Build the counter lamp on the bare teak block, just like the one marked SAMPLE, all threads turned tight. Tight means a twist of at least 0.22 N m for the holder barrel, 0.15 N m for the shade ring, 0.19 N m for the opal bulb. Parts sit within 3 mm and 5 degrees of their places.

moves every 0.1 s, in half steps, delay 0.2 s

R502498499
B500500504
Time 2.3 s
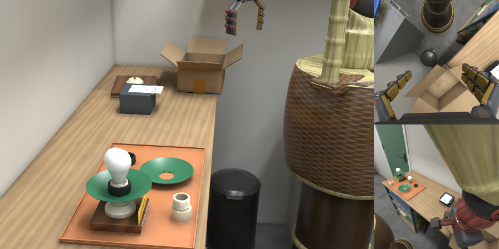C524 R556589669500600500421500438132e597446608

B501500514
B503501527
R502496499 B504501541
B505501554
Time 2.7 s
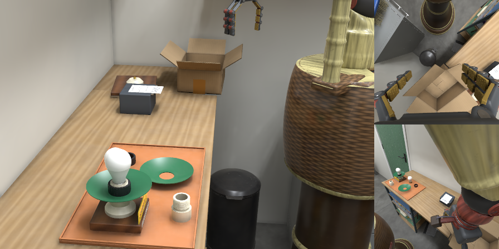C524 R552589667500600500424500435132e595446607

B506502564
B507502572
B507502577
B507502580
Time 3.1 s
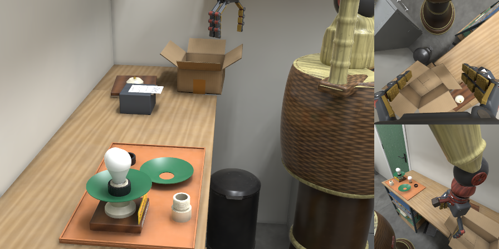C524 R536589656500600500434500425132e589446604

B507503580
B507502577
B506502571
B506502563
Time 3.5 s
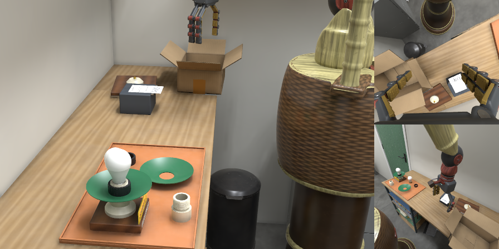C524 R516589635500600500452500412132e579446596

B505502552
B504501539
B502500525
B501500512
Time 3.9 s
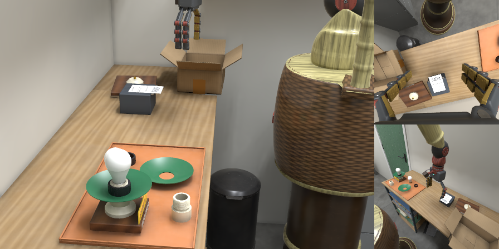C524 R503589615500600500469500405132e571446587

hold
hold
hold
hold
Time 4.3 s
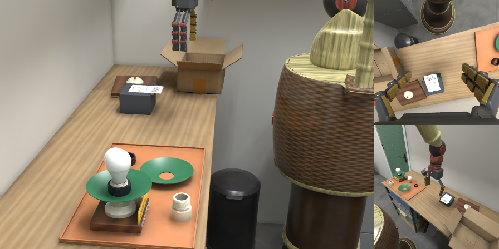C524 R502589612500600500471500404132e570446586

R502496494500496500460
R503496484500490500460
R502496460500476500460
R502498432500460500500
R502500398500442500500
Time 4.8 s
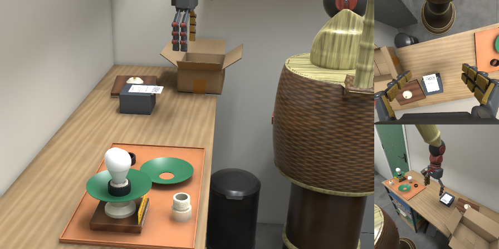C524 R502589611500600500474500404132e571445586

R503504376500428502460
R502510366498422500460
R502516364498420500460
R500522364496420500461
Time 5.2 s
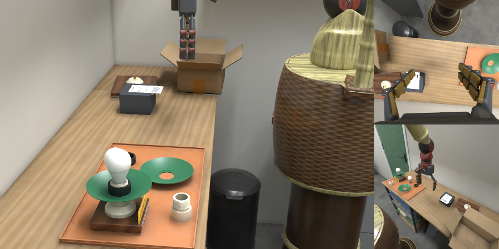C524 R502590593500600501511501401114e572444578

R502524366496420500500
R502526366496420500500
R502526366496420500500
R504528364496420500500
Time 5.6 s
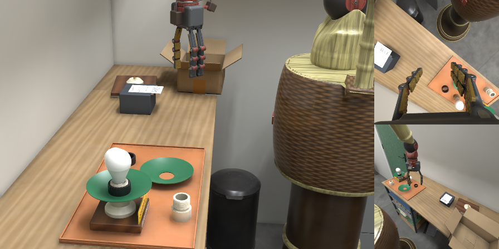C524 R502594565500600502563501422077e570446568

R502528364496420500500
R502530366496420500500
R502530366496420500500
R502530366496420500500
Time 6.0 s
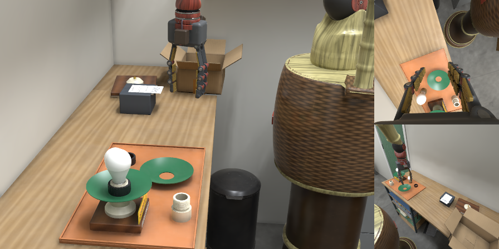C524 R502601534500600502597500475066e563451552

R502530366496420500500
R502532366496420500500
R502536368496420502500
R502540368496422502500
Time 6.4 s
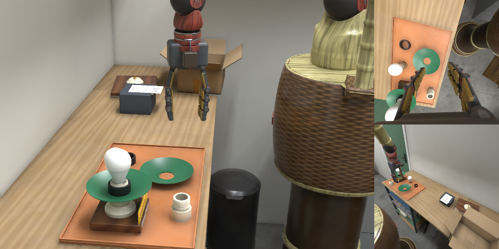C524 R502607510500600501597499524066e559456540

R502542372498424500500
R501546378498428500500
R501548390496434500500
R501544416496448500500
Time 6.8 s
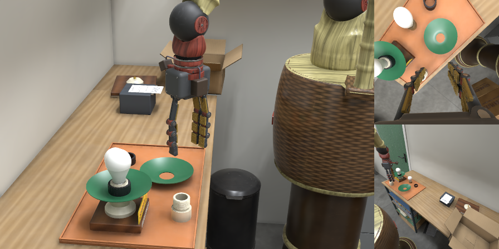C524 R503616483500600501570499571066e555466524

R501536444496464502500
R502522472498482502500
R501508490498492502500
hold
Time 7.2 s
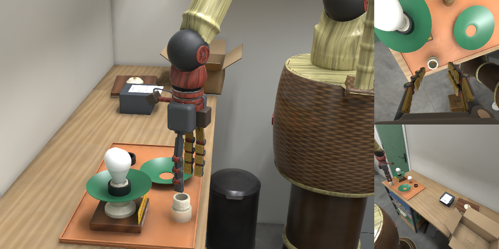C524 R503626464500600501537499593066e552478511

R502498502498500500500
hold
hold
R502496500
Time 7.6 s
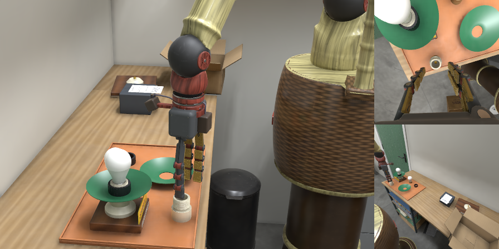C524 R503627463500600500535500594066e552478511

hold
R504494500
R506492502
hold
hold
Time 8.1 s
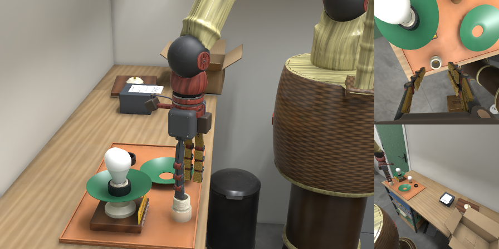C524 R503627463500600500536500593066e552478511

hold
R500500500
R496504500
R492516502
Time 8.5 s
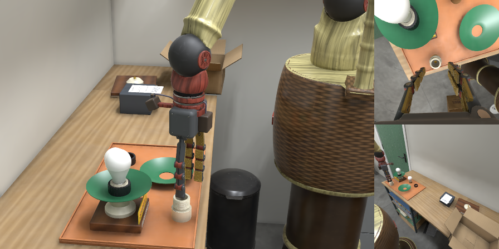C524 R503626463500600500536500593066e552477511

R490528503
R494542506
R498548504
R502546504
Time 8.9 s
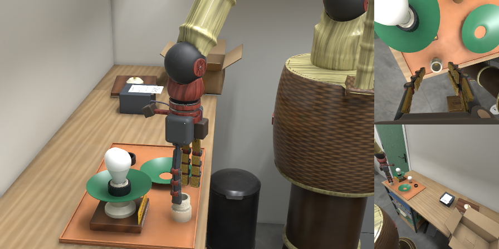C524 R501633463500600500536500593066e549482509

R502538502
R504524502
R504512502
hold
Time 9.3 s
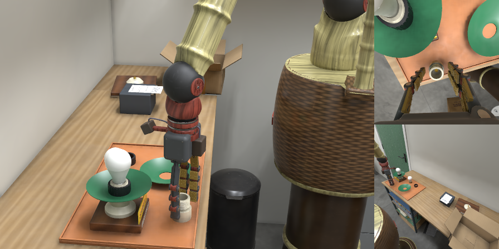C524 R501641463500600501536499593066e547488507

hold
hold
R500496500500500500472
hold
hold
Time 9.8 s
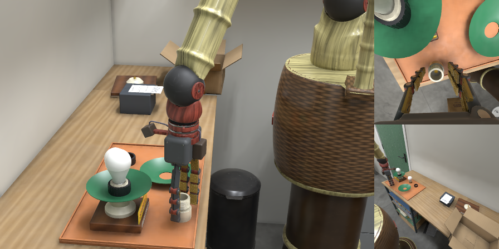C524 R501642463500600500536500593066e546489507

hold
hold
hold
hold
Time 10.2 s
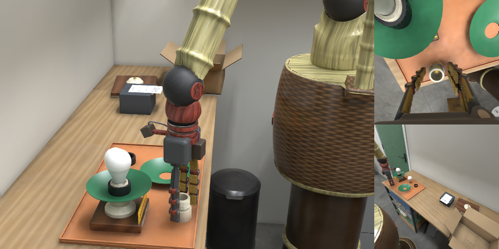C524 R500642463500600500536500593060e546489507

hold
R502492502
R502482502
R502460502498500500494
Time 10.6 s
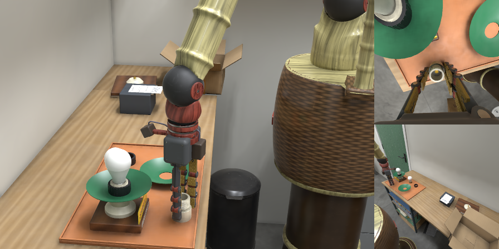C524 R500642463500600500536500593043e546489507

R502436506
R497418522500502500500
R493414546
R485428579502504500500
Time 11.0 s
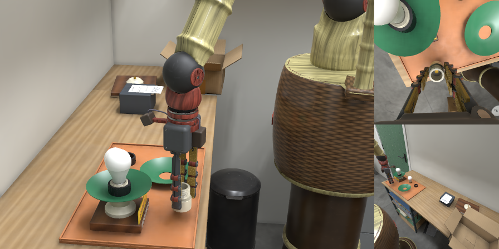C524 R500633464500600499536501593043e548484509

R480448607500508500500
R474470629500510500500
R474480639502510500500
R474488643502508500500
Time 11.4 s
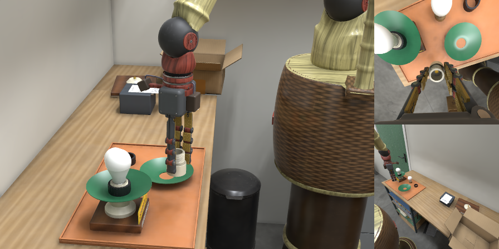C524 R496620484500600499540501591043e550470525

R474490643502508500500
R474492643502510500500
R473492645504510500500
R473492645504510500500
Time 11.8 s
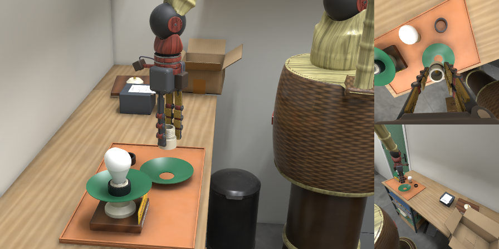C524 R490619510500600499545501589043e548466537

R471492645502508500500
R471492645502508500500
R471494645502510500500
R473494645502510500500
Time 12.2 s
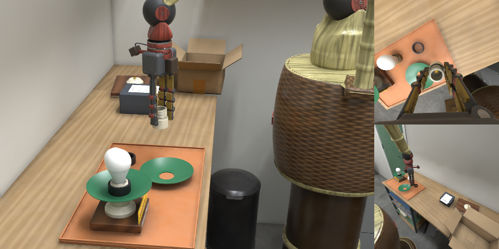C524 R483618542500600499552501586043e544464556

R473494645502510500500
R471492645504510502500
R471492645504508502500
R471494645504508500500
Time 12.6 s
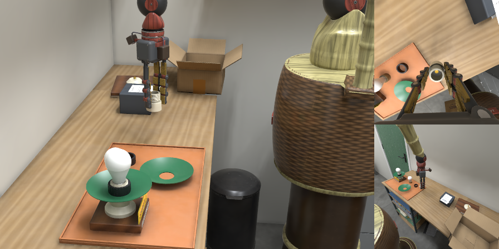C524 R477617571500600499558501582043e541465571

R471494645502510500500
R471496645502510500500
R471496645502510500500
R471496645502508500500
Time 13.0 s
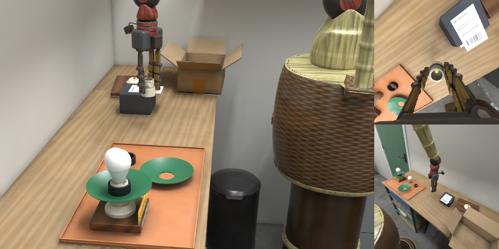C524 R471616597500600499562501578043e539467582

R471496645502508502500
R471498645504510502500
R471498645504510500500
R471500645502510500500
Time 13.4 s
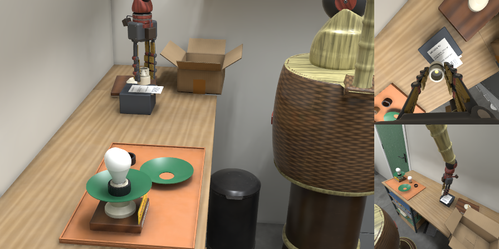C524 R465616626500600499567501574043e536473598

R471502645502510502500
R472508643502508502500
R474518639502508500500
R474530629502508500500
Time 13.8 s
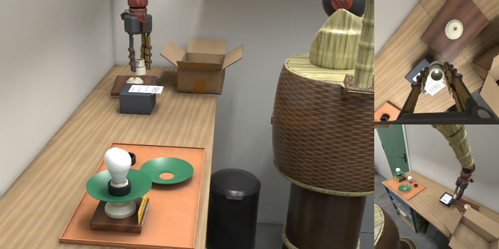C524 R458617655500600499572501569043e533483613

R477538613504508502500
R483538583504506502500
R491530554
R495518524
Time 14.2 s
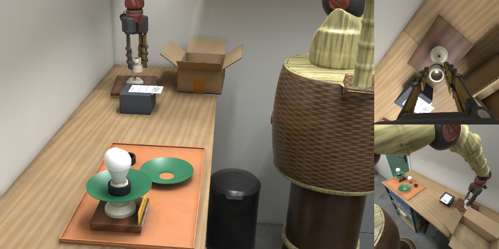C524 R453624680501600499576500565043e529500627

R498506506
R500500498
hold
R502498498500502500500
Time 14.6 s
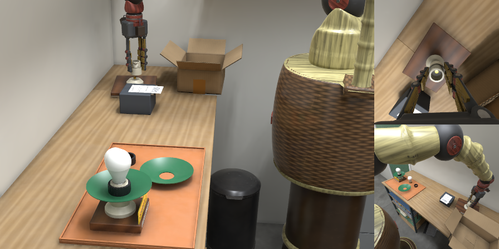C524 R452628686500600500576500565043e528508631

hold
hold
hold
hold
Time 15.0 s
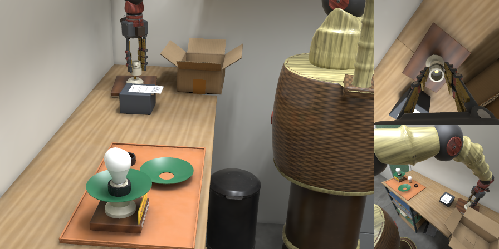C524 R452628686500600500577500564043e527509631

R500494494
R498494492
hold
hold
hold
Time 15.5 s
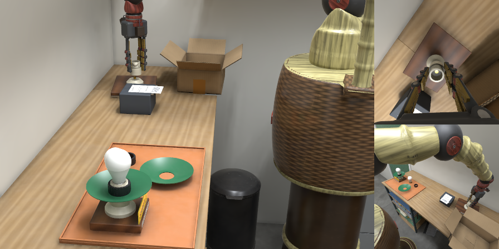C524 R451628685500600500577500564043e527508631

hold
hold
R502496496
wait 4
R502496498500498500500
R500498498
R498502498
R496506496
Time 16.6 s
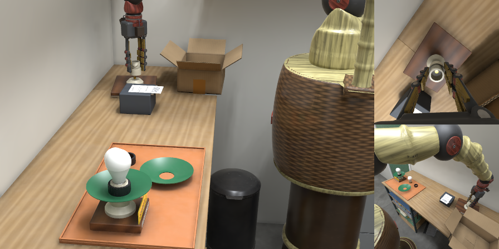C524 R451628685500600500576500565043e527509631

R498508496
R500512496
R502512498502498502500
R502508496
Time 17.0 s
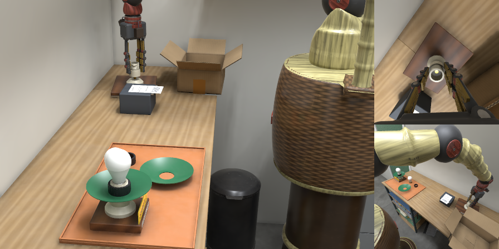C524 R450630685500600500576500565043e526511631

R502502496
hold
hold
R502500498500518500500
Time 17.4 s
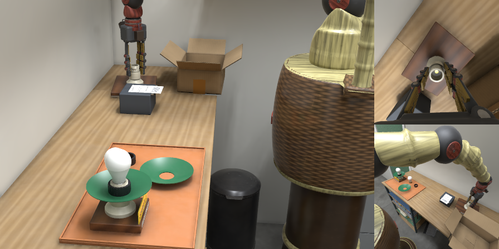C524 R450632685500600500576500565043e526512631

R502498498500538500500
R502498498500574500500
R502498498500604500500
R502498498500620500500
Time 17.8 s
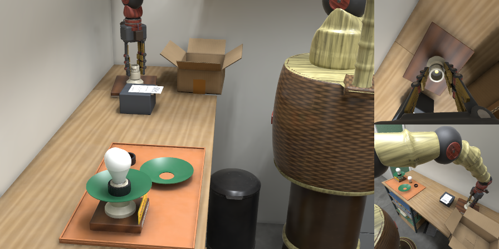C524 R450632685500600500586500551043e526512631

R502498498500624502500
R502498498500624502500
R502498498500624500500
R502498498500622502500
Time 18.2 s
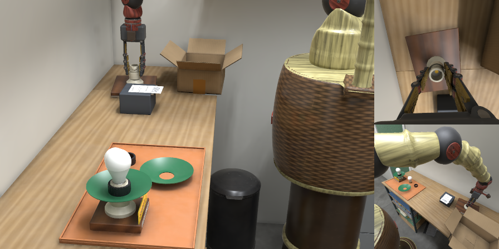C524 R450632685500600500598500481043e526512631

R504498498500622502500
R504498498500624500500
R504498498500624500500
R504498496500624500500
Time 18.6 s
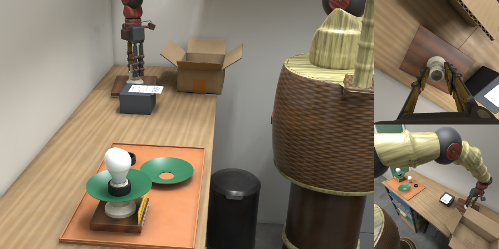C524 R450632685500600500540500408043e526512631

R504498496500624500500
R504498496500622500500
R504498496500622500500
R504498496500624500500
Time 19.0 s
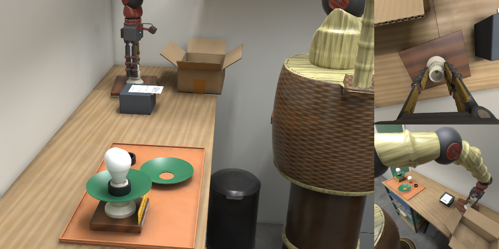C524 R450632685500600500465500406043e526512631

R502498496500624500500
R502498496500624500500
R502498496500622500500
R502498496500622500500
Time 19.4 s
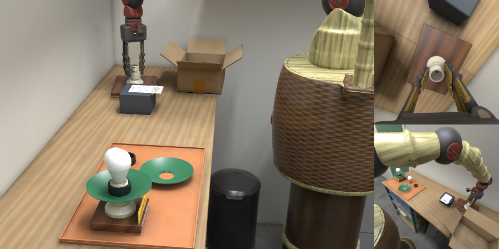C524 R450632685500600500403500477043e526512631

R502498496500624500500
R502498496500624500500
R502498496500624500500
R502498496500622500500
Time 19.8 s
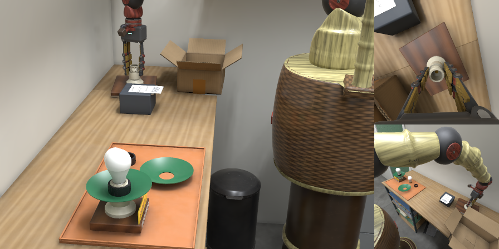C524 R450632685500600500414500550043e526512631

R502498496500622500500
R502498496500624500500
R502498496500616500500
R502498498500574500500
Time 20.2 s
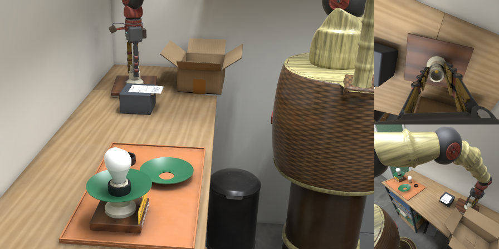C524 R451632685500600500493500600043e526512631

R502498498500530500500
hold
hold
R502496498500500500510
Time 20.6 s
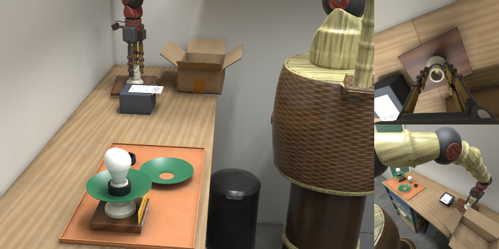C524 R451632685500600500537500593043e526512631

R502496498500498500500
R502496498500496500500
R502496498500486500500
R502494498500448500500
R500494496500404500500
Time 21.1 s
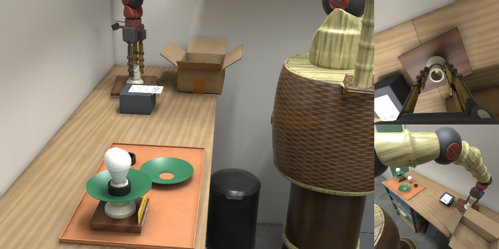C524 R451632685500600500534500594049e526512631

R502494496500380500500
R502496496500374500500
R502494498500374500500
R502494498500374500500
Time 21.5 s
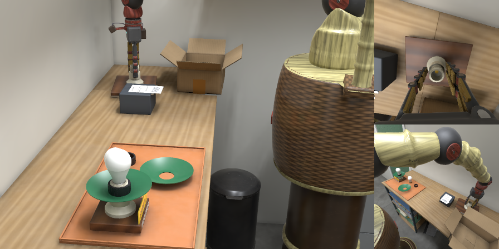C524 R451632685500600500460500592053e526512631

R502496496500374500500
R502496496500374500500
R502496496500374500500
R502496498500374500500
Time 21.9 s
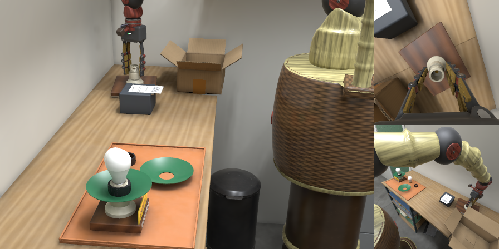C524 R451632685500600500407500537053e526512631

R502496498500374500500
R502496498500374500500
R502496498500376500500
R502496496500376500500
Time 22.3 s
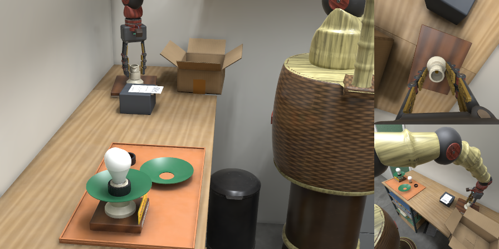C524 R450632685500600500419500441053e527512631

R502496496500374500500
R502496496500374500500
R502496498500374500500
R502496498500374500500
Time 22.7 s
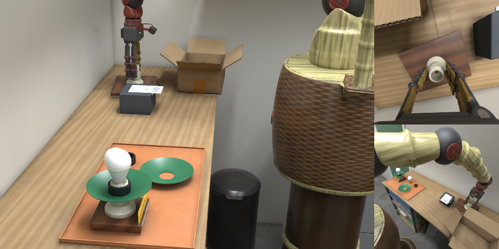C524 R450632685500600500483500401053e527512631

R502496498502374500500
R502496496502374500500
R502494496500374500500
R502494496500374500500
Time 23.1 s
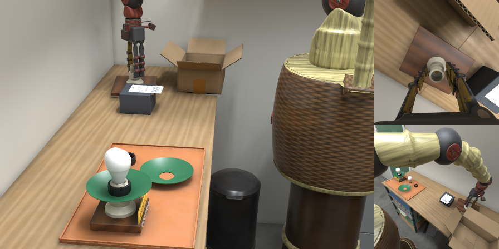C524 R451632685500600500566500425053e526512631

R502496498500376500500
R502498496500376500500
R502496496500374500500
R502496496500382500500
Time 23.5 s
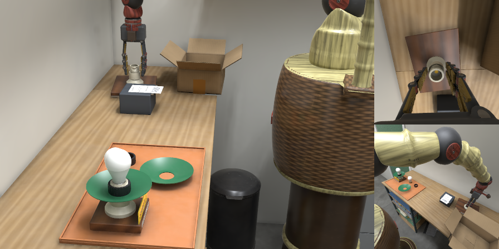C524 R451632685500600500600500503053e526512631

R502494498500424500500
R502496498500468500500
hold
hold
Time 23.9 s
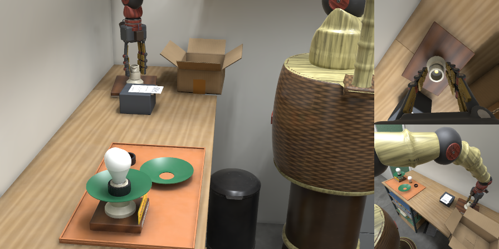C524 R451632685500600500576500565053e526512631

R502496496500502500485
hold
R502496496500504500500
R502496496500514502500
R502498496500554502500
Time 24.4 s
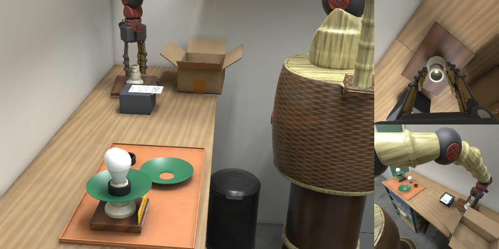C524 R451632685500600500576500565053e526512631

R502498498500596500500
R502498498500620500500
R502498498500624500500
R502498498500626500494
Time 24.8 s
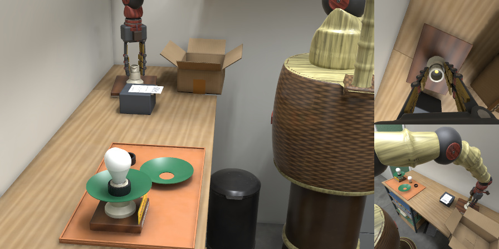C524 R450632685500600500594500535043e527512631

R502498498500626500500
R502498498500626500500
R502498496500626500500
R502498496500626500500
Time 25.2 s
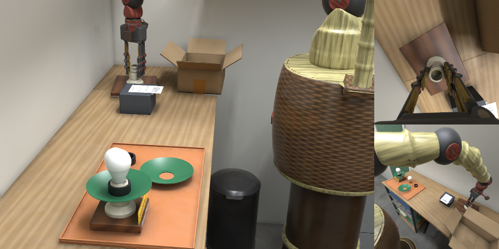C524 R450632685500600500580500441043e527512631

R502498496500626500500
R504498496500626500500
R504498496500626500500
R504498496500626500500
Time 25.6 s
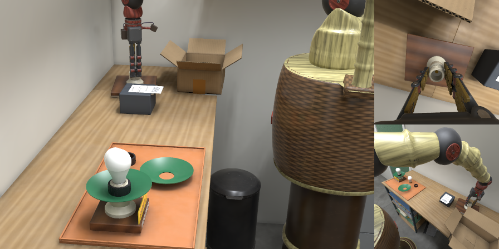C524 R450632685500600500505500400043e526512631

R504498496500626500500
R504498496500626500500
R502498496500626500500
R502498496500626500500
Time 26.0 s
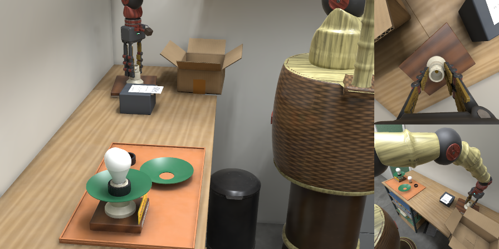C524 R450632685500600500433500426043e526513631

R502498496500626500500
R502498496500626500500
R502498496500626500500
R502498496500626500500
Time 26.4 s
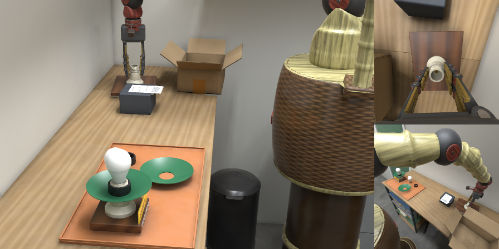C524 R450632685500600500401500516043e526513631

R502498496500626500500
R502498496500626500500
R502498496500626500500
R502498496500626500500
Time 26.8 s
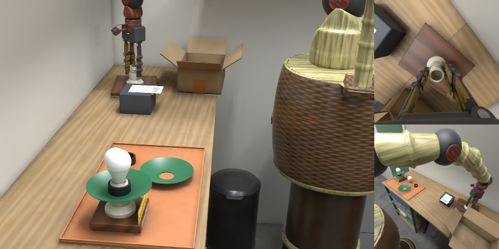C524 R451632685500600500441500581043e526513631

R502498496500618500500
R500498496500578500500
hold
Re490506503
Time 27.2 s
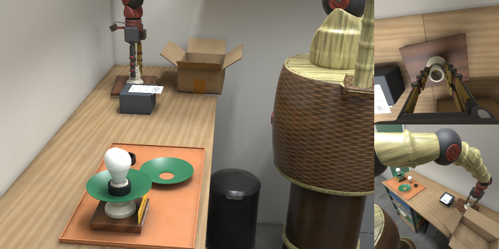C524 R451632685500600500532500595043e527513631

hold
R502498496500500500500
hold
hold
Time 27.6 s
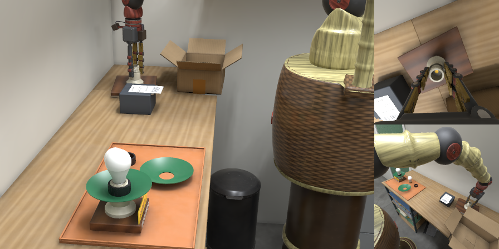C524 R451632685500600500537500593043e526512632

R502498496500498500510
hold
R502496496500496500500
R502496496500488500500
R500496498500446500500
R500494498502404500500
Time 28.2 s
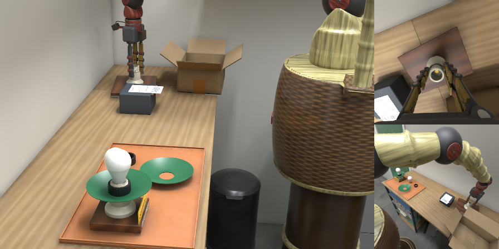C524 R451632685500600500537500593044e526512631

R502494498500378500500
R502496496500374500500
R502496498500374500500
R502496498500374500500
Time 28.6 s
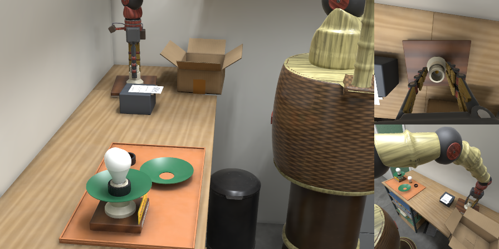C524 R450632685500600500481500598053e526512631

R502494498500374500500
R502494498500374500500
R502496496500374500500
R502496496500376500500
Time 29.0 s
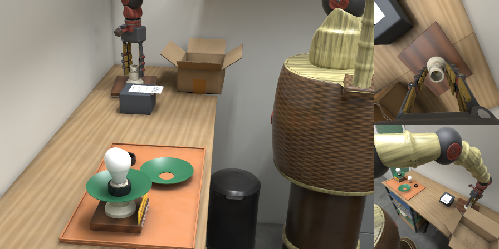C524 R450632685500600500407500537053e526512631

R502496496500376500500
R502496498500374500500
R502496498500374500500
R502496498500374500500
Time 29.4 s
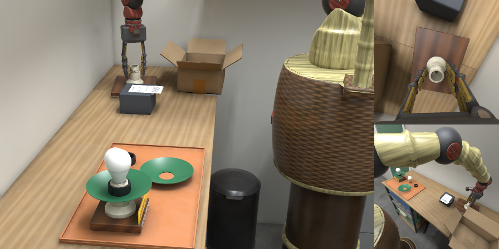C524 R450632685500600500408500462053e526512631

R502496498500374500500
R502496496500374500500
R502496496500374500500
R502494496500374500500
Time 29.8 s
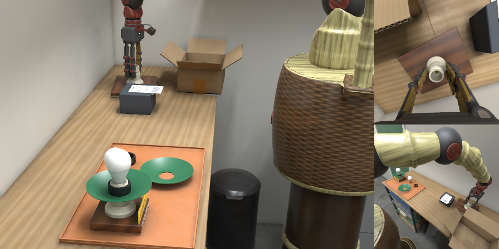C524 R450632685500600500472500404053e526512631

R502496498500374500500
R502496498500376500500
R502496498500376500500
R502496496500374502500
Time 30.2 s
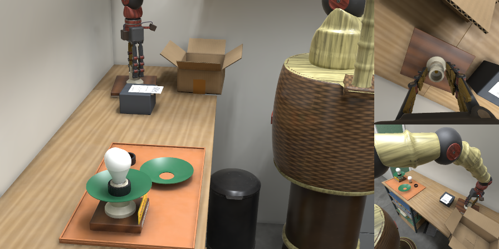C524 R450632685500600500557500418053e526512631

R502496496500374502500
R502496496500374500500
R502494498502374500500
R502496496500382500500
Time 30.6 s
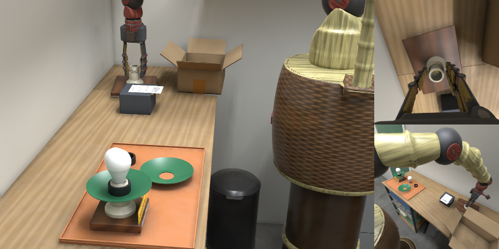C524 R451632685500600499600500492053e526512631

R502496496500424500500
R502496498500470500500
Re492508504
hold
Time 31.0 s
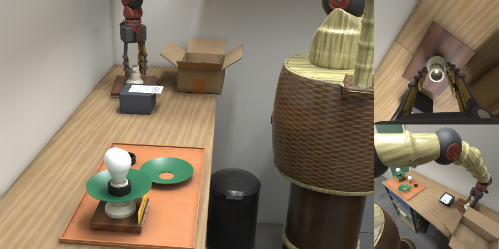C524 R450632685500600500576500565053e526512631

hold
hold
R500494496500500502485
hold
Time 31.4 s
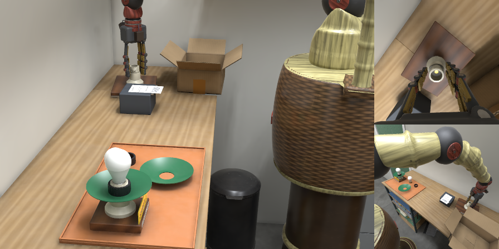C524 R451632685500600500576500565053e526512632

R502494498500502500500
R502496498500512500500
R502498498500552500500
R502498496502596500500
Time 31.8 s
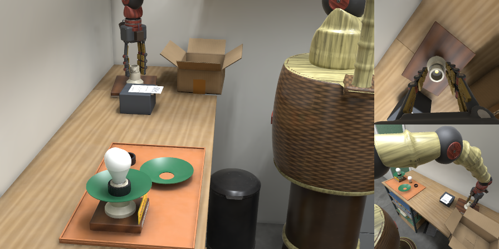C524 R450632685500600500577500564053e526512632

R502496496502620500500
R502496496500626500500
R502498496498626500500
R502498496500626500494
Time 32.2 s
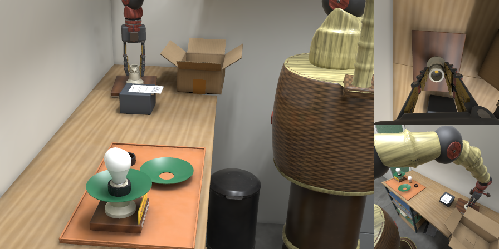C524 R450632685500600500600500503043e526511631

R502498496500626500500
R502498496500626500500
R502498496500626500500
R502498496500626502500
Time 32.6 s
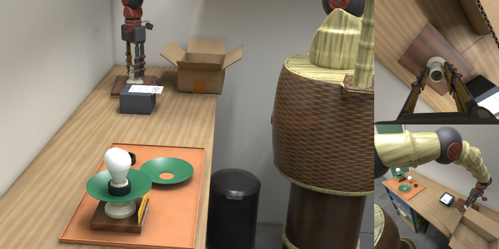C524 R450632685500600500565500424043e526512631

R502498496500626502500
R502498496500626500500
R502498496500626500500
R502498496500626500500
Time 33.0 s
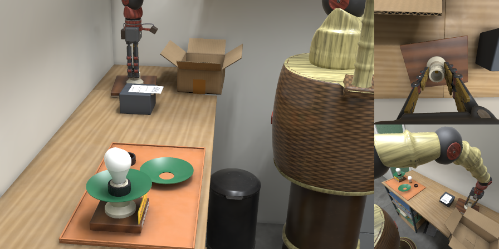C524 R450632685500600500472500404043e526512631

R502498496500626500500
R502498496500626502500
R502498496500626500500
R502498496500626500500
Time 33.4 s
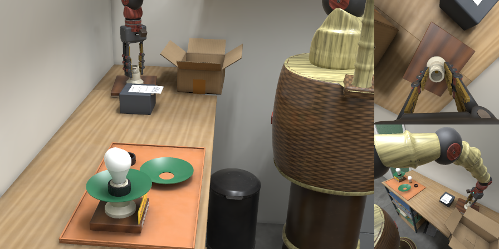C524 R450632685500600500408500461043e526512631

R502498496500626500500
R502498496500626500500
R502498496500626500500
R502498496500626500500
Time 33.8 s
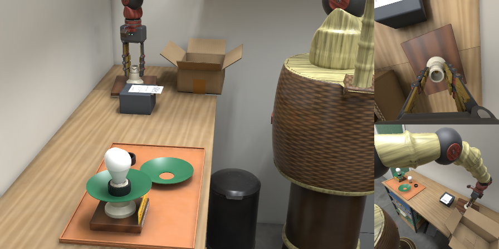C524 R450632685500600500407500537043e526512631

R502498496500626500500
R502498496500626500500
R502498496500626500500
R502498496500618500500
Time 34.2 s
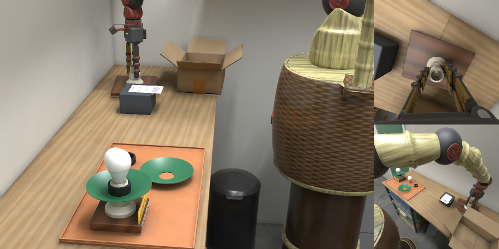C524 R450633685500600500481500598043e526512632

R502498496500578500500
hold
hold
hold
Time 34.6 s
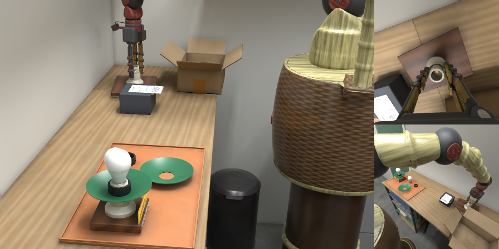C524 R450633685500600500537500593043e526512631

R502496496500500500510
hold
R502496496500496500500
R502496496500486500500
R502496496500448500500
R502494498500406500500
R502494498500380500500
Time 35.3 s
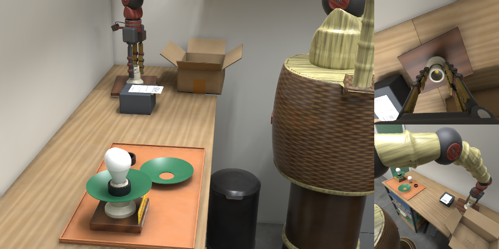C524 R450633685500600500530500595050e526512631

R502494498500376500500
R502496498500376500500
R502494498500376500500
R502496498500376500500
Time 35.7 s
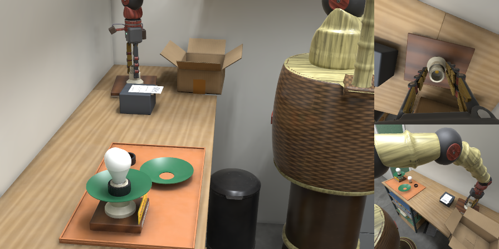C524 R450633685500600500451500587053e526513631

R502496498500376502500
R502496496500376502500
R502494496500376500500
R502494498502378500500
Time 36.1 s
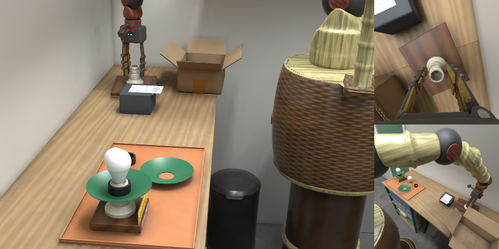C524 R450633685500600500404500529053e526513631

R502496498502386500500
R502496498500424500500
hold
hold
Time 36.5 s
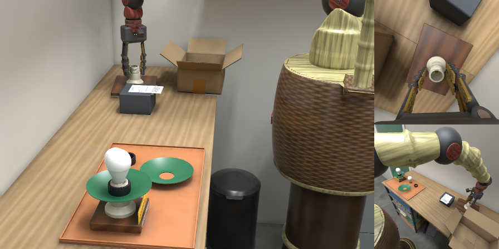C524 R450632685500600500420500440053e526512631

hold
R502496496500500500485
hold
R502496496502504500500
R502496496502512500500
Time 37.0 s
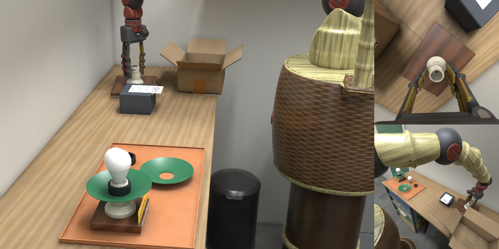C524 R450632685500600500424500436053e526512631

R502498496500542500500
R502498496500576500500
R502498496500598500500
R502498496500602500494
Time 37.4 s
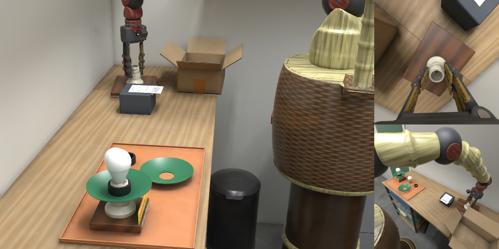C524 R450633685500600500412500452043e526512631

R502498496500602500500
R502498496500600500500
R502498496500600500500
R502498496500598500500
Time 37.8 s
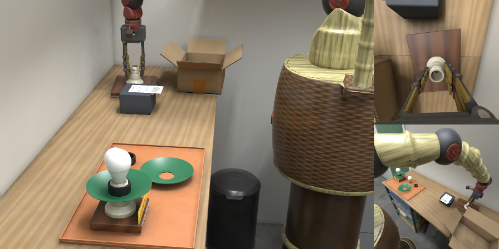C524 R450633685500600500401500512043e526513631

R502498496500586500500
R502498496500574500500
R502498496500566500500
R502498496500566500500
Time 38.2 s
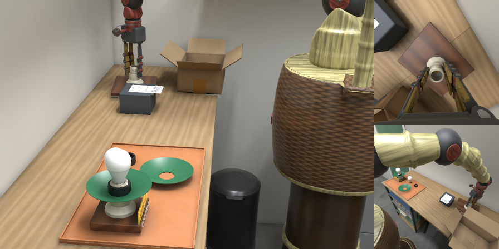C524 R450633685500600500430500571043e526513631

R502498496500566500500
R502498496500566500500
R502498496500568500504
R502498498500564500500
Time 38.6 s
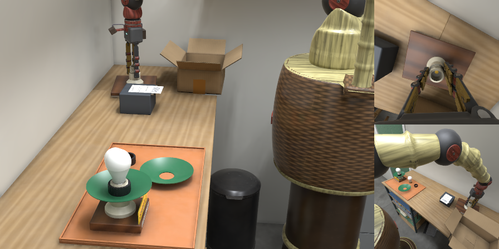C524 R450633685500600500467500594044e526513631

R502496496500542500500
R502496496500520500500
hold
hold
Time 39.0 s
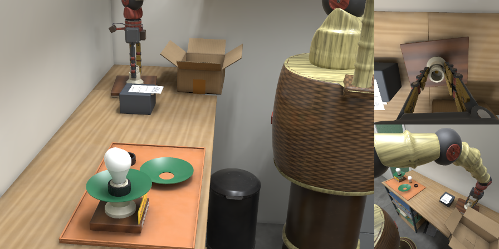C524 R450633685500600500505500600043e526513631

R502496496500502500504
hold
hold
R502496498500502500540
R502496498500502500540e492510506
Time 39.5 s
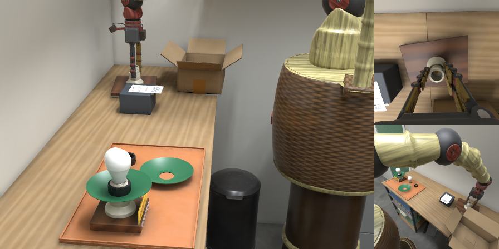C524 R450633685500600500507500600043e526513631

R502496496500502500540
R502496496500502500540
R502496498500502500540
R502494498500500502540
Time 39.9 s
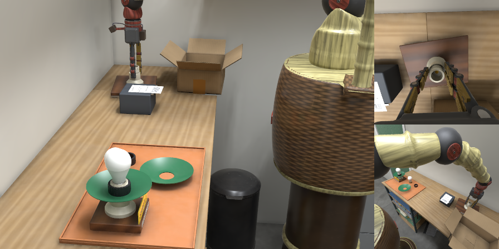C524 R450633685500600500507500600049e526512631

R502490498500500502540
R502482498500500500540
R502462496502500500540
R502442492502500500540
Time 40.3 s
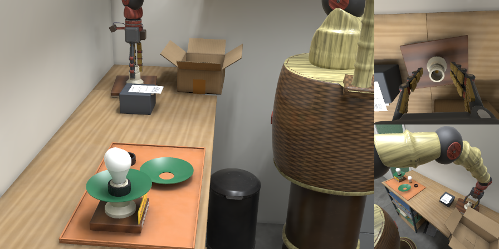C524 R450632685500600500508500600088e526511631

R505424476500496500535
R513422457500490500500
R518438427500482500500
R524458399500476498500
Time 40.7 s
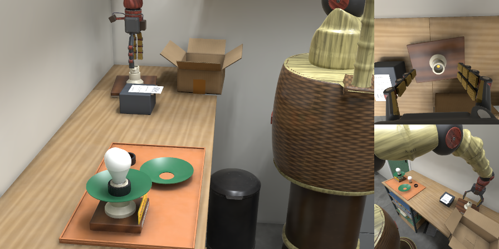C524 R451621683499600500506500600118e528504629

R529480378498470498500
R530492368498468498500
R532502364498466498500
R532504364498466500500
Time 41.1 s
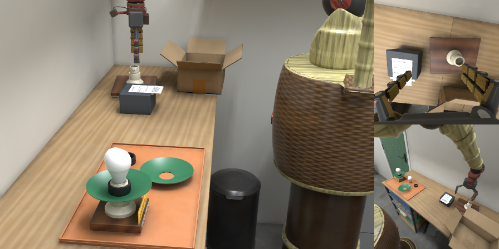C524 R456614662499600501488499599131e532488619

R532504366498466500500
R534506366498468500500
R534506366498468498500
R534508366498468498500
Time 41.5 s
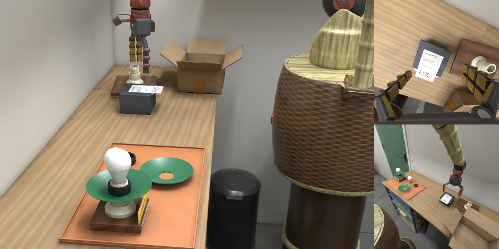C524 R464616631499600501462499592131e536475601

R532506366498466500500
R532508366498466500500
R532506368498468500500
R532506368498468498500
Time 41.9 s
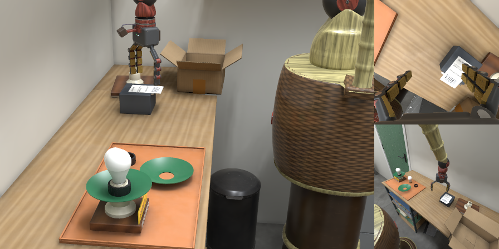C524 R470618604499600501441499581131e538469587

R534506368498466498500
R534508368498466500500
R534508368498468500500
R534508368496468500500
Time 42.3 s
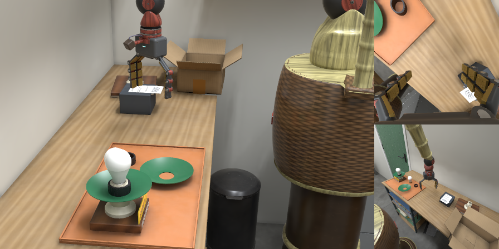C524 R476619580500600501426499567131e540467577

R532512370496468500500
R530520372496468500500
R530534374498468500500
R529546378498470500500
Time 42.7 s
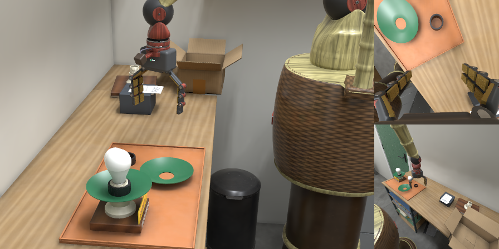C524 R484623550499600501411499546131e542467559

R529554387498472500500
R524556399496476500500
R521550423496482500500
R513540449496488500500
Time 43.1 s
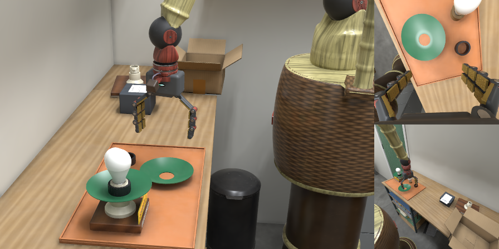C524 R489634527500600501404499527131e540474544

R508522474498494500500
R503510490
hold
hold
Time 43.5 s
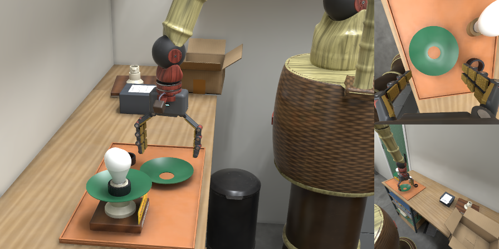C524 R491640519500600501402500522131e538479538

hold
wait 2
R504498504
R504498506
hold
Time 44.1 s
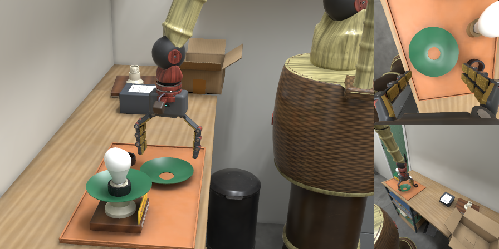C524 R491640519500600500402500522131e537479539

hold
hold
R502496502500498500500
hold
hold
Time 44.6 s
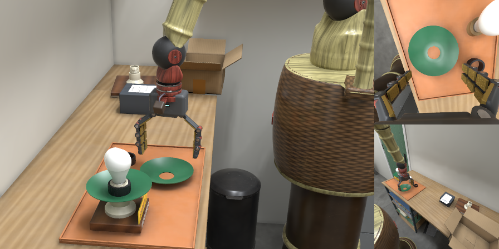C524 R491640520500600500402500522131e537479539

hold
R504504500
R506512498
R508526496
R506532492
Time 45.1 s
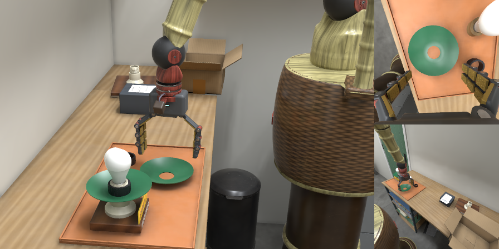C524 R491641520500600500402500521131e537480538

R505528488
R501514484498500502500
R499502486
hold
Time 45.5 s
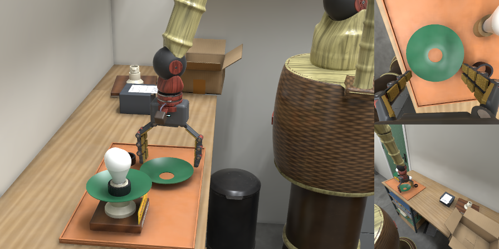C524 R492647518501600501402500521131e535484536

R502494498
R502496500
hold
hold
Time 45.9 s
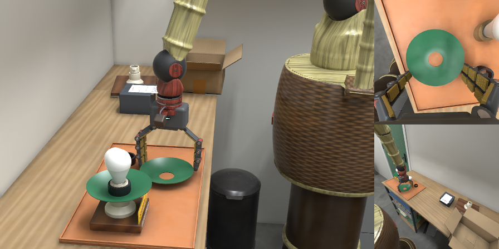C524 R491647516500600500402500521131e535484535

R504496502500500500491
R504496502
hold
hold
hold
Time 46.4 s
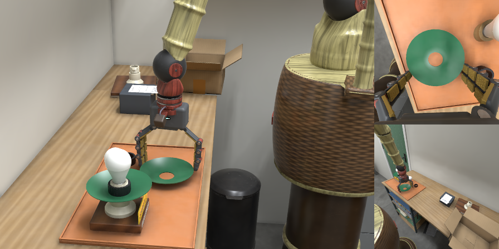C524 R491647516500600500402500521131e535484535

hold
R502494500500500500493
R502486502
R499466512500502500500
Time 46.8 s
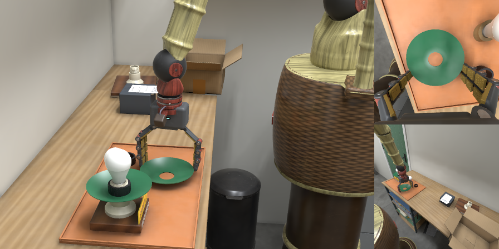C524 R492647516500600500402500521128e535484535

R496448526500504500500
R493432552500506500500
R489426578500510500500
R484428599500514500500
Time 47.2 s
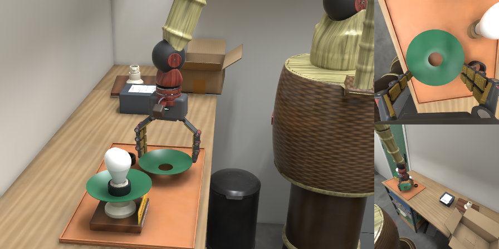C524 R491639521500600500403500523128e538478540

R481438613500516500500
R479452623502516498500
R476464627502516498500
R478476631502518500500
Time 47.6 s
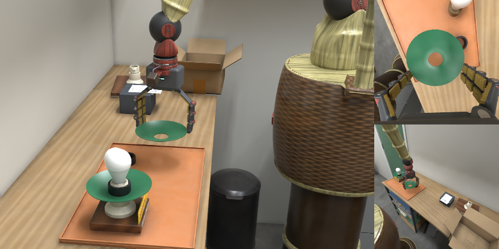C524 R486626543499600499406500533128e541469555

R478482633502518500500
R478486635502518500500
R476488635504518500500
R476490635504518500500
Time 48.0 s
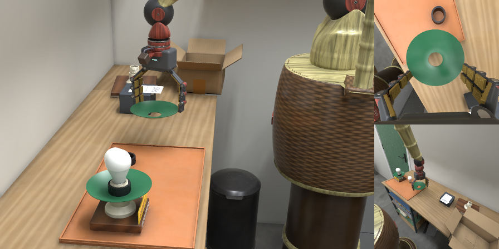C524 R482623566500600499410501543128e541467567

R478490635502518500500
R478490635502518500500
R478490635502518502500
R478490635502518500500
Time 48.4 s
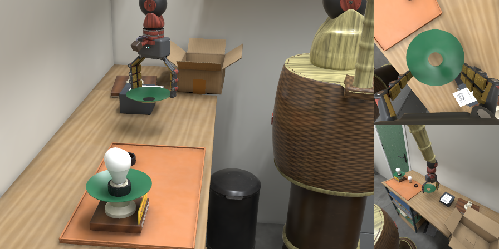C524 R476622593500600499416501555128e539469581

R478490635502518500500
R478490635502516500500
R476490637504516502500
R476490637504518500500
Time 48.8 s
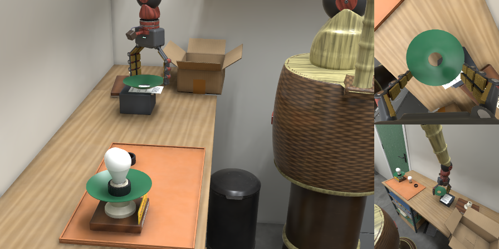C524 R471620623500600499425501566128e538474599

R478490635502518500500
R478490635502518500500
R478492635502518502500
R478494633502518502500
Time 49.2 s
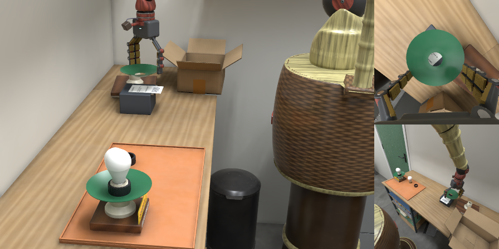C524 R466618647500600499432501574128e536479609

R478498631502518502500
R479504623504516500500
R482510609504516500500
R485516579502512502500
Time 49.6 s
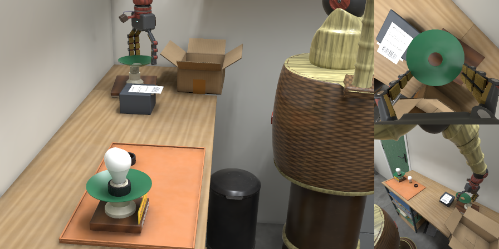C524 R461618674500600498442501582128e534490623

R491516552502508502500
R497510522
R500502506
R500498498
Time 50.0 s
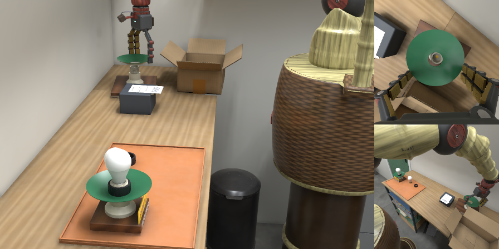C524 R458622690500600499449501586128e532503633

hold
hold
hold
hold
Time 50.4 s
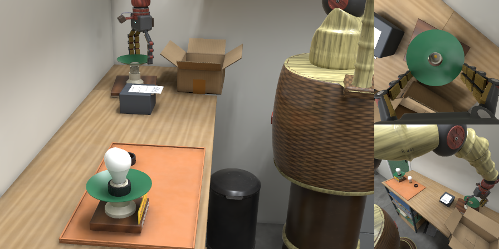C524 R458622690500600500449500586128e531504633

hold
R502494494
R500494492
hold
hold
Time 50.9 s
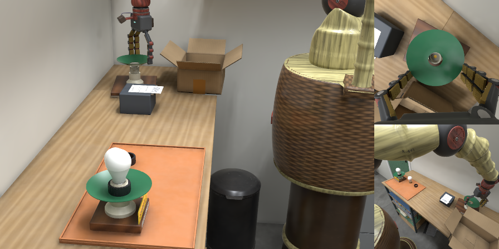C524 R457622690500600500449500586128e532503633

hold
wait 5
R502498498
R502500498
R502504498
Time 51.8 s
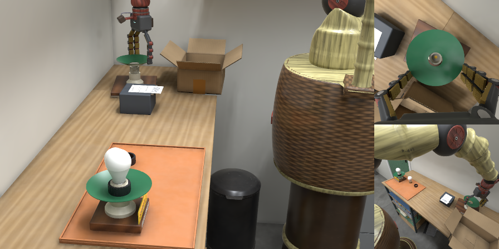C524 R457622690500600500449500586128e531503633

R502510498
R502518496
R502524496
R502526496
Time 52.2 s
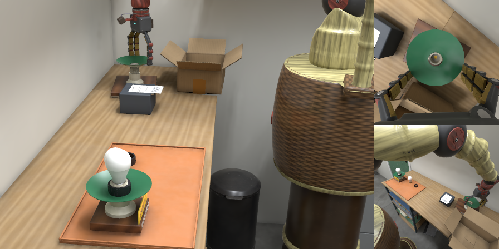C524 R457625690500600500449500586128e531505633

R502526498
R502516498
R502508496
hold
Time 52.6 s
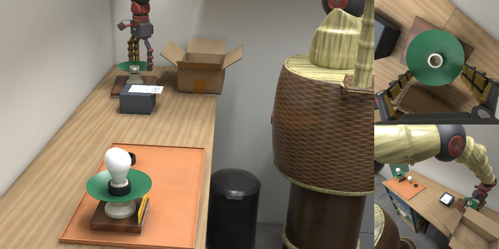C524 R457630690500600500449500586128e530509634

hold
hold
hold
R502496498500500500510
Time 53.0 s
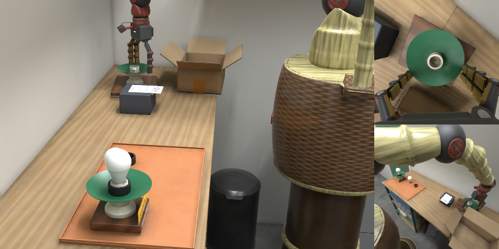C524 R457631690500600500449500586128e530509634

hold
hold
hold
hold
hold
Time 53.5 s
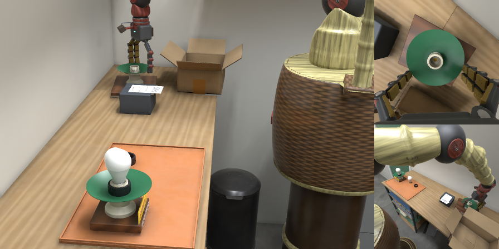C524 R457631690500600500449500586132e530509634

R504496498
R504492498
R508482498
R508466496502498500500
R509448486502492500500
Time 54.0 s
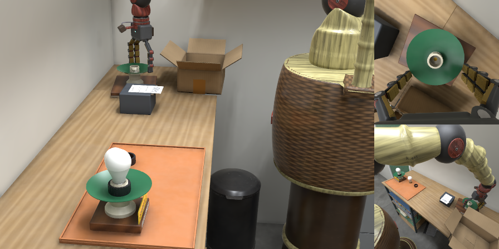C524 R458630690500600500449500586132e530508634

R506434470500482500500
R506438440500466500500
R503450412500450500500
R501468386500434498500
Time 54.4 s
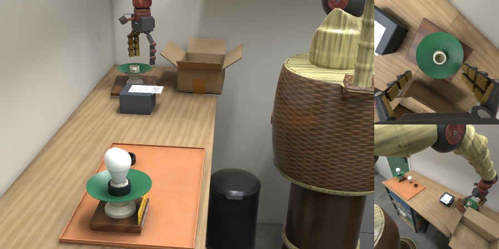C524 R459621686499600500441499581132e532501631

R500482372498426498500
R500494366498422498500
R502498366498422498500
R504500364498422498500
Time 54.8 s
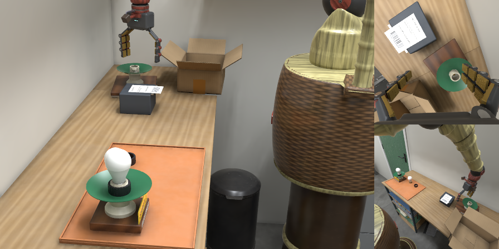C524 R459616663499600500411499545132e534488620

R504502364498422500500
R502504366498422500500
R502506366498422500500
R502508366498422500500
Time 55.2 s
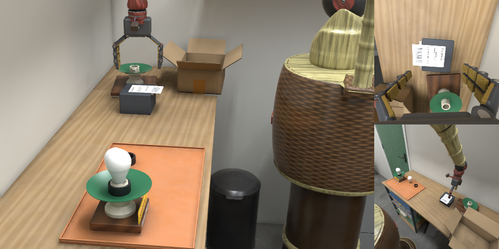C524 R460617636500600501400500491132e534480606

R502510368498422500500
R502508368498422500500
R502508368498422500500
R502508368498422500500
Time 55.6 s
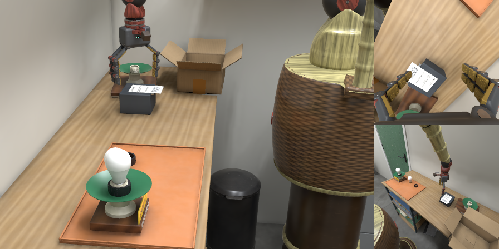C524 R460619609500600501421500439132e533476592

R504510368498422500500
R502510368498422500500
R502512368498422500500
R502514368498424500500
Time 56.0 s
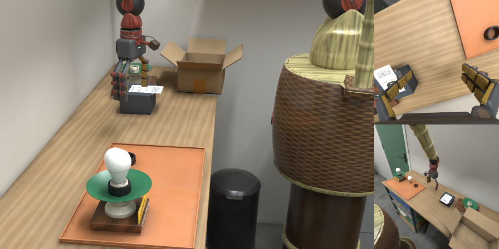C524 R461621581500600501465501406132e532475578

R504516370498424500500
R504520370498424500500
R502524372498424500500
R501528380498428500500
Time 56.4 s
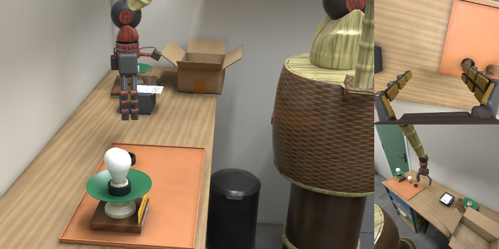C524 R461625551500600501526501403132e531478560

R502532392498436500500
R503530418498452502500
R503524446498468502500
R502514474498484502500
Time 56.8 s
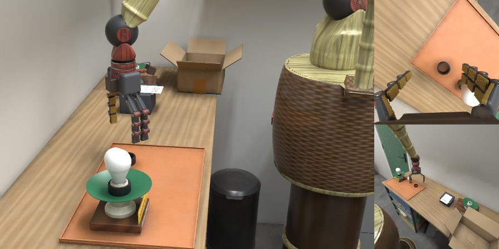C524 R462631531500600501563501423132e529482549

R500506492498494500500
hold
hold
hold
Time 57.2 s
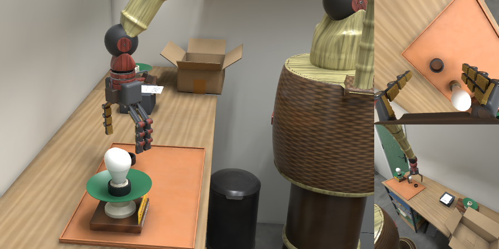C524 R462635526500600501571500430132e528486545

hold
hold
R504498502
R506498506
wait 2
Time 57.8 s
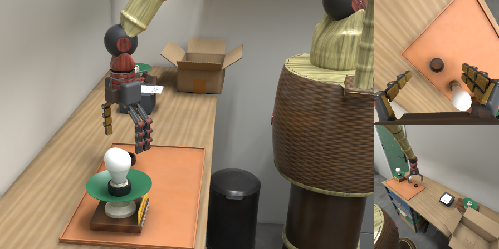C524 R462635526500600500571500430132e528486545

hold
R500500500500500500460
R500508500500500500460
R504524502498500500460
R506534504
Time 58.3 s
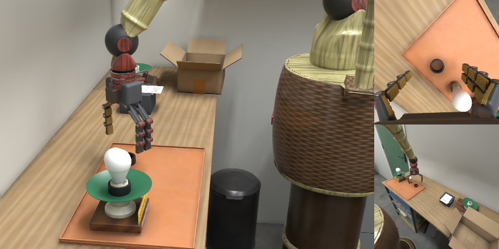C524 R462635526500600500571500430132e528486545

R506530504500500500460
R504514502500500502460
R504502500500500502460
R504498500500500502467
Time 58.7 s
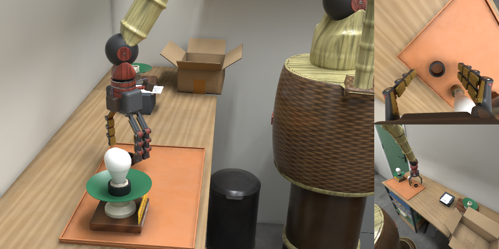C524 R462641526501600500571500430111e525490545

hold
hold
hold
R504496502
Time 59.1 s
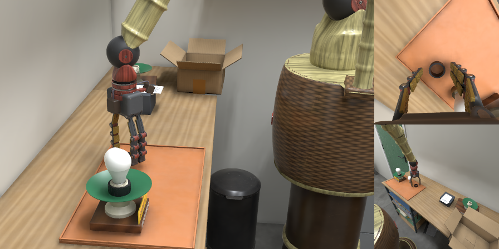C524 R462642526500600500571500430074e525490544

hold
hold
hold
R502496500500500500473
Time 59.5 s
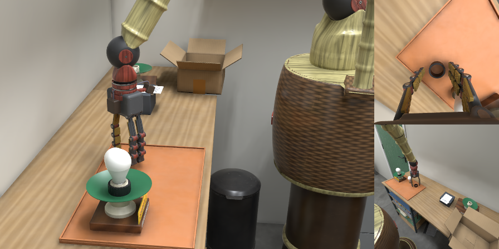C524 R462642526500600500571500430069e525490545

R502496498
hold
R502496500
hold
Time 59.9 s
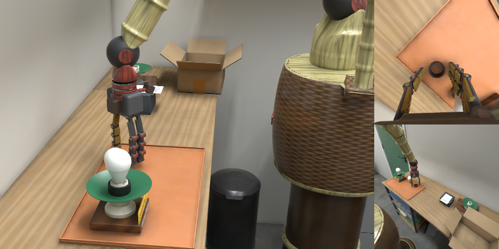C524 R462642526500600500571500430068e525490544

hold
hold
hold
R502492502
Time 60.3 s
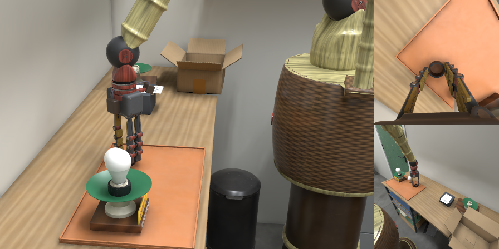C524 R462642526500600500571500430047e525490544

R502486504
R501468512500498500500
R502452526500494500500
R499434550500486500500
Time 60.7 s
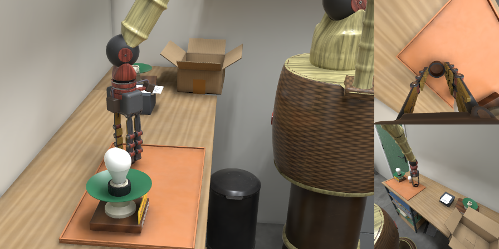C524 R462641526500600500571500430046e526490545

R500430576500480498500
R494428598500474500500
R493436614500470500500
R493448622500468500500
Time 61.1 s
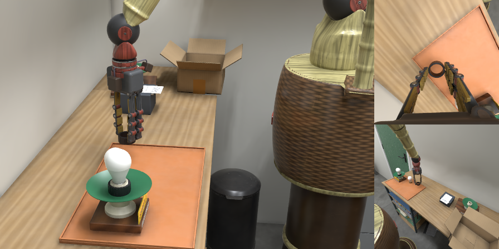C524 R461628538500600500578500438046e529482551

R495460626502468498500
R494472628502466498500
R494480632502464500500
R494486634502464500500
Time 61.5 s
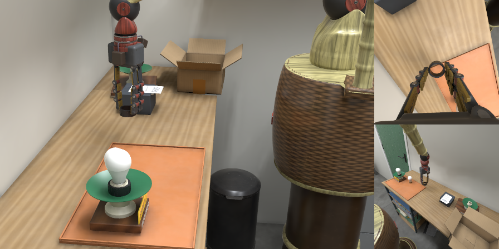C524 R459619562500600499590500457046e533475565

R494486636502466500500
R494488634502466500500
R494488634502464500500
R496490634502464500500
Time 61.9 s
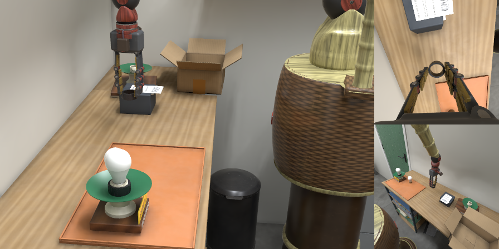C524 R457616589500600499598499481046e533474578

R496490634502464500500
R494490634502464502500
R492488634502464502500
R494490634502466500500
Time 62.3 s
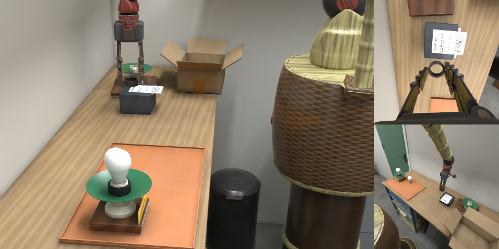C524 R455615620500600499600500510046e532478596

R496490634502466500500
R494490634502466500500
R494492634500464502500
R494494632502464500500
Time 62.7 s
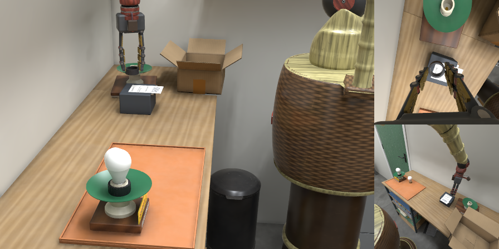C524 R454613644500600499595500531046e532482606

R496498630502466500500
R495504620502468502500
R496512604502472502500
R498516576502480502500
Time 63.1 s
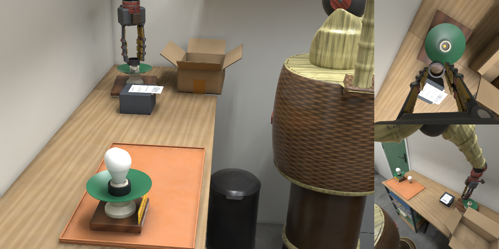C524 R451613674501600499583500556046e530495623

R499514548502488500500
R501508520502494500500
R500502504
R500498496
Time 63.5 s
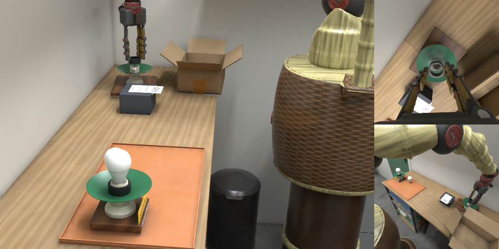C524 R451617686501600499577500564046e529503629

hold
hold
hold
hold
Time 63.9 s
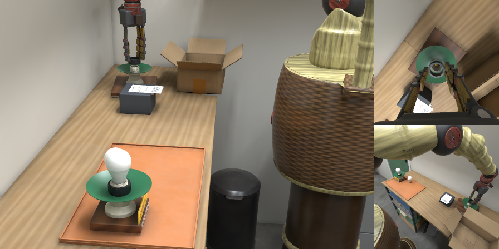C524 R450617686500600500577500564046e529504630

hold
R500496494
R500496492
hold
hold
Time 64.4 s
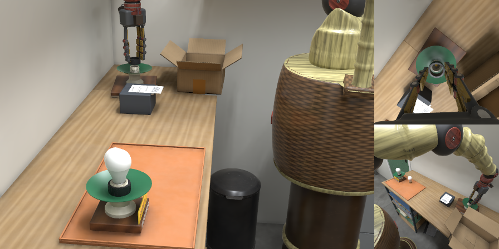C524 R450617686500600500577500564046e529504630

hold
hold
R502496498500498502500
hold
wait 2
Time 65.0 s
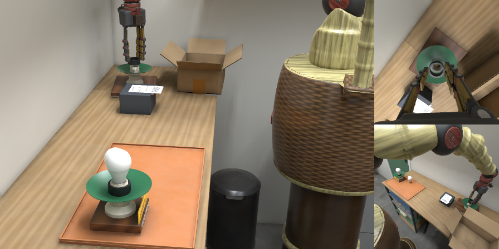C524 R450617685500600500576500565046e529504630

hold
R504496494
R504498496
R502502496
R502506498
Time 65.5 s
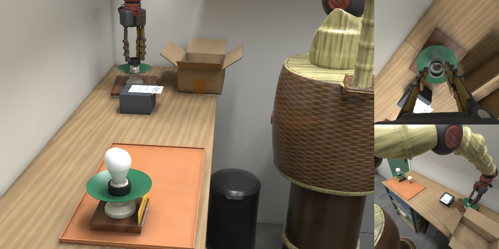C524 R450617685500600500576501565046e529504630

R502510498
R502514498
R502518496
R502520496
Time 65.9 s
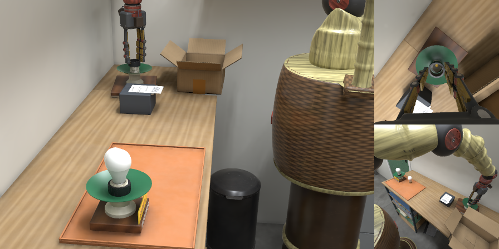C524 R450620685500600500576501565046e528505630

R502520496502502500500
R502512496
R502506496
hold
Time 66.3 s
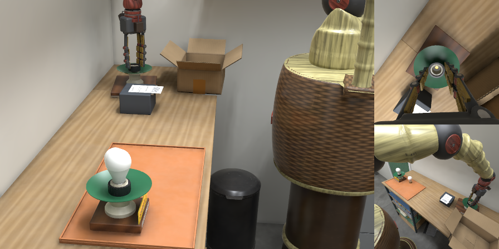C524 R450624685500600500577500564046e528508630

hold
R502500496500516500500
R502498496500538500500
R502498496500574500500
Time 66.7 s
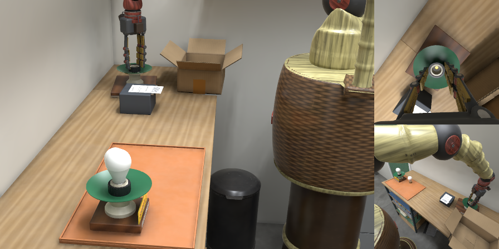C524 R450624685500600500577500564046e528508630

R502498496500602500500
R502498496500618500500
R502498496500622500500
R502498496500624500500
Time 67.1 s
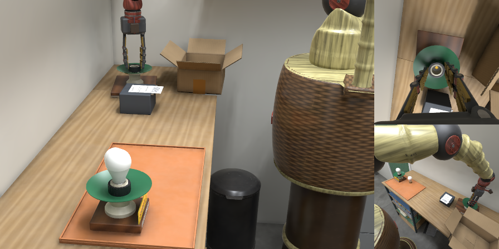C524 R450624685500600500599500513046e528508630

R502498496500624500500
R502498496500622500500
R502498496500622500500
R502498496500622500500
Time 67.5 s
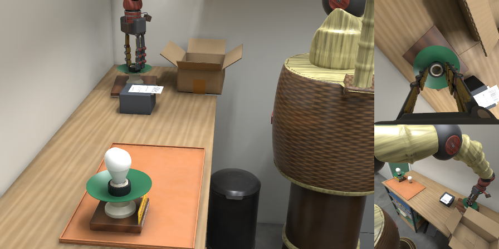C524 R451624685500600500566500425046e528508630

R502498496500624500500
R502498496500624500500
R502498496500622502500
R502498496502622502500
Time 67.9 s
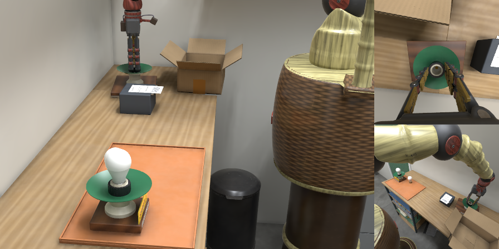C524 R451625685500600500485500401046e528508630

R502498496500622500500
R502498496500622500500
R502498496500622500500
R502498496500624500500
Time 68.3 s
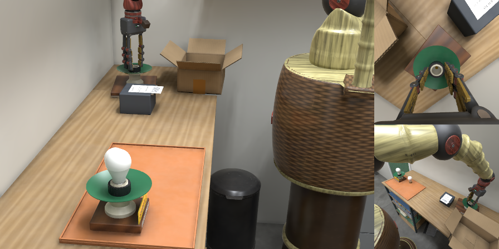C524 R450625685500600500421500438046e528508630

R502498496500624500500
R502498496502622500500
R502498496502622500500
R502498496500622500500
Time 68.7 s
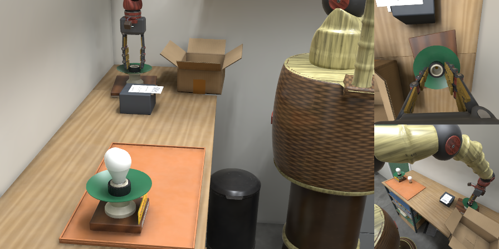C524 R450625685500600500402500520046e528508630

R502498496500624500500
R502498496500624500500
R504498496500622500500
R504498496500622500500
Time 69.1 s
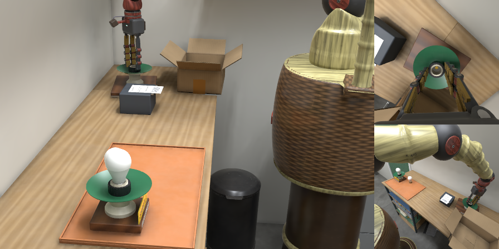C524 R450625685500600500452500588046e528508630

R504498496500614500500
R502498496500574500500
R502496496500530500500
hold
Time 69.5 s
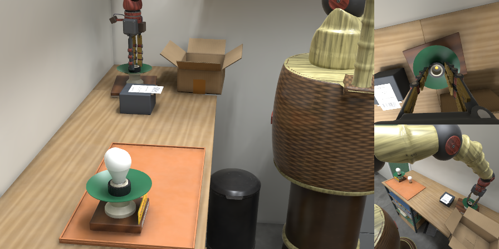C524 R450625685500600500531500595046e528508630

hold
R504496496500500500510
R504494496500500500509
R502494496500498500500
R502494496500488500500
R502494496500446500500
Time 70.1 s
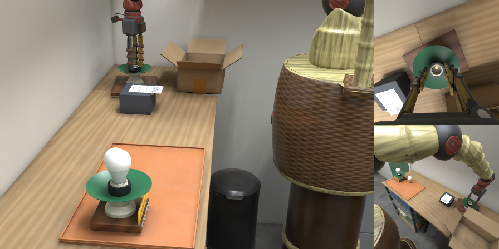C524 R450625685500600500537500593046e528508630

R502494498500402500500
R502494498500380500500
R502496498500376500500
R502496498500374500500
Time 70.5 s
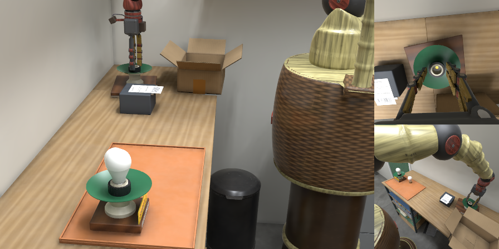C524 R450625685500600500491500600055e528508630

R502496496500374500500
R502496496500374500500
R502496496500374500500
R502496498500374500500
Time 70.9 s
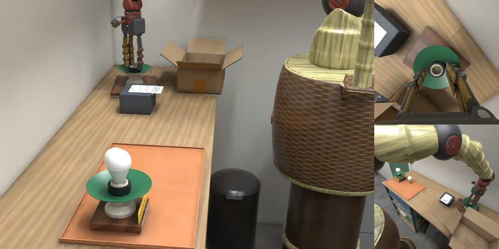C524 R450625685500600500417500556055e528508630

R502494498500374500500
R502494498500374500500
R502496496500376500500
R502496496500376500500
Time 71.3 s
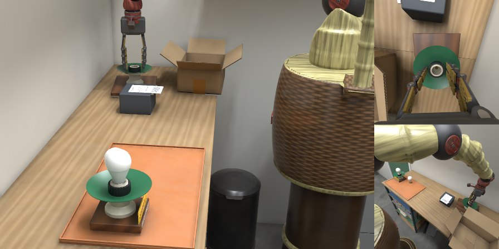C524 R450625685500600500404500471055e528508630

R502496498500374500500
R502494498500374500500
R502496498500374500500
R502496496500374500500
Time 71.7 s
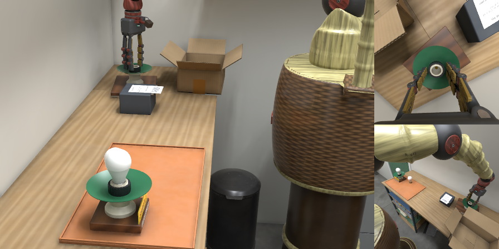C524 R450625685500600500452500412055e528508630

R502496496500374500500
R502496496500376500500
R502496498500376500500
R502496498502374500500
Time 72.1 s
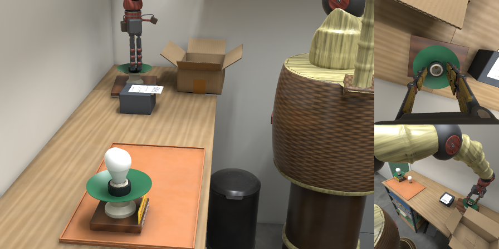C524 R451625685500600499548500412055e528508630

R502496498500374500500
R502496496500374500500
R502496496500374500500
R502496496500374500500
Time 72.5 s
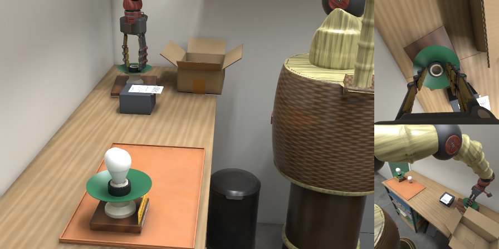C524 R451625685501600500598499482055e528508630

R502496496500384500500
R502496498500424500500
hold
hold
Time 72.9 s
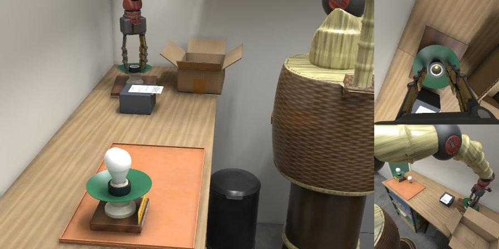C524 R451625685500600500579500561055e528508630

R502496496500500502500
hold
hold
R500494498500502500487
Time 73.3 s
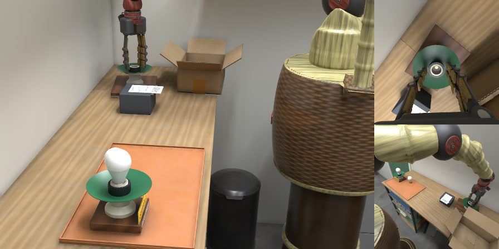C524 R451625685500600500576500565055e528508630

hold
R500496498500502500500
R502496498500512500500
R502496498500552500500
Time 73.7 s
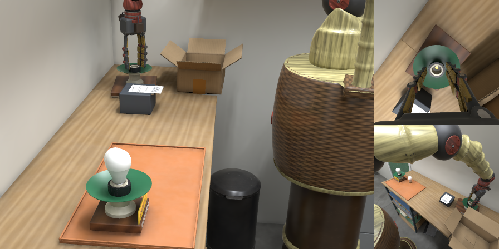C524 R450625685500600500576500565055e528508630

R502496496500596500500
R502496496502622500500
R502498496502626500495
R502498496500626500500
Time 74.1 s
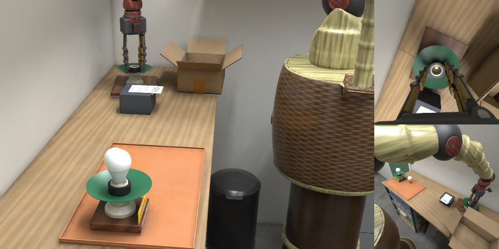C524 R450625685500600500593500536047e528508630

R500498496500626500500
R500498496500626500500
R500498496500626500500
R500498496500626502500
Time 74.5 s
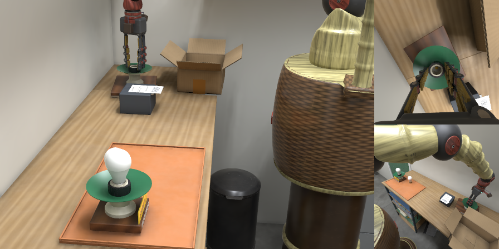C524 R451625685500600500580500440046e528509630

R500498496500626502500
R500498496500626502500
R500498498500626500500
R500498498500624500500
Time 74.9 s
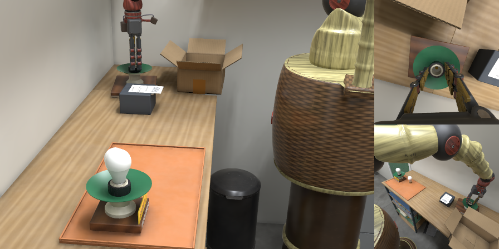C524 R451625685500600500504500400046e528509630

R500496498502624502500
R500496498502626502500
R500496498502626502500
R500496498502626500500
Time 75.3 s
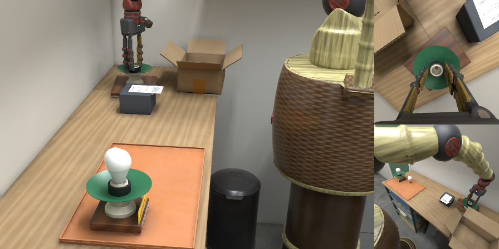C524 R451625685500600500425500433046e528509630

R500496498502626500500
R502496498502626500500
R502496498502626500500
R502496498502626500500
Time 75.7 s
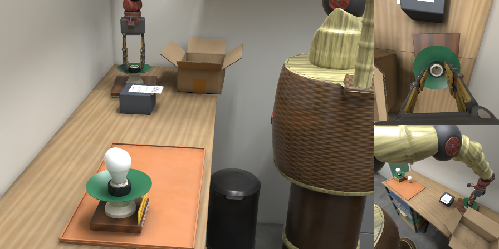C524 R450625685500600500401500516046e528509630

R502496498500626500500
R502496498500626500500
R502496498502626500500
R502496496502626500500
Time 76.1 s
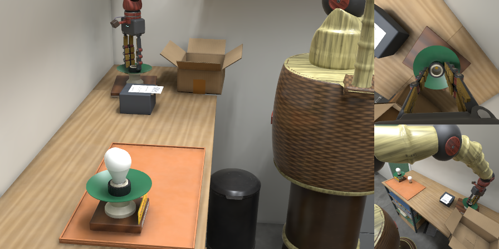C524 R450625685500600500451500587046e528509630

R502496496500618500500
R502496496500576500500
R502496496500530500500
hold
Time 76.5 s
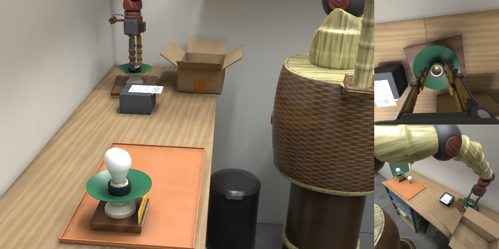C524 R450625685500600500524500597046e528509630

hold
R502496496500500500510
R502494496500500500509
R502494496500498500500
R502494496500488500500
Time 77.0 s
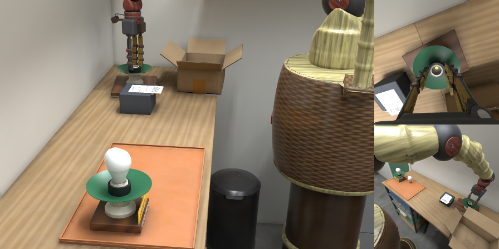C524 R450625685500600500537500593046e528509630

R502496498500446500500
R502496498500404500500
R502496498500380500500
R502496498500374500500
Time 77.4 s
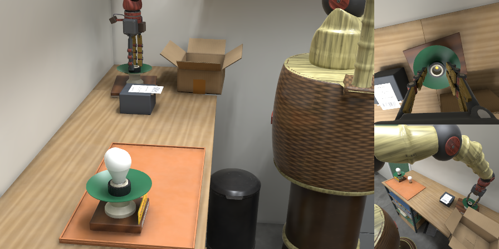C524 R450625685500600500513500599055e528509630

R502496496500374500500
R502496496500374500500
R502496496500374500500
R502496498500374500500
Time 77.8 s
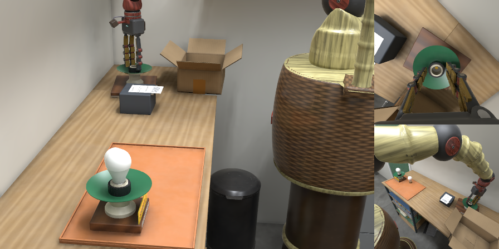C524 R450625685500600500432500573055e528509630

R502496498500376500500
R502496498500376500500
R502496496500374500500
R502494496500374500500
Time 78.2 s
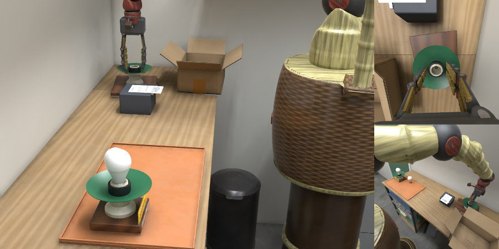C524 R450625685500600500400500494055e528509630

R502494496500374500500
R502496498500374500500
R504496498500374500500
R502496498500374500500
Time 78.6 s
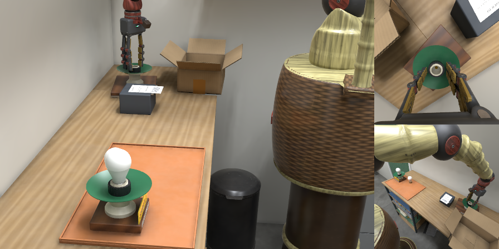C524 R450625685500600500442500418055e528508630

R502496496500374500500
R502496496500376500500
R502496496500376500500
R502496498500374500500
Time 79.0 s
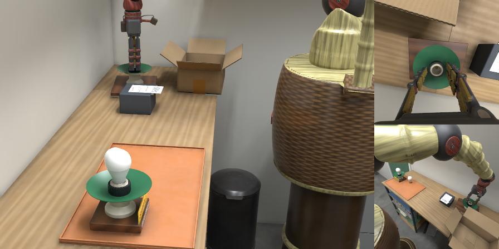C524 R450625685500600500537500407055e528509630

R502496498502374500500
R502496498502374500500
R502494496500374500500
R502496496500374500500
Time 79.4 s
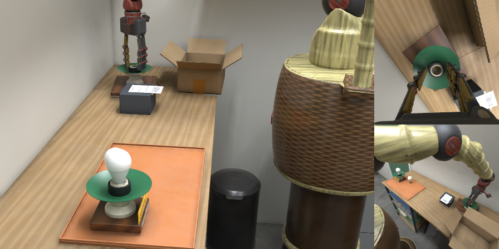C524 R450625685500600500592500460055e528509630

R502496498500374500500
R502496496500384500500
R502496496500424500500
hold
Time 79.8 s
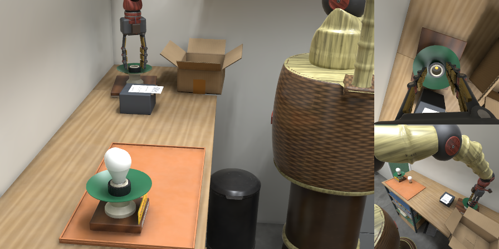C524 R450625685500600500584500554055e528509630

R502496496
R502494498500500500500
hold
hold
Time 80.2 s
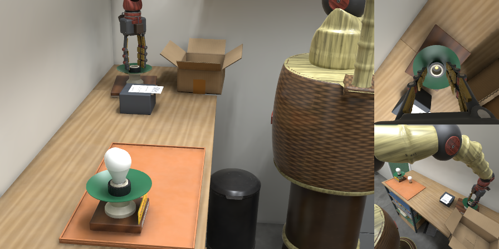C524 R450625685500600500576500565055e528508630

R502498496500502500487
hold
R500498496500502500500
R500496498500512500500
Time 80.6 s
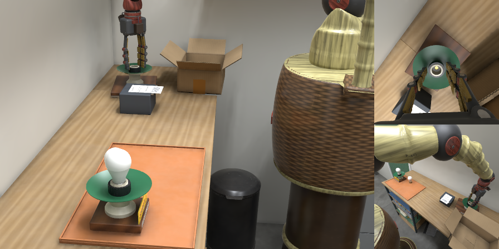C524 R450625685500600500576500565055e528509630

R502498498500552500500
R502498498502596500500
R502498496502622500500
R502498496502626500500
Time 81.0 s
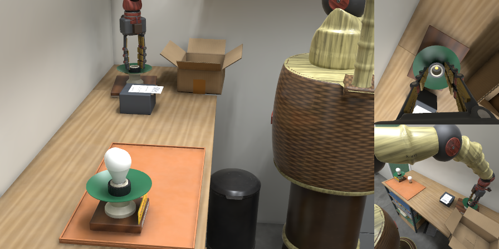C524 R450625685500600500589500545047e528509630

R502498496500626502495
R502498496500626500500
R500498496500626500500
R500498496502626500500
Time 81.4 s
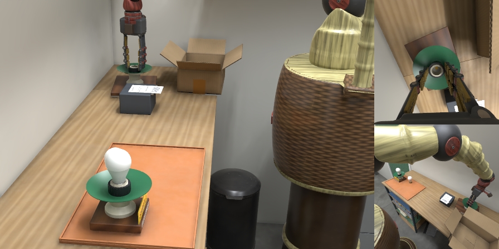C524 R451625685500600500591500459046e528509630

R500498496502626502500
R500498496502626502500
R500498498502626502500
R500498498502626502500
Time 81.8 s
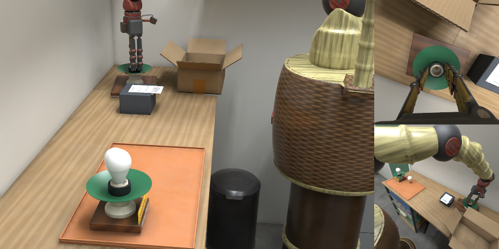C524 R451625685501600500515500401046e527509630

R500498498502626500500
R500498498502626500500
R500498498502626500500
R500498498502626500500
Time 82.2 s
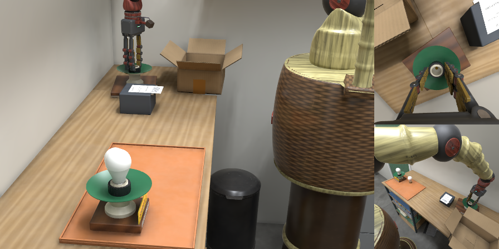C524 R451625685501600499441500419046e527510630

R500498498502624500500
R500498498502624500500
R502498498502626500500
R502498498502626500500
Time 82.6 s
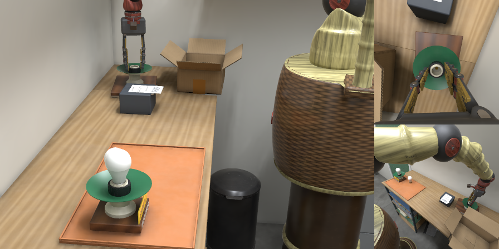C524 R450625685500600499400500494046e528510631

R502498498502626498500
R502498498502626498500
R502498498500626500500
R502498498500626500500
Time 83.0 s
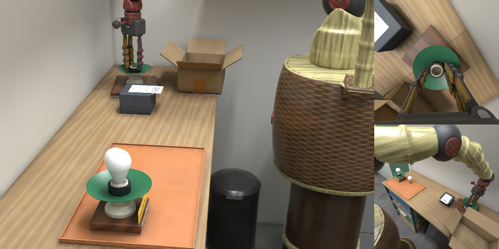C524 R450626685500600500441500581046e527509630

R502498498502626500500
R502498496502618500500
R502498496500576500500
R502498496500530500500
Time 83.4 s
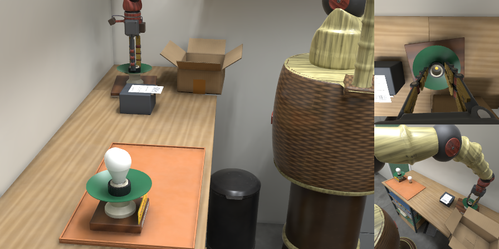C524 R450626685500600500524500597046e527509630

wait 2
R502496496500500500510
R502496496500500500509
R502496496500498500500
R502496496500488500500
R502496496500450500500
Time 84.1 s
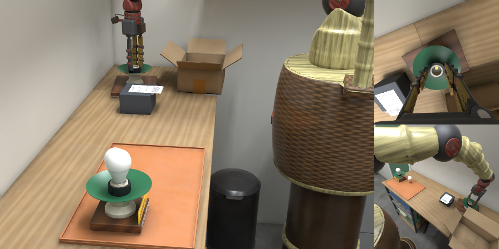C524 R450626685500600500537500593046e527509630

R502496496500408500500
R502494498500386500500
R502494498500382500500
R502494498500380500500
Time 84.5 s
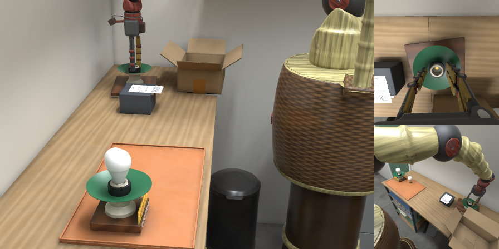C524 R450626685500600500495500600055e527509630

R502496498500380500500
R502496498500382500500
R502496496500382500500
R502496496500382500500
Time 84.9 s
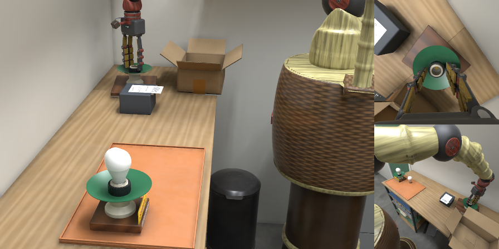C524 R450626685500600500416500554055e527509630

R502496496500380500500
R502496498500380500500
R502496498500382500500
R502496498500382500500
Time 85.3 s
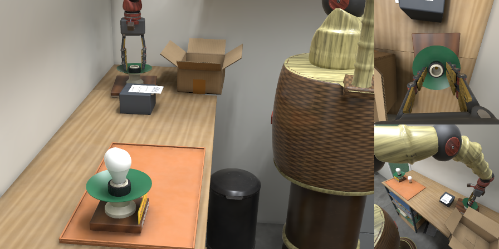C524 R450626685500600500404500473055e528509630

R502496496500390500500
R502496496500428500500
R502496496500470500500
hold
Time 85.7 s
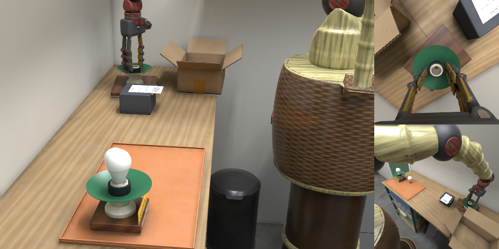C524 R450626685500600500442500418055e528509630

R502494498
hold
hold
hold
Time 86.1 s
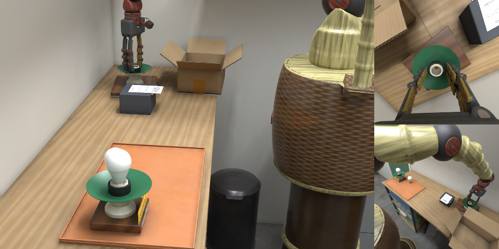C524 R450626685500600500447500415055e528509630

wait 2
R504496498500500500487
R504496498500502500500
R504496498500504500500
R502496496500510500500
R502496496500542500500
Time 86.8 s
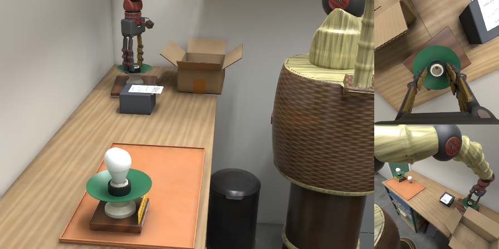C524 R451626685500600500446500416055e528509630

R502496496500578500500
R502498498500598500500
R502498498500602500500
R502498498502602500495
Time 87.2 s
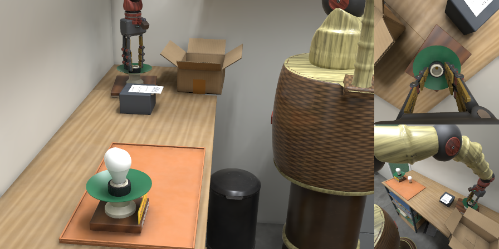C524 R451626685500600500414500448047e528509630

R502498498502602500500
R502498498502602500500
R502498498500600500500
R502498498500588500500
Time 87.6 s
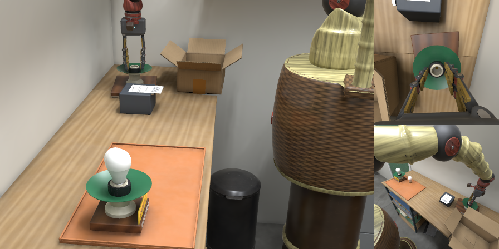C524 R451626685500600500402500518046e528509630

R502498498500576500500
R502498498502568500500
R502498498502568500500
R502498498500568500500
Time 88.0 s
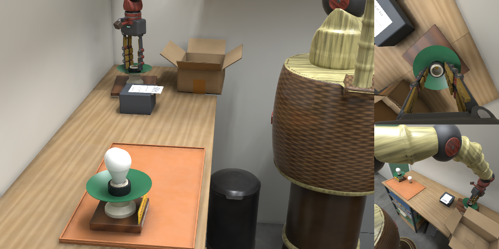C524 R451626685500600500423500564046e528509631

R502496500500570500500
R504496500500570500500
R506496500500570498500
R504496498500570500500
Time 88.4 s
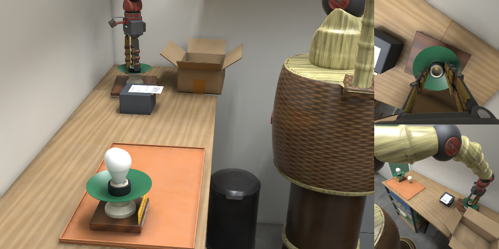C524 R450626685500600500465500594047e528509630

R502496498502566500500
R502496498502544500500
hold
hold
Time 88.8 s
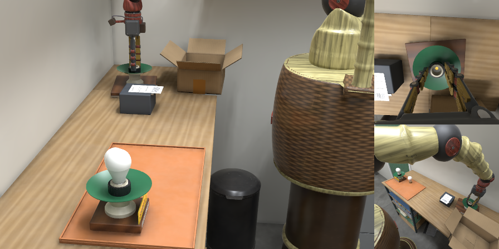C524 R450626685500600500504500600047e528509630

hold
R506496498500502500529
hold
hold
hold
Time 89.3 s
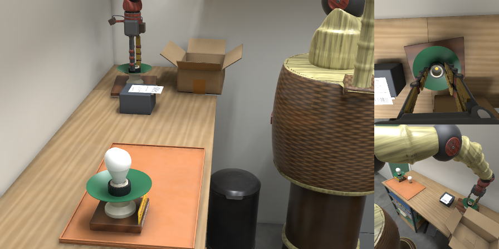C524 R450626685499600500508500600046e528509630

hold
hold
R500492496
R502482494500498500500
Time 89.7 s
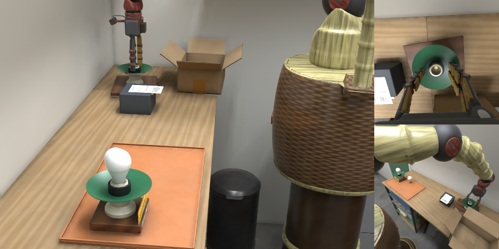C524 R451626685500600500509500600072e528509631

R503462490500494500500
R503446478500488500500
R503436452502474500500
R503440420500456500500
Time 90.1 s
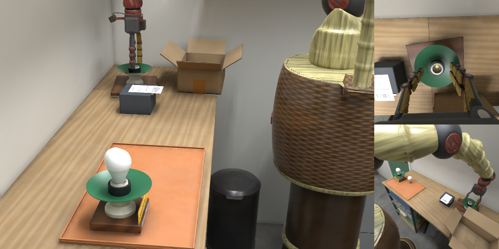C524 R451622684500600500506500600075e528507630

R503452390500438498500
R506466372500426498500
R506478362500420498500
R506482360498418500500
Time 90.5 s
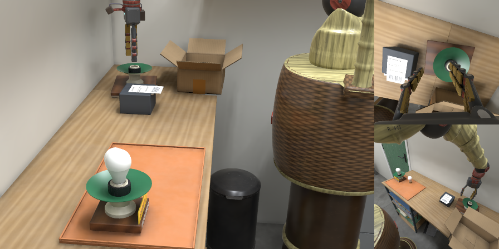C524 R451611664500600501465499594075e531490617

R506486360498418500500
R506488360498418498500
R506490358498418498500
R504494358498418498500
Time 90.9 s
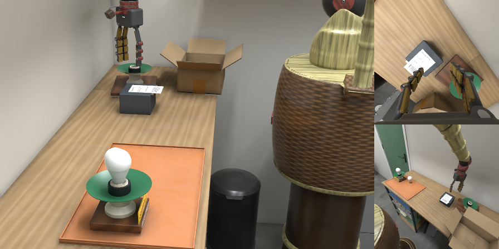C524 R453608636500600501419499559075e533479602

R506496360498418498500
R506496360498418500500
R506494362498418500500
R506496362498418500500
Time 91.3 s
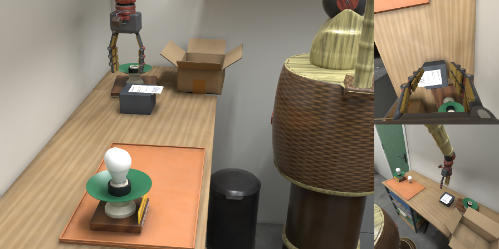C524 R454608607500600501400500505075e535473588

R506496362498418498500
R506498360498418498500
R506496360498418500500
R506496362496418500500
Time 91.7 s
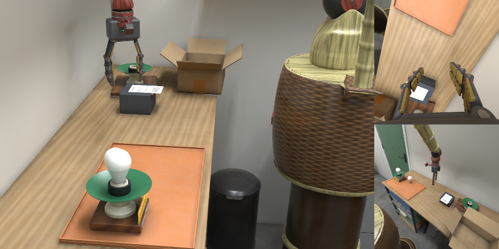C524 R455608582500600501411501455075e536471577

R506498362496418500500
R506500362498418498500
R506502360498418500500
R506504360498418500500
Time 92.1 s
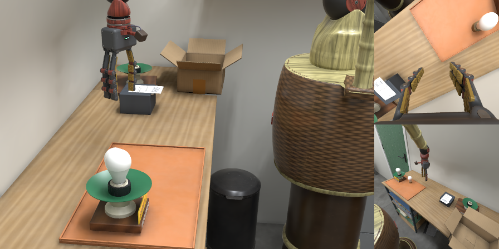C524 R456608553500600501450501413075e536470563

R506506362498418500500
R506510364498418500500
R506516370498422500500
R505520380498428500500
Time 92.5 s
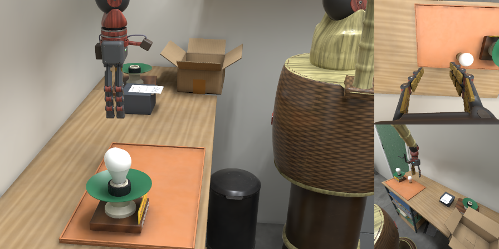C524 R458610521500600501513501401075e536474546

R506522406498444500500
R504520436498462500500
R504514468496480500500
R503506488
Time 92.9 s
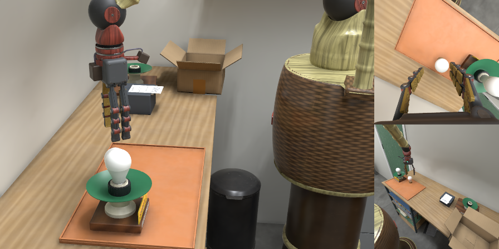C524 R458614502501600501550501413075e535479536

hold
R502496502500500502500
R502496500
hold
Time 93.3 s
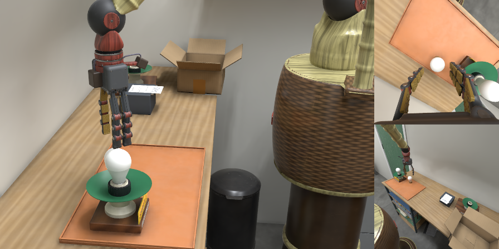C524 R458616500500600500555500417075e534481534

hold
hold
R504496504
R504496506
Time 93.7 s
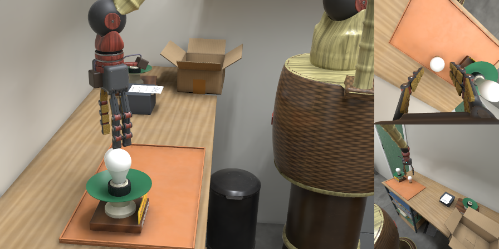C524 R458616499500600500555500417075e534482534

R504496506
hold
hold
R504502500
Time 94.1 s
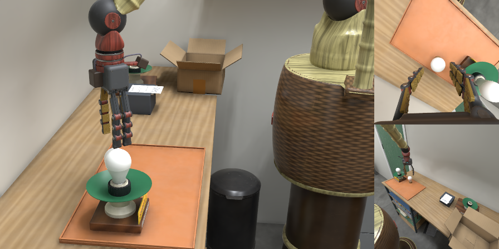C524 R458616500500600500555500417075e534481534

R506512498
R506530498
R504544498
R504554500
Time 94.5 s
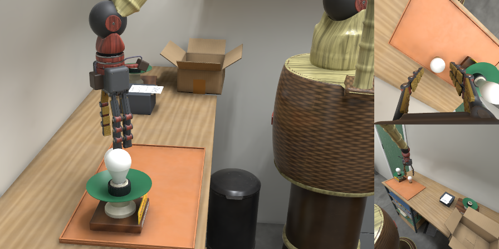C524 R459618500500600500555500417075e534482534

R502552500
R502536500
R502516500
R502502500
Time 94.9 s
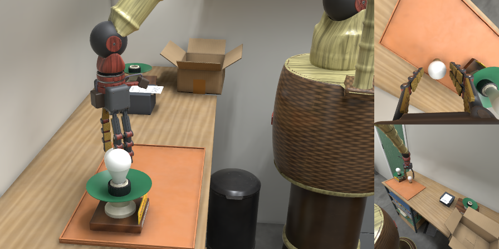C524 R459629499500600501555500417075e530489532

hold
hold
hold
hold
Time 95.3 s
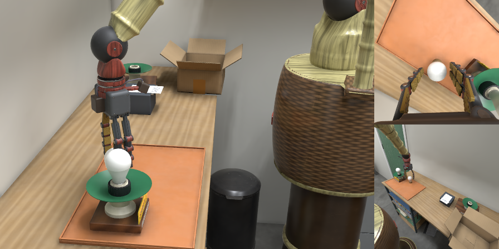C524 R459631499500600500555500417075e530490531

R502496502498500500500
hold
hold
hold
R504496500
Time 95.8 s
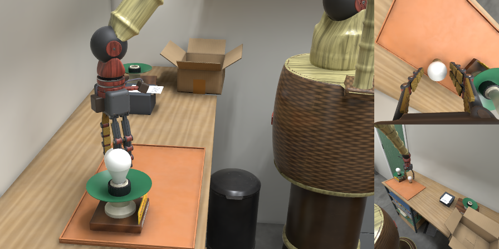C524 R459631499500600500555500417075e529490532

hold
R504496500
R504496500
hold
R504496500
hold
hold
R502494500500500500472
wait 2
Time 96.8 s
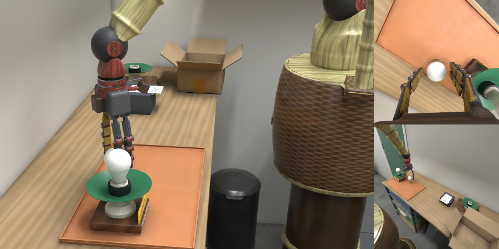C524 R459631499500600500555500417075e530490532

hold
hold
hold
hold
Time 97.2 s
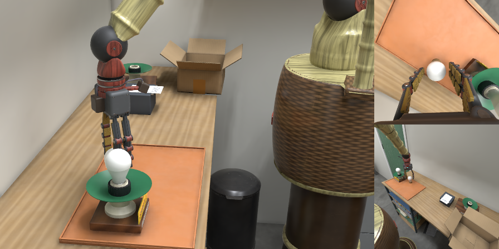C524 R459631499500600500555500417067e530490532

R502494502
R502490502
R502482502
R502462502
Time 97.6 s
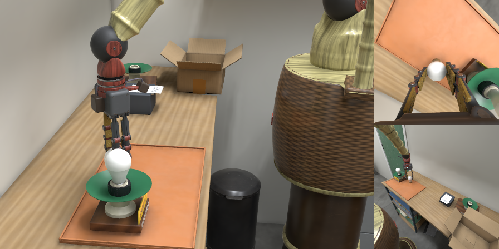C524 R459630499500600500555500417052e530490532

R504438504
R503420518500496500500
R502414540500490500500
R500426572500482500500
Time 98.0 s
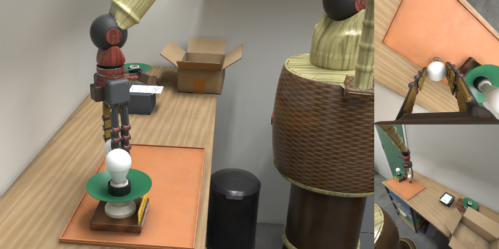C524 R459622499500600499555500417052e532486533

R498442600500474498500
R499460622502470498500
R496468632502466500500
R498476636502464500500
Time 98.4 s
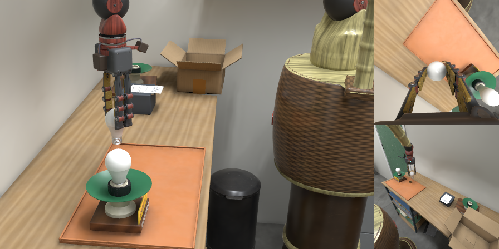C524 R458609515500600499567499426052e536475542

R500478638502464500500
R500482638502466500500
R500486638502464500500
R498486640502464500500
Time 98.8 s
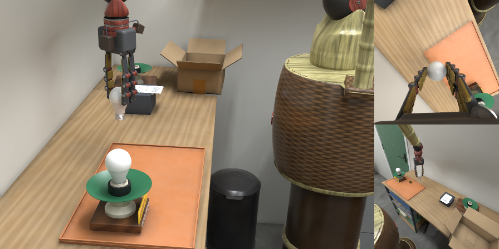C524 R457604542500600499583500444052e538470555

R498488640502464500500
R498490640502464500500
R498490640502464500500
R498490640502464500500
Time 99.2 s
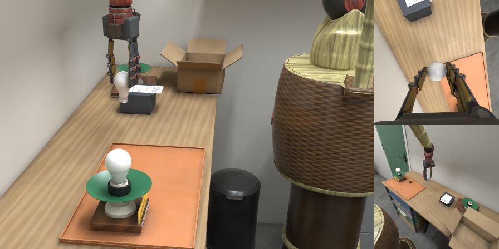C524 R456602570500600499594500467052e539468569

R498490640502464500500
R498490640502464500500
R498490640502466500500
R498492640502466500500
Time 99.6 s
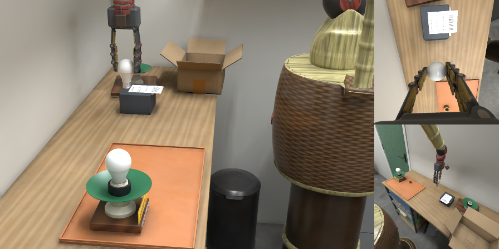C524 R454600602500600499600500495052e538469585

R498492640502464500500
R500492638502464500500
R500494638502464502500
R498496638502464502500
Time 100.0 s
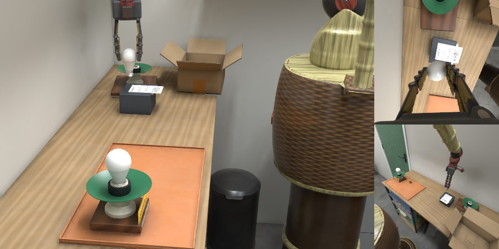C524 R453599627501600499599499517052e537473596

R498498638502464500500
R498502638502466500500
R498506636502466502500
R500512628502468502500
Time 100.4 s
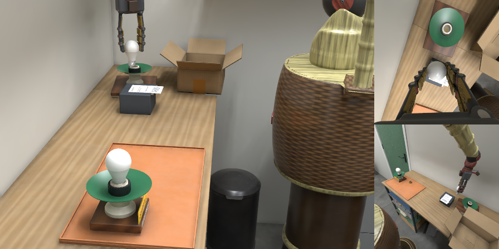C524 R452599655501600499591500542052e535480610

R501516614502470502500
R501520584502478500500
R499520554502484500500
R499512522
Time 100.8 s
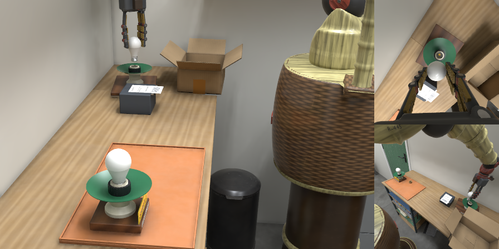C524 R451603682500600499579500562052e532495626

R500504504
hold
hold
hold
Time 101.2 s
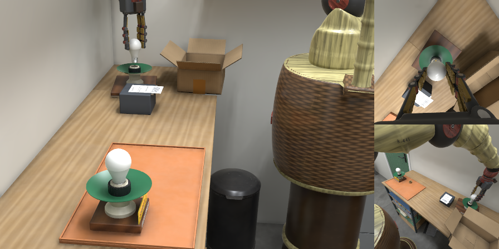C524 R451605686500600500576500564052e531498628

hold
R502498498
hold
R500496494
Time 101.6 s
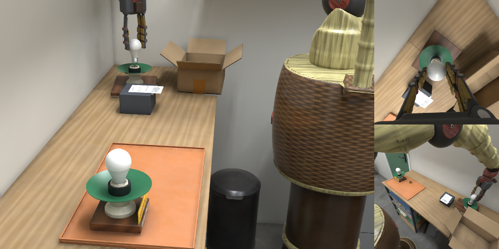C524 R451605686500600500577500564052e531498628

hold
R500496494
hold
hold
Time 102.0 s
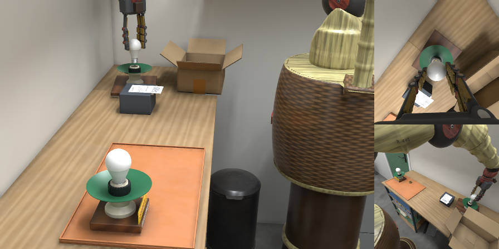C524 R451606685500600500577500564052e531498628

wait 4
R502496496500498502500
hold
R500498496
R500500496
R500506496
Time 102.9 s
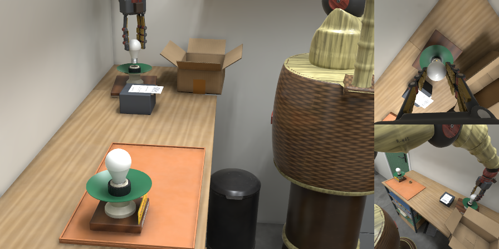C524 R451606685500600500576500565052e531498628

R502510496500498500500
R502514496
R502514496
R502516496
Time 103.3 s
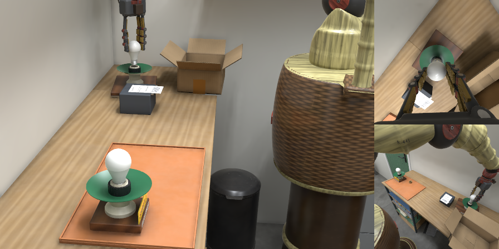C524 R450608685500600500576500565052e531499628

R502516496
R502512496
R500504496
hold
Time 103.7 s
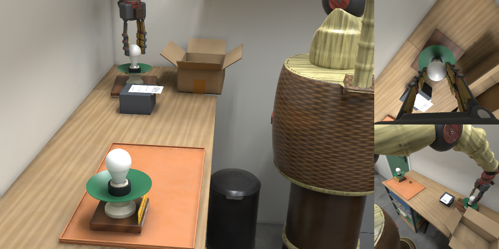C524 R450612685500600500575500566052e530501629

hold
R502500496500516500500
R502500496500538500500
R502500496500574500500
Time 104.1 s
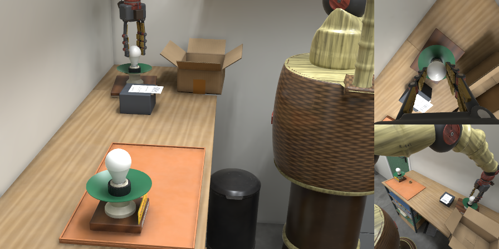C524 R450612685500600500576500565052e530502629

R502500496500604500500
R502500496500620500500
R502500496500624500500
R502500496500626500500
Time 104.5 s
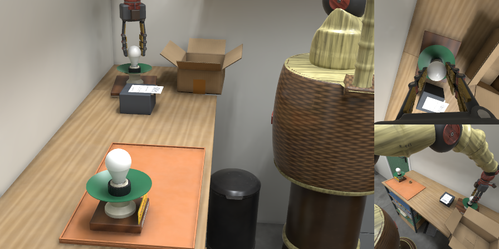C524 R450612685500600500599500515052e530502629

R502500496500626500500
R502500496500624500500
R502500496500624500500
R502500496500624500500
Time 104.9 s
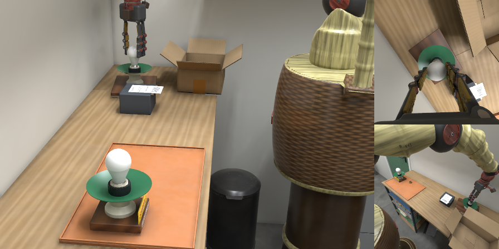C524 R450612685500600500581500442052e530502629

R502500496500624500500
R502500496500624500500
R502500496500624500500
R502500496500626502500
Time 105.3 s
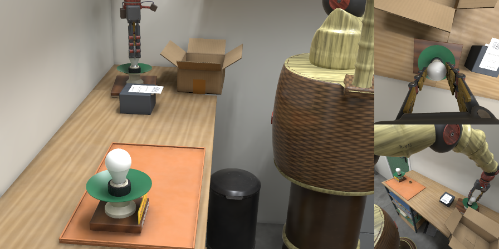C524 R450612685500600500509500400052e530502629

R502500496500626502500
R502498496500624500500
R502498496500624500500
R502498496500624500500
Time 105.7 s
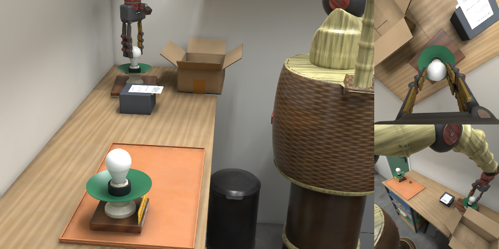C524 R450612685500600500429500430052e530502629

R502498496500624500500
R502498496500624500500
R502498496500624500500
R502498496500624500500
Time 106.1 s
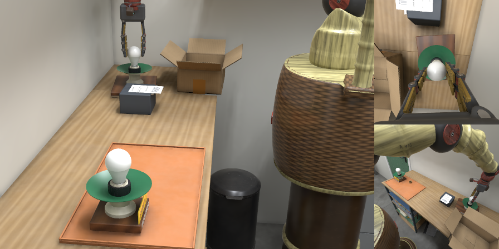C524 R450613685500600500400500509052e530502629

R502498496500624500500
R502498496500624500500
R502498496500622500500
R502498496500622500500
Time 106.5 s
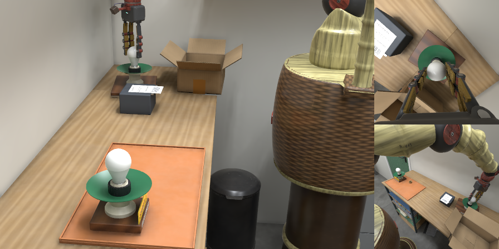C524 R450613685500600500452500588052e530502629

R502498496500616500500
R502498496500576500500
hold
hold
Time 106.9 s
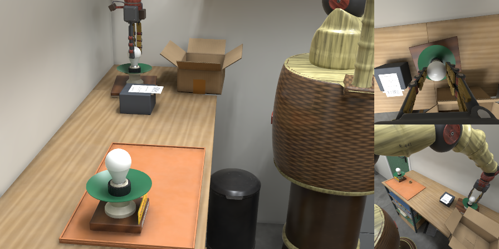C524 R450613685500600500532500595052e530502629

R502498496500500500500
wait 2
R502496496500500500511
hold
R502496496500496500500
R502496496500486500500
R502496496500446500500
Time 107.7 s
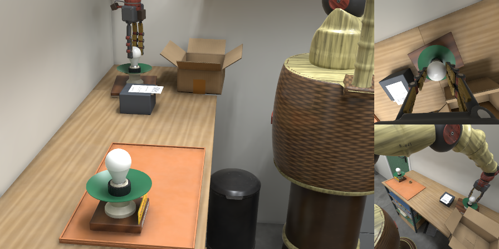C524 R450613685500600500537500593052e530501629

R502494498500404500500
R502494498500380500500
R502494498500376500500
R502496496500374500500
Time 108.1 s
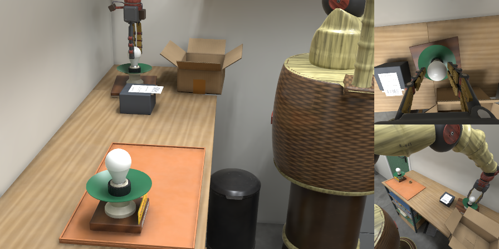C524 R450613685500600500503500600063e530502629

R502496498500374500500
R502496498500374500500
R502496498500374500500
R502496496500374500500
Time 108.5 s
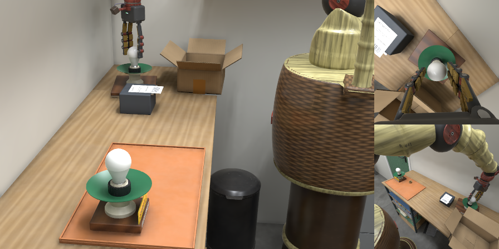C524 R450613685500600500417500556063e530502629

R502496496500374500500
R502494496500376500500
R502494498500376500500
R502496498500374500500
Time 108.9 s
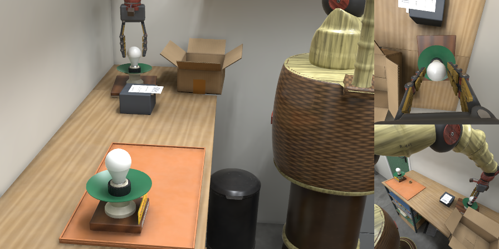C524 R450613685500600500404500471063e530502629

R502496498500374500500
R502496496500374500500
R502496496500374500500
R502496496500374500500
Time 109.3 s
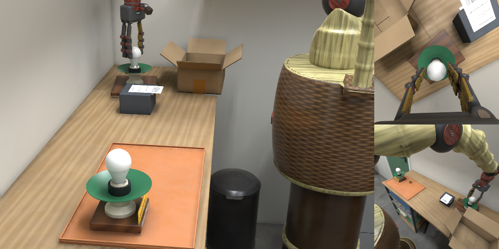C524 R450613685500600499462500408063e530502629

R502496496500376502500
R502496498500376502500
R502496498500374500500
R502496498502374500500
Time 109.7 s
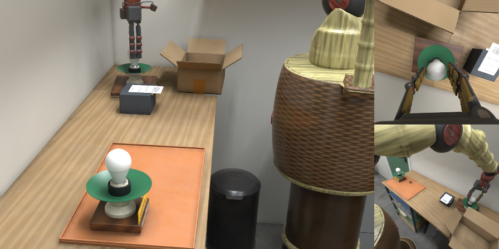C524 R450613685500600499547499412063e530502629

R502496496502374500500
R502496496500374500500
R502494496500374500500
R502496496500376500500
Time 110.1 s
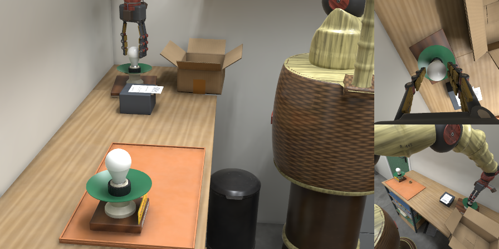C524 R450613685500600500596500471063e530502629

R502498496500384500500
R502496496500424500500
R502496498500468502500
hold
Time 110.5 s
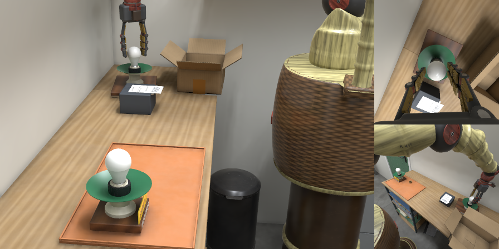C524 R450613685500600500584500554063e530502629

hold
hold
hold
R500494496
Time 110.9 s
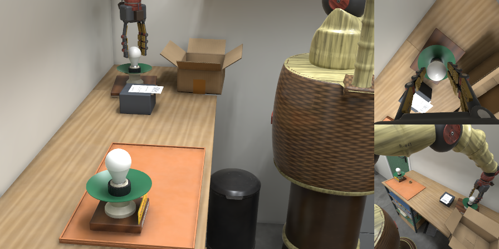C524 R450613685499600500576500565063e530501629

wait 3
R502496498500500500485
R504496498
R504498498500504500500
R504496496500514500500
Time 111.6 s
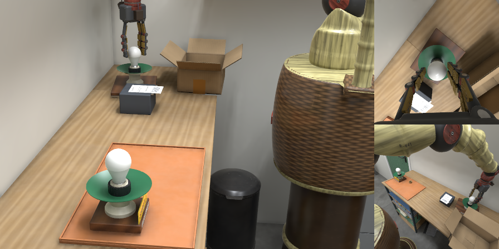C524 R450613685500600500576500565063e530502629

R502496496500552500500
R502496496500596500500
R502498496500620500500
R502498498500626500500
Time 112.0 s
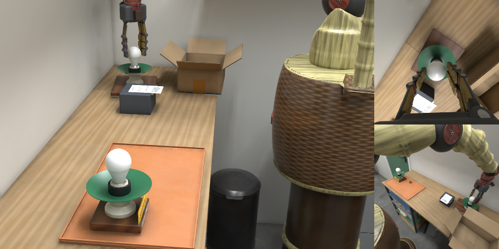C524 R450613685500600500589501545053e530501629

R502498498500626498500
R502498498500626498500
R502498496500626500500
R502498496500626500500
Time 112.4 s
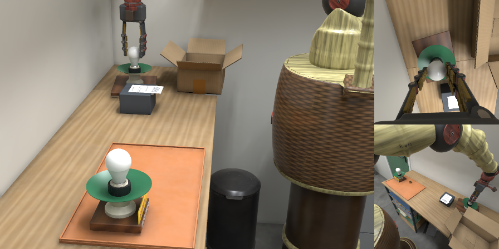C524 R450613685500600500595500470052e530502629

R502498496500626500500
R502500496500626500500
R502500496500626500500
R502500496500626500500
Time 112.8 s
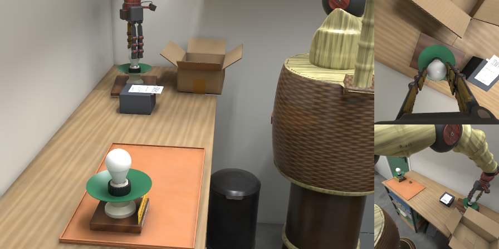C524 R450613685500600500537500407052e530502629

R502500496500626500500
R502500496500626500500
R502500496500624500500
R502500496500624500500
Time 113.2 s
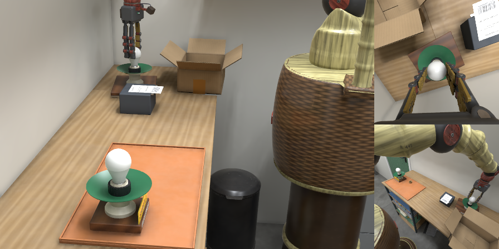C524 R450613685500600500451500413052e530502629

R502500496500626500500
R502500496502626500500
R502500496502626500500
R502500496500626500500
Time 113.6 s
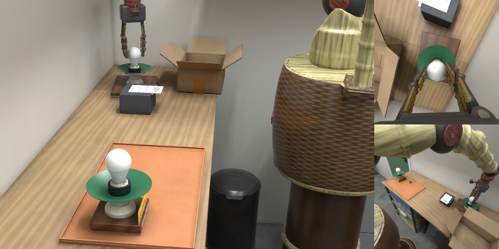C524 R450613685500600499401500483052e530503629

R502500496500626500500
R502500496500626500500
R502500496500626500500
R500500496500626500500
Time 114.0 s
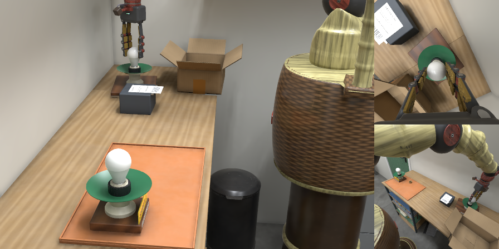C524 R451613685500600500432500574052e530502629

R500500496500626500500
R502500496500618500500
R502500496500576500500
R502500498500532500500
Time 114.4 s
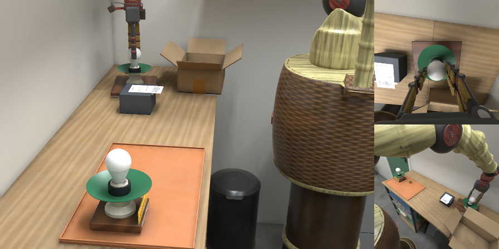C524 R451613685500600500504500600052e530503629

hold
hold
R502498498500498500511
hold
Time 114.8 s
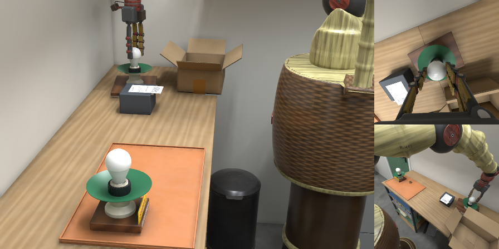C524 R451613685500600499538501593052e530502629

R502498496500496500500
R502496496500486500500
R502494496502448500500
R502494496502408500500
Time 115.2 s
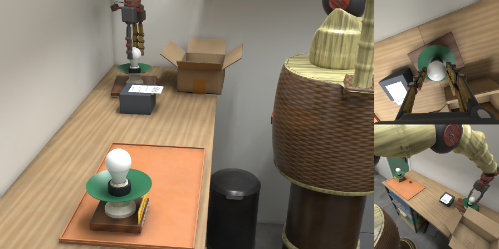C524 R450614685500600499537501593058e530503629

R502496496500384500500
R502496498500378500500
R502496498500378500500
R502496498500380500500
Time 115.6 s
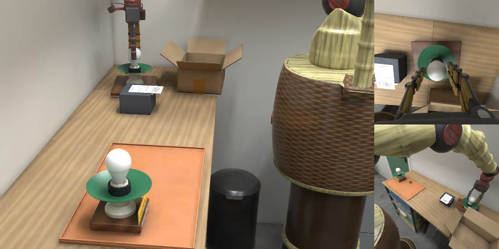C524 R451614685500600500483500599063e530502629

R502494496500380500500
R502494496500380500500
R502496496500378500500
R502496498500386500500
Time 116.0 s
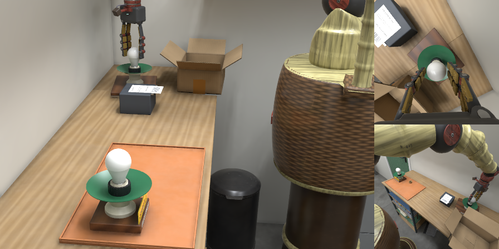C524 R450614685500600500414500552063e530502629

R502496498500426500500
hold
R502496498500496500500
hold
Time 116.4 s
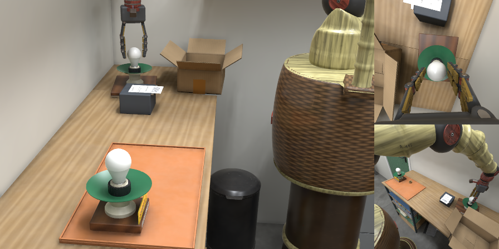C524 R450614685500600500402500481063e530502629

R502496496
hold
hold
hold
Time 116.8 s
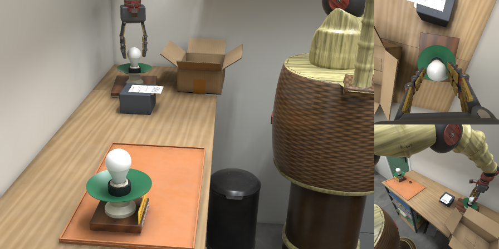C524 R450614685500600500402500479063e530502629

R502496496
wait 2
R502496496500500500485
hold
R502496498500502500500
R502494498500510500500
R502496498500538500500
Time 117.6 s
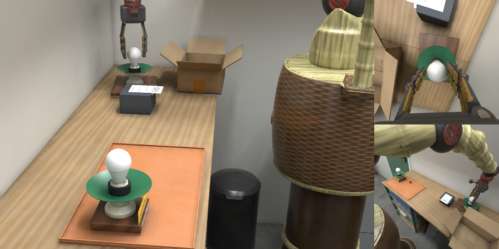C524 R451614685500600500402500479060e530502629

R502496496500568500500
R502496496500586500500
R502496496500588500500
R502496496500588500500
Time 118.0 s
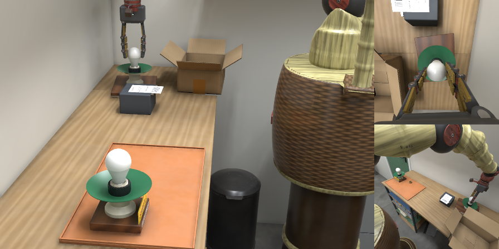C524 R450614685500600500402500519052e530502629

R504498496500586500500
R504498496500580500500
R504496496500570500500
R504496496500566498500
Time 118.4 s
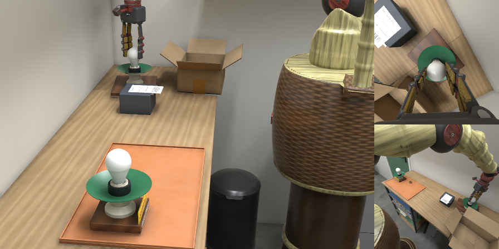C524 R450614685500600500425500566052e530502629

R504496496500566498500
R504496496500566500500
R502496496500566500500
R504496496500566500500
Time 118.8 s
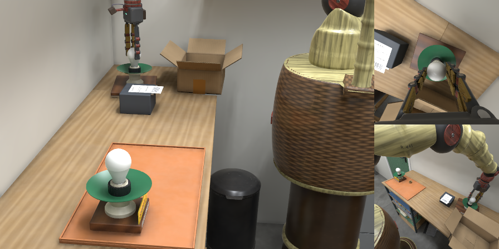C524 R450614685500600500467500594053e530502629

R506496496500564498500
R504496496500544500500
hold
hold
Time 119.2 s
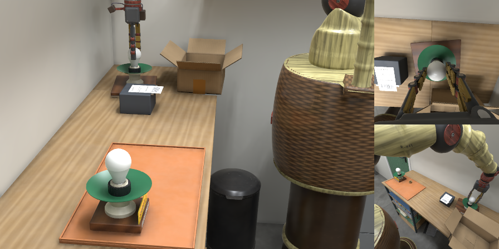C524 R450614685500600500504500600052e530502629

hold
R504496496500502500533
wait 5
R504490496
R504482496
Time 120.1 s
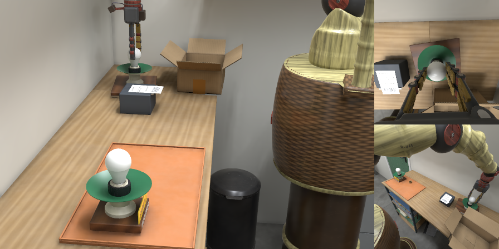C524 R450614685500600500507500600051e530502629

R502458498
R500436498
R500412498
R502402496
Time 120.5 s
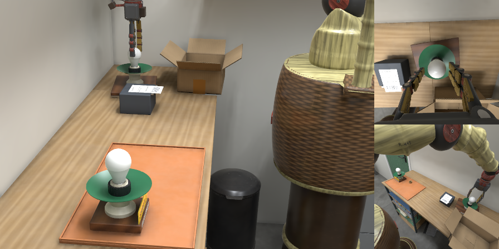C524 R451607685500600500508500600079e531498628

R502406496
R502422496
R500450498
R500474498
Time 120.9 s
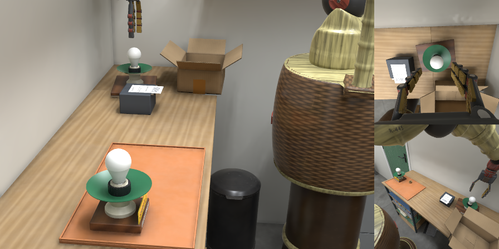C524 R451589685500600500508500600085e534490626

hold
hold
hold
R504494496
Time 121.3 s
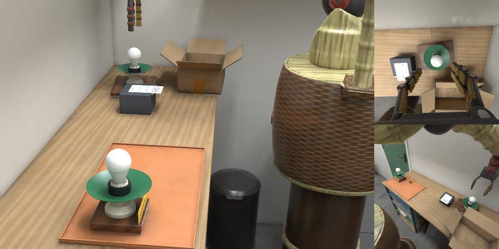C524 R450587685500600499508501600085e534490626

hold
hold
hold
hold
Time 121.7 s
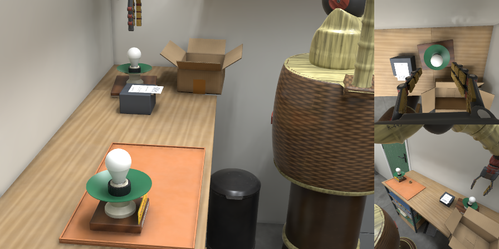C524 R451586685500600499508501600085e534490626

hold
hold
hold
hold
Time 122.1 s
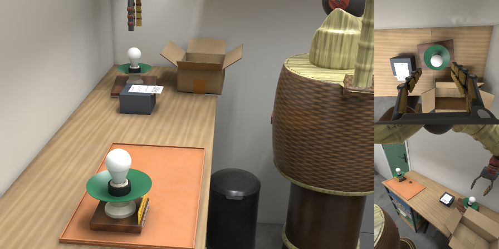C524 R451587685500600499508501600085e534490626

hold
hold
hold
hold
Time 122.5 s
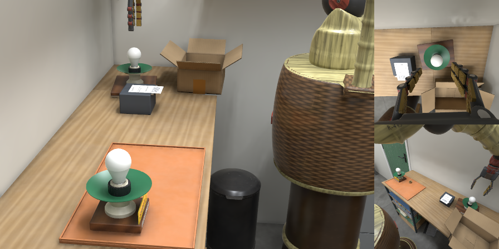C524 R451586685500600499508501600085e534490626

done
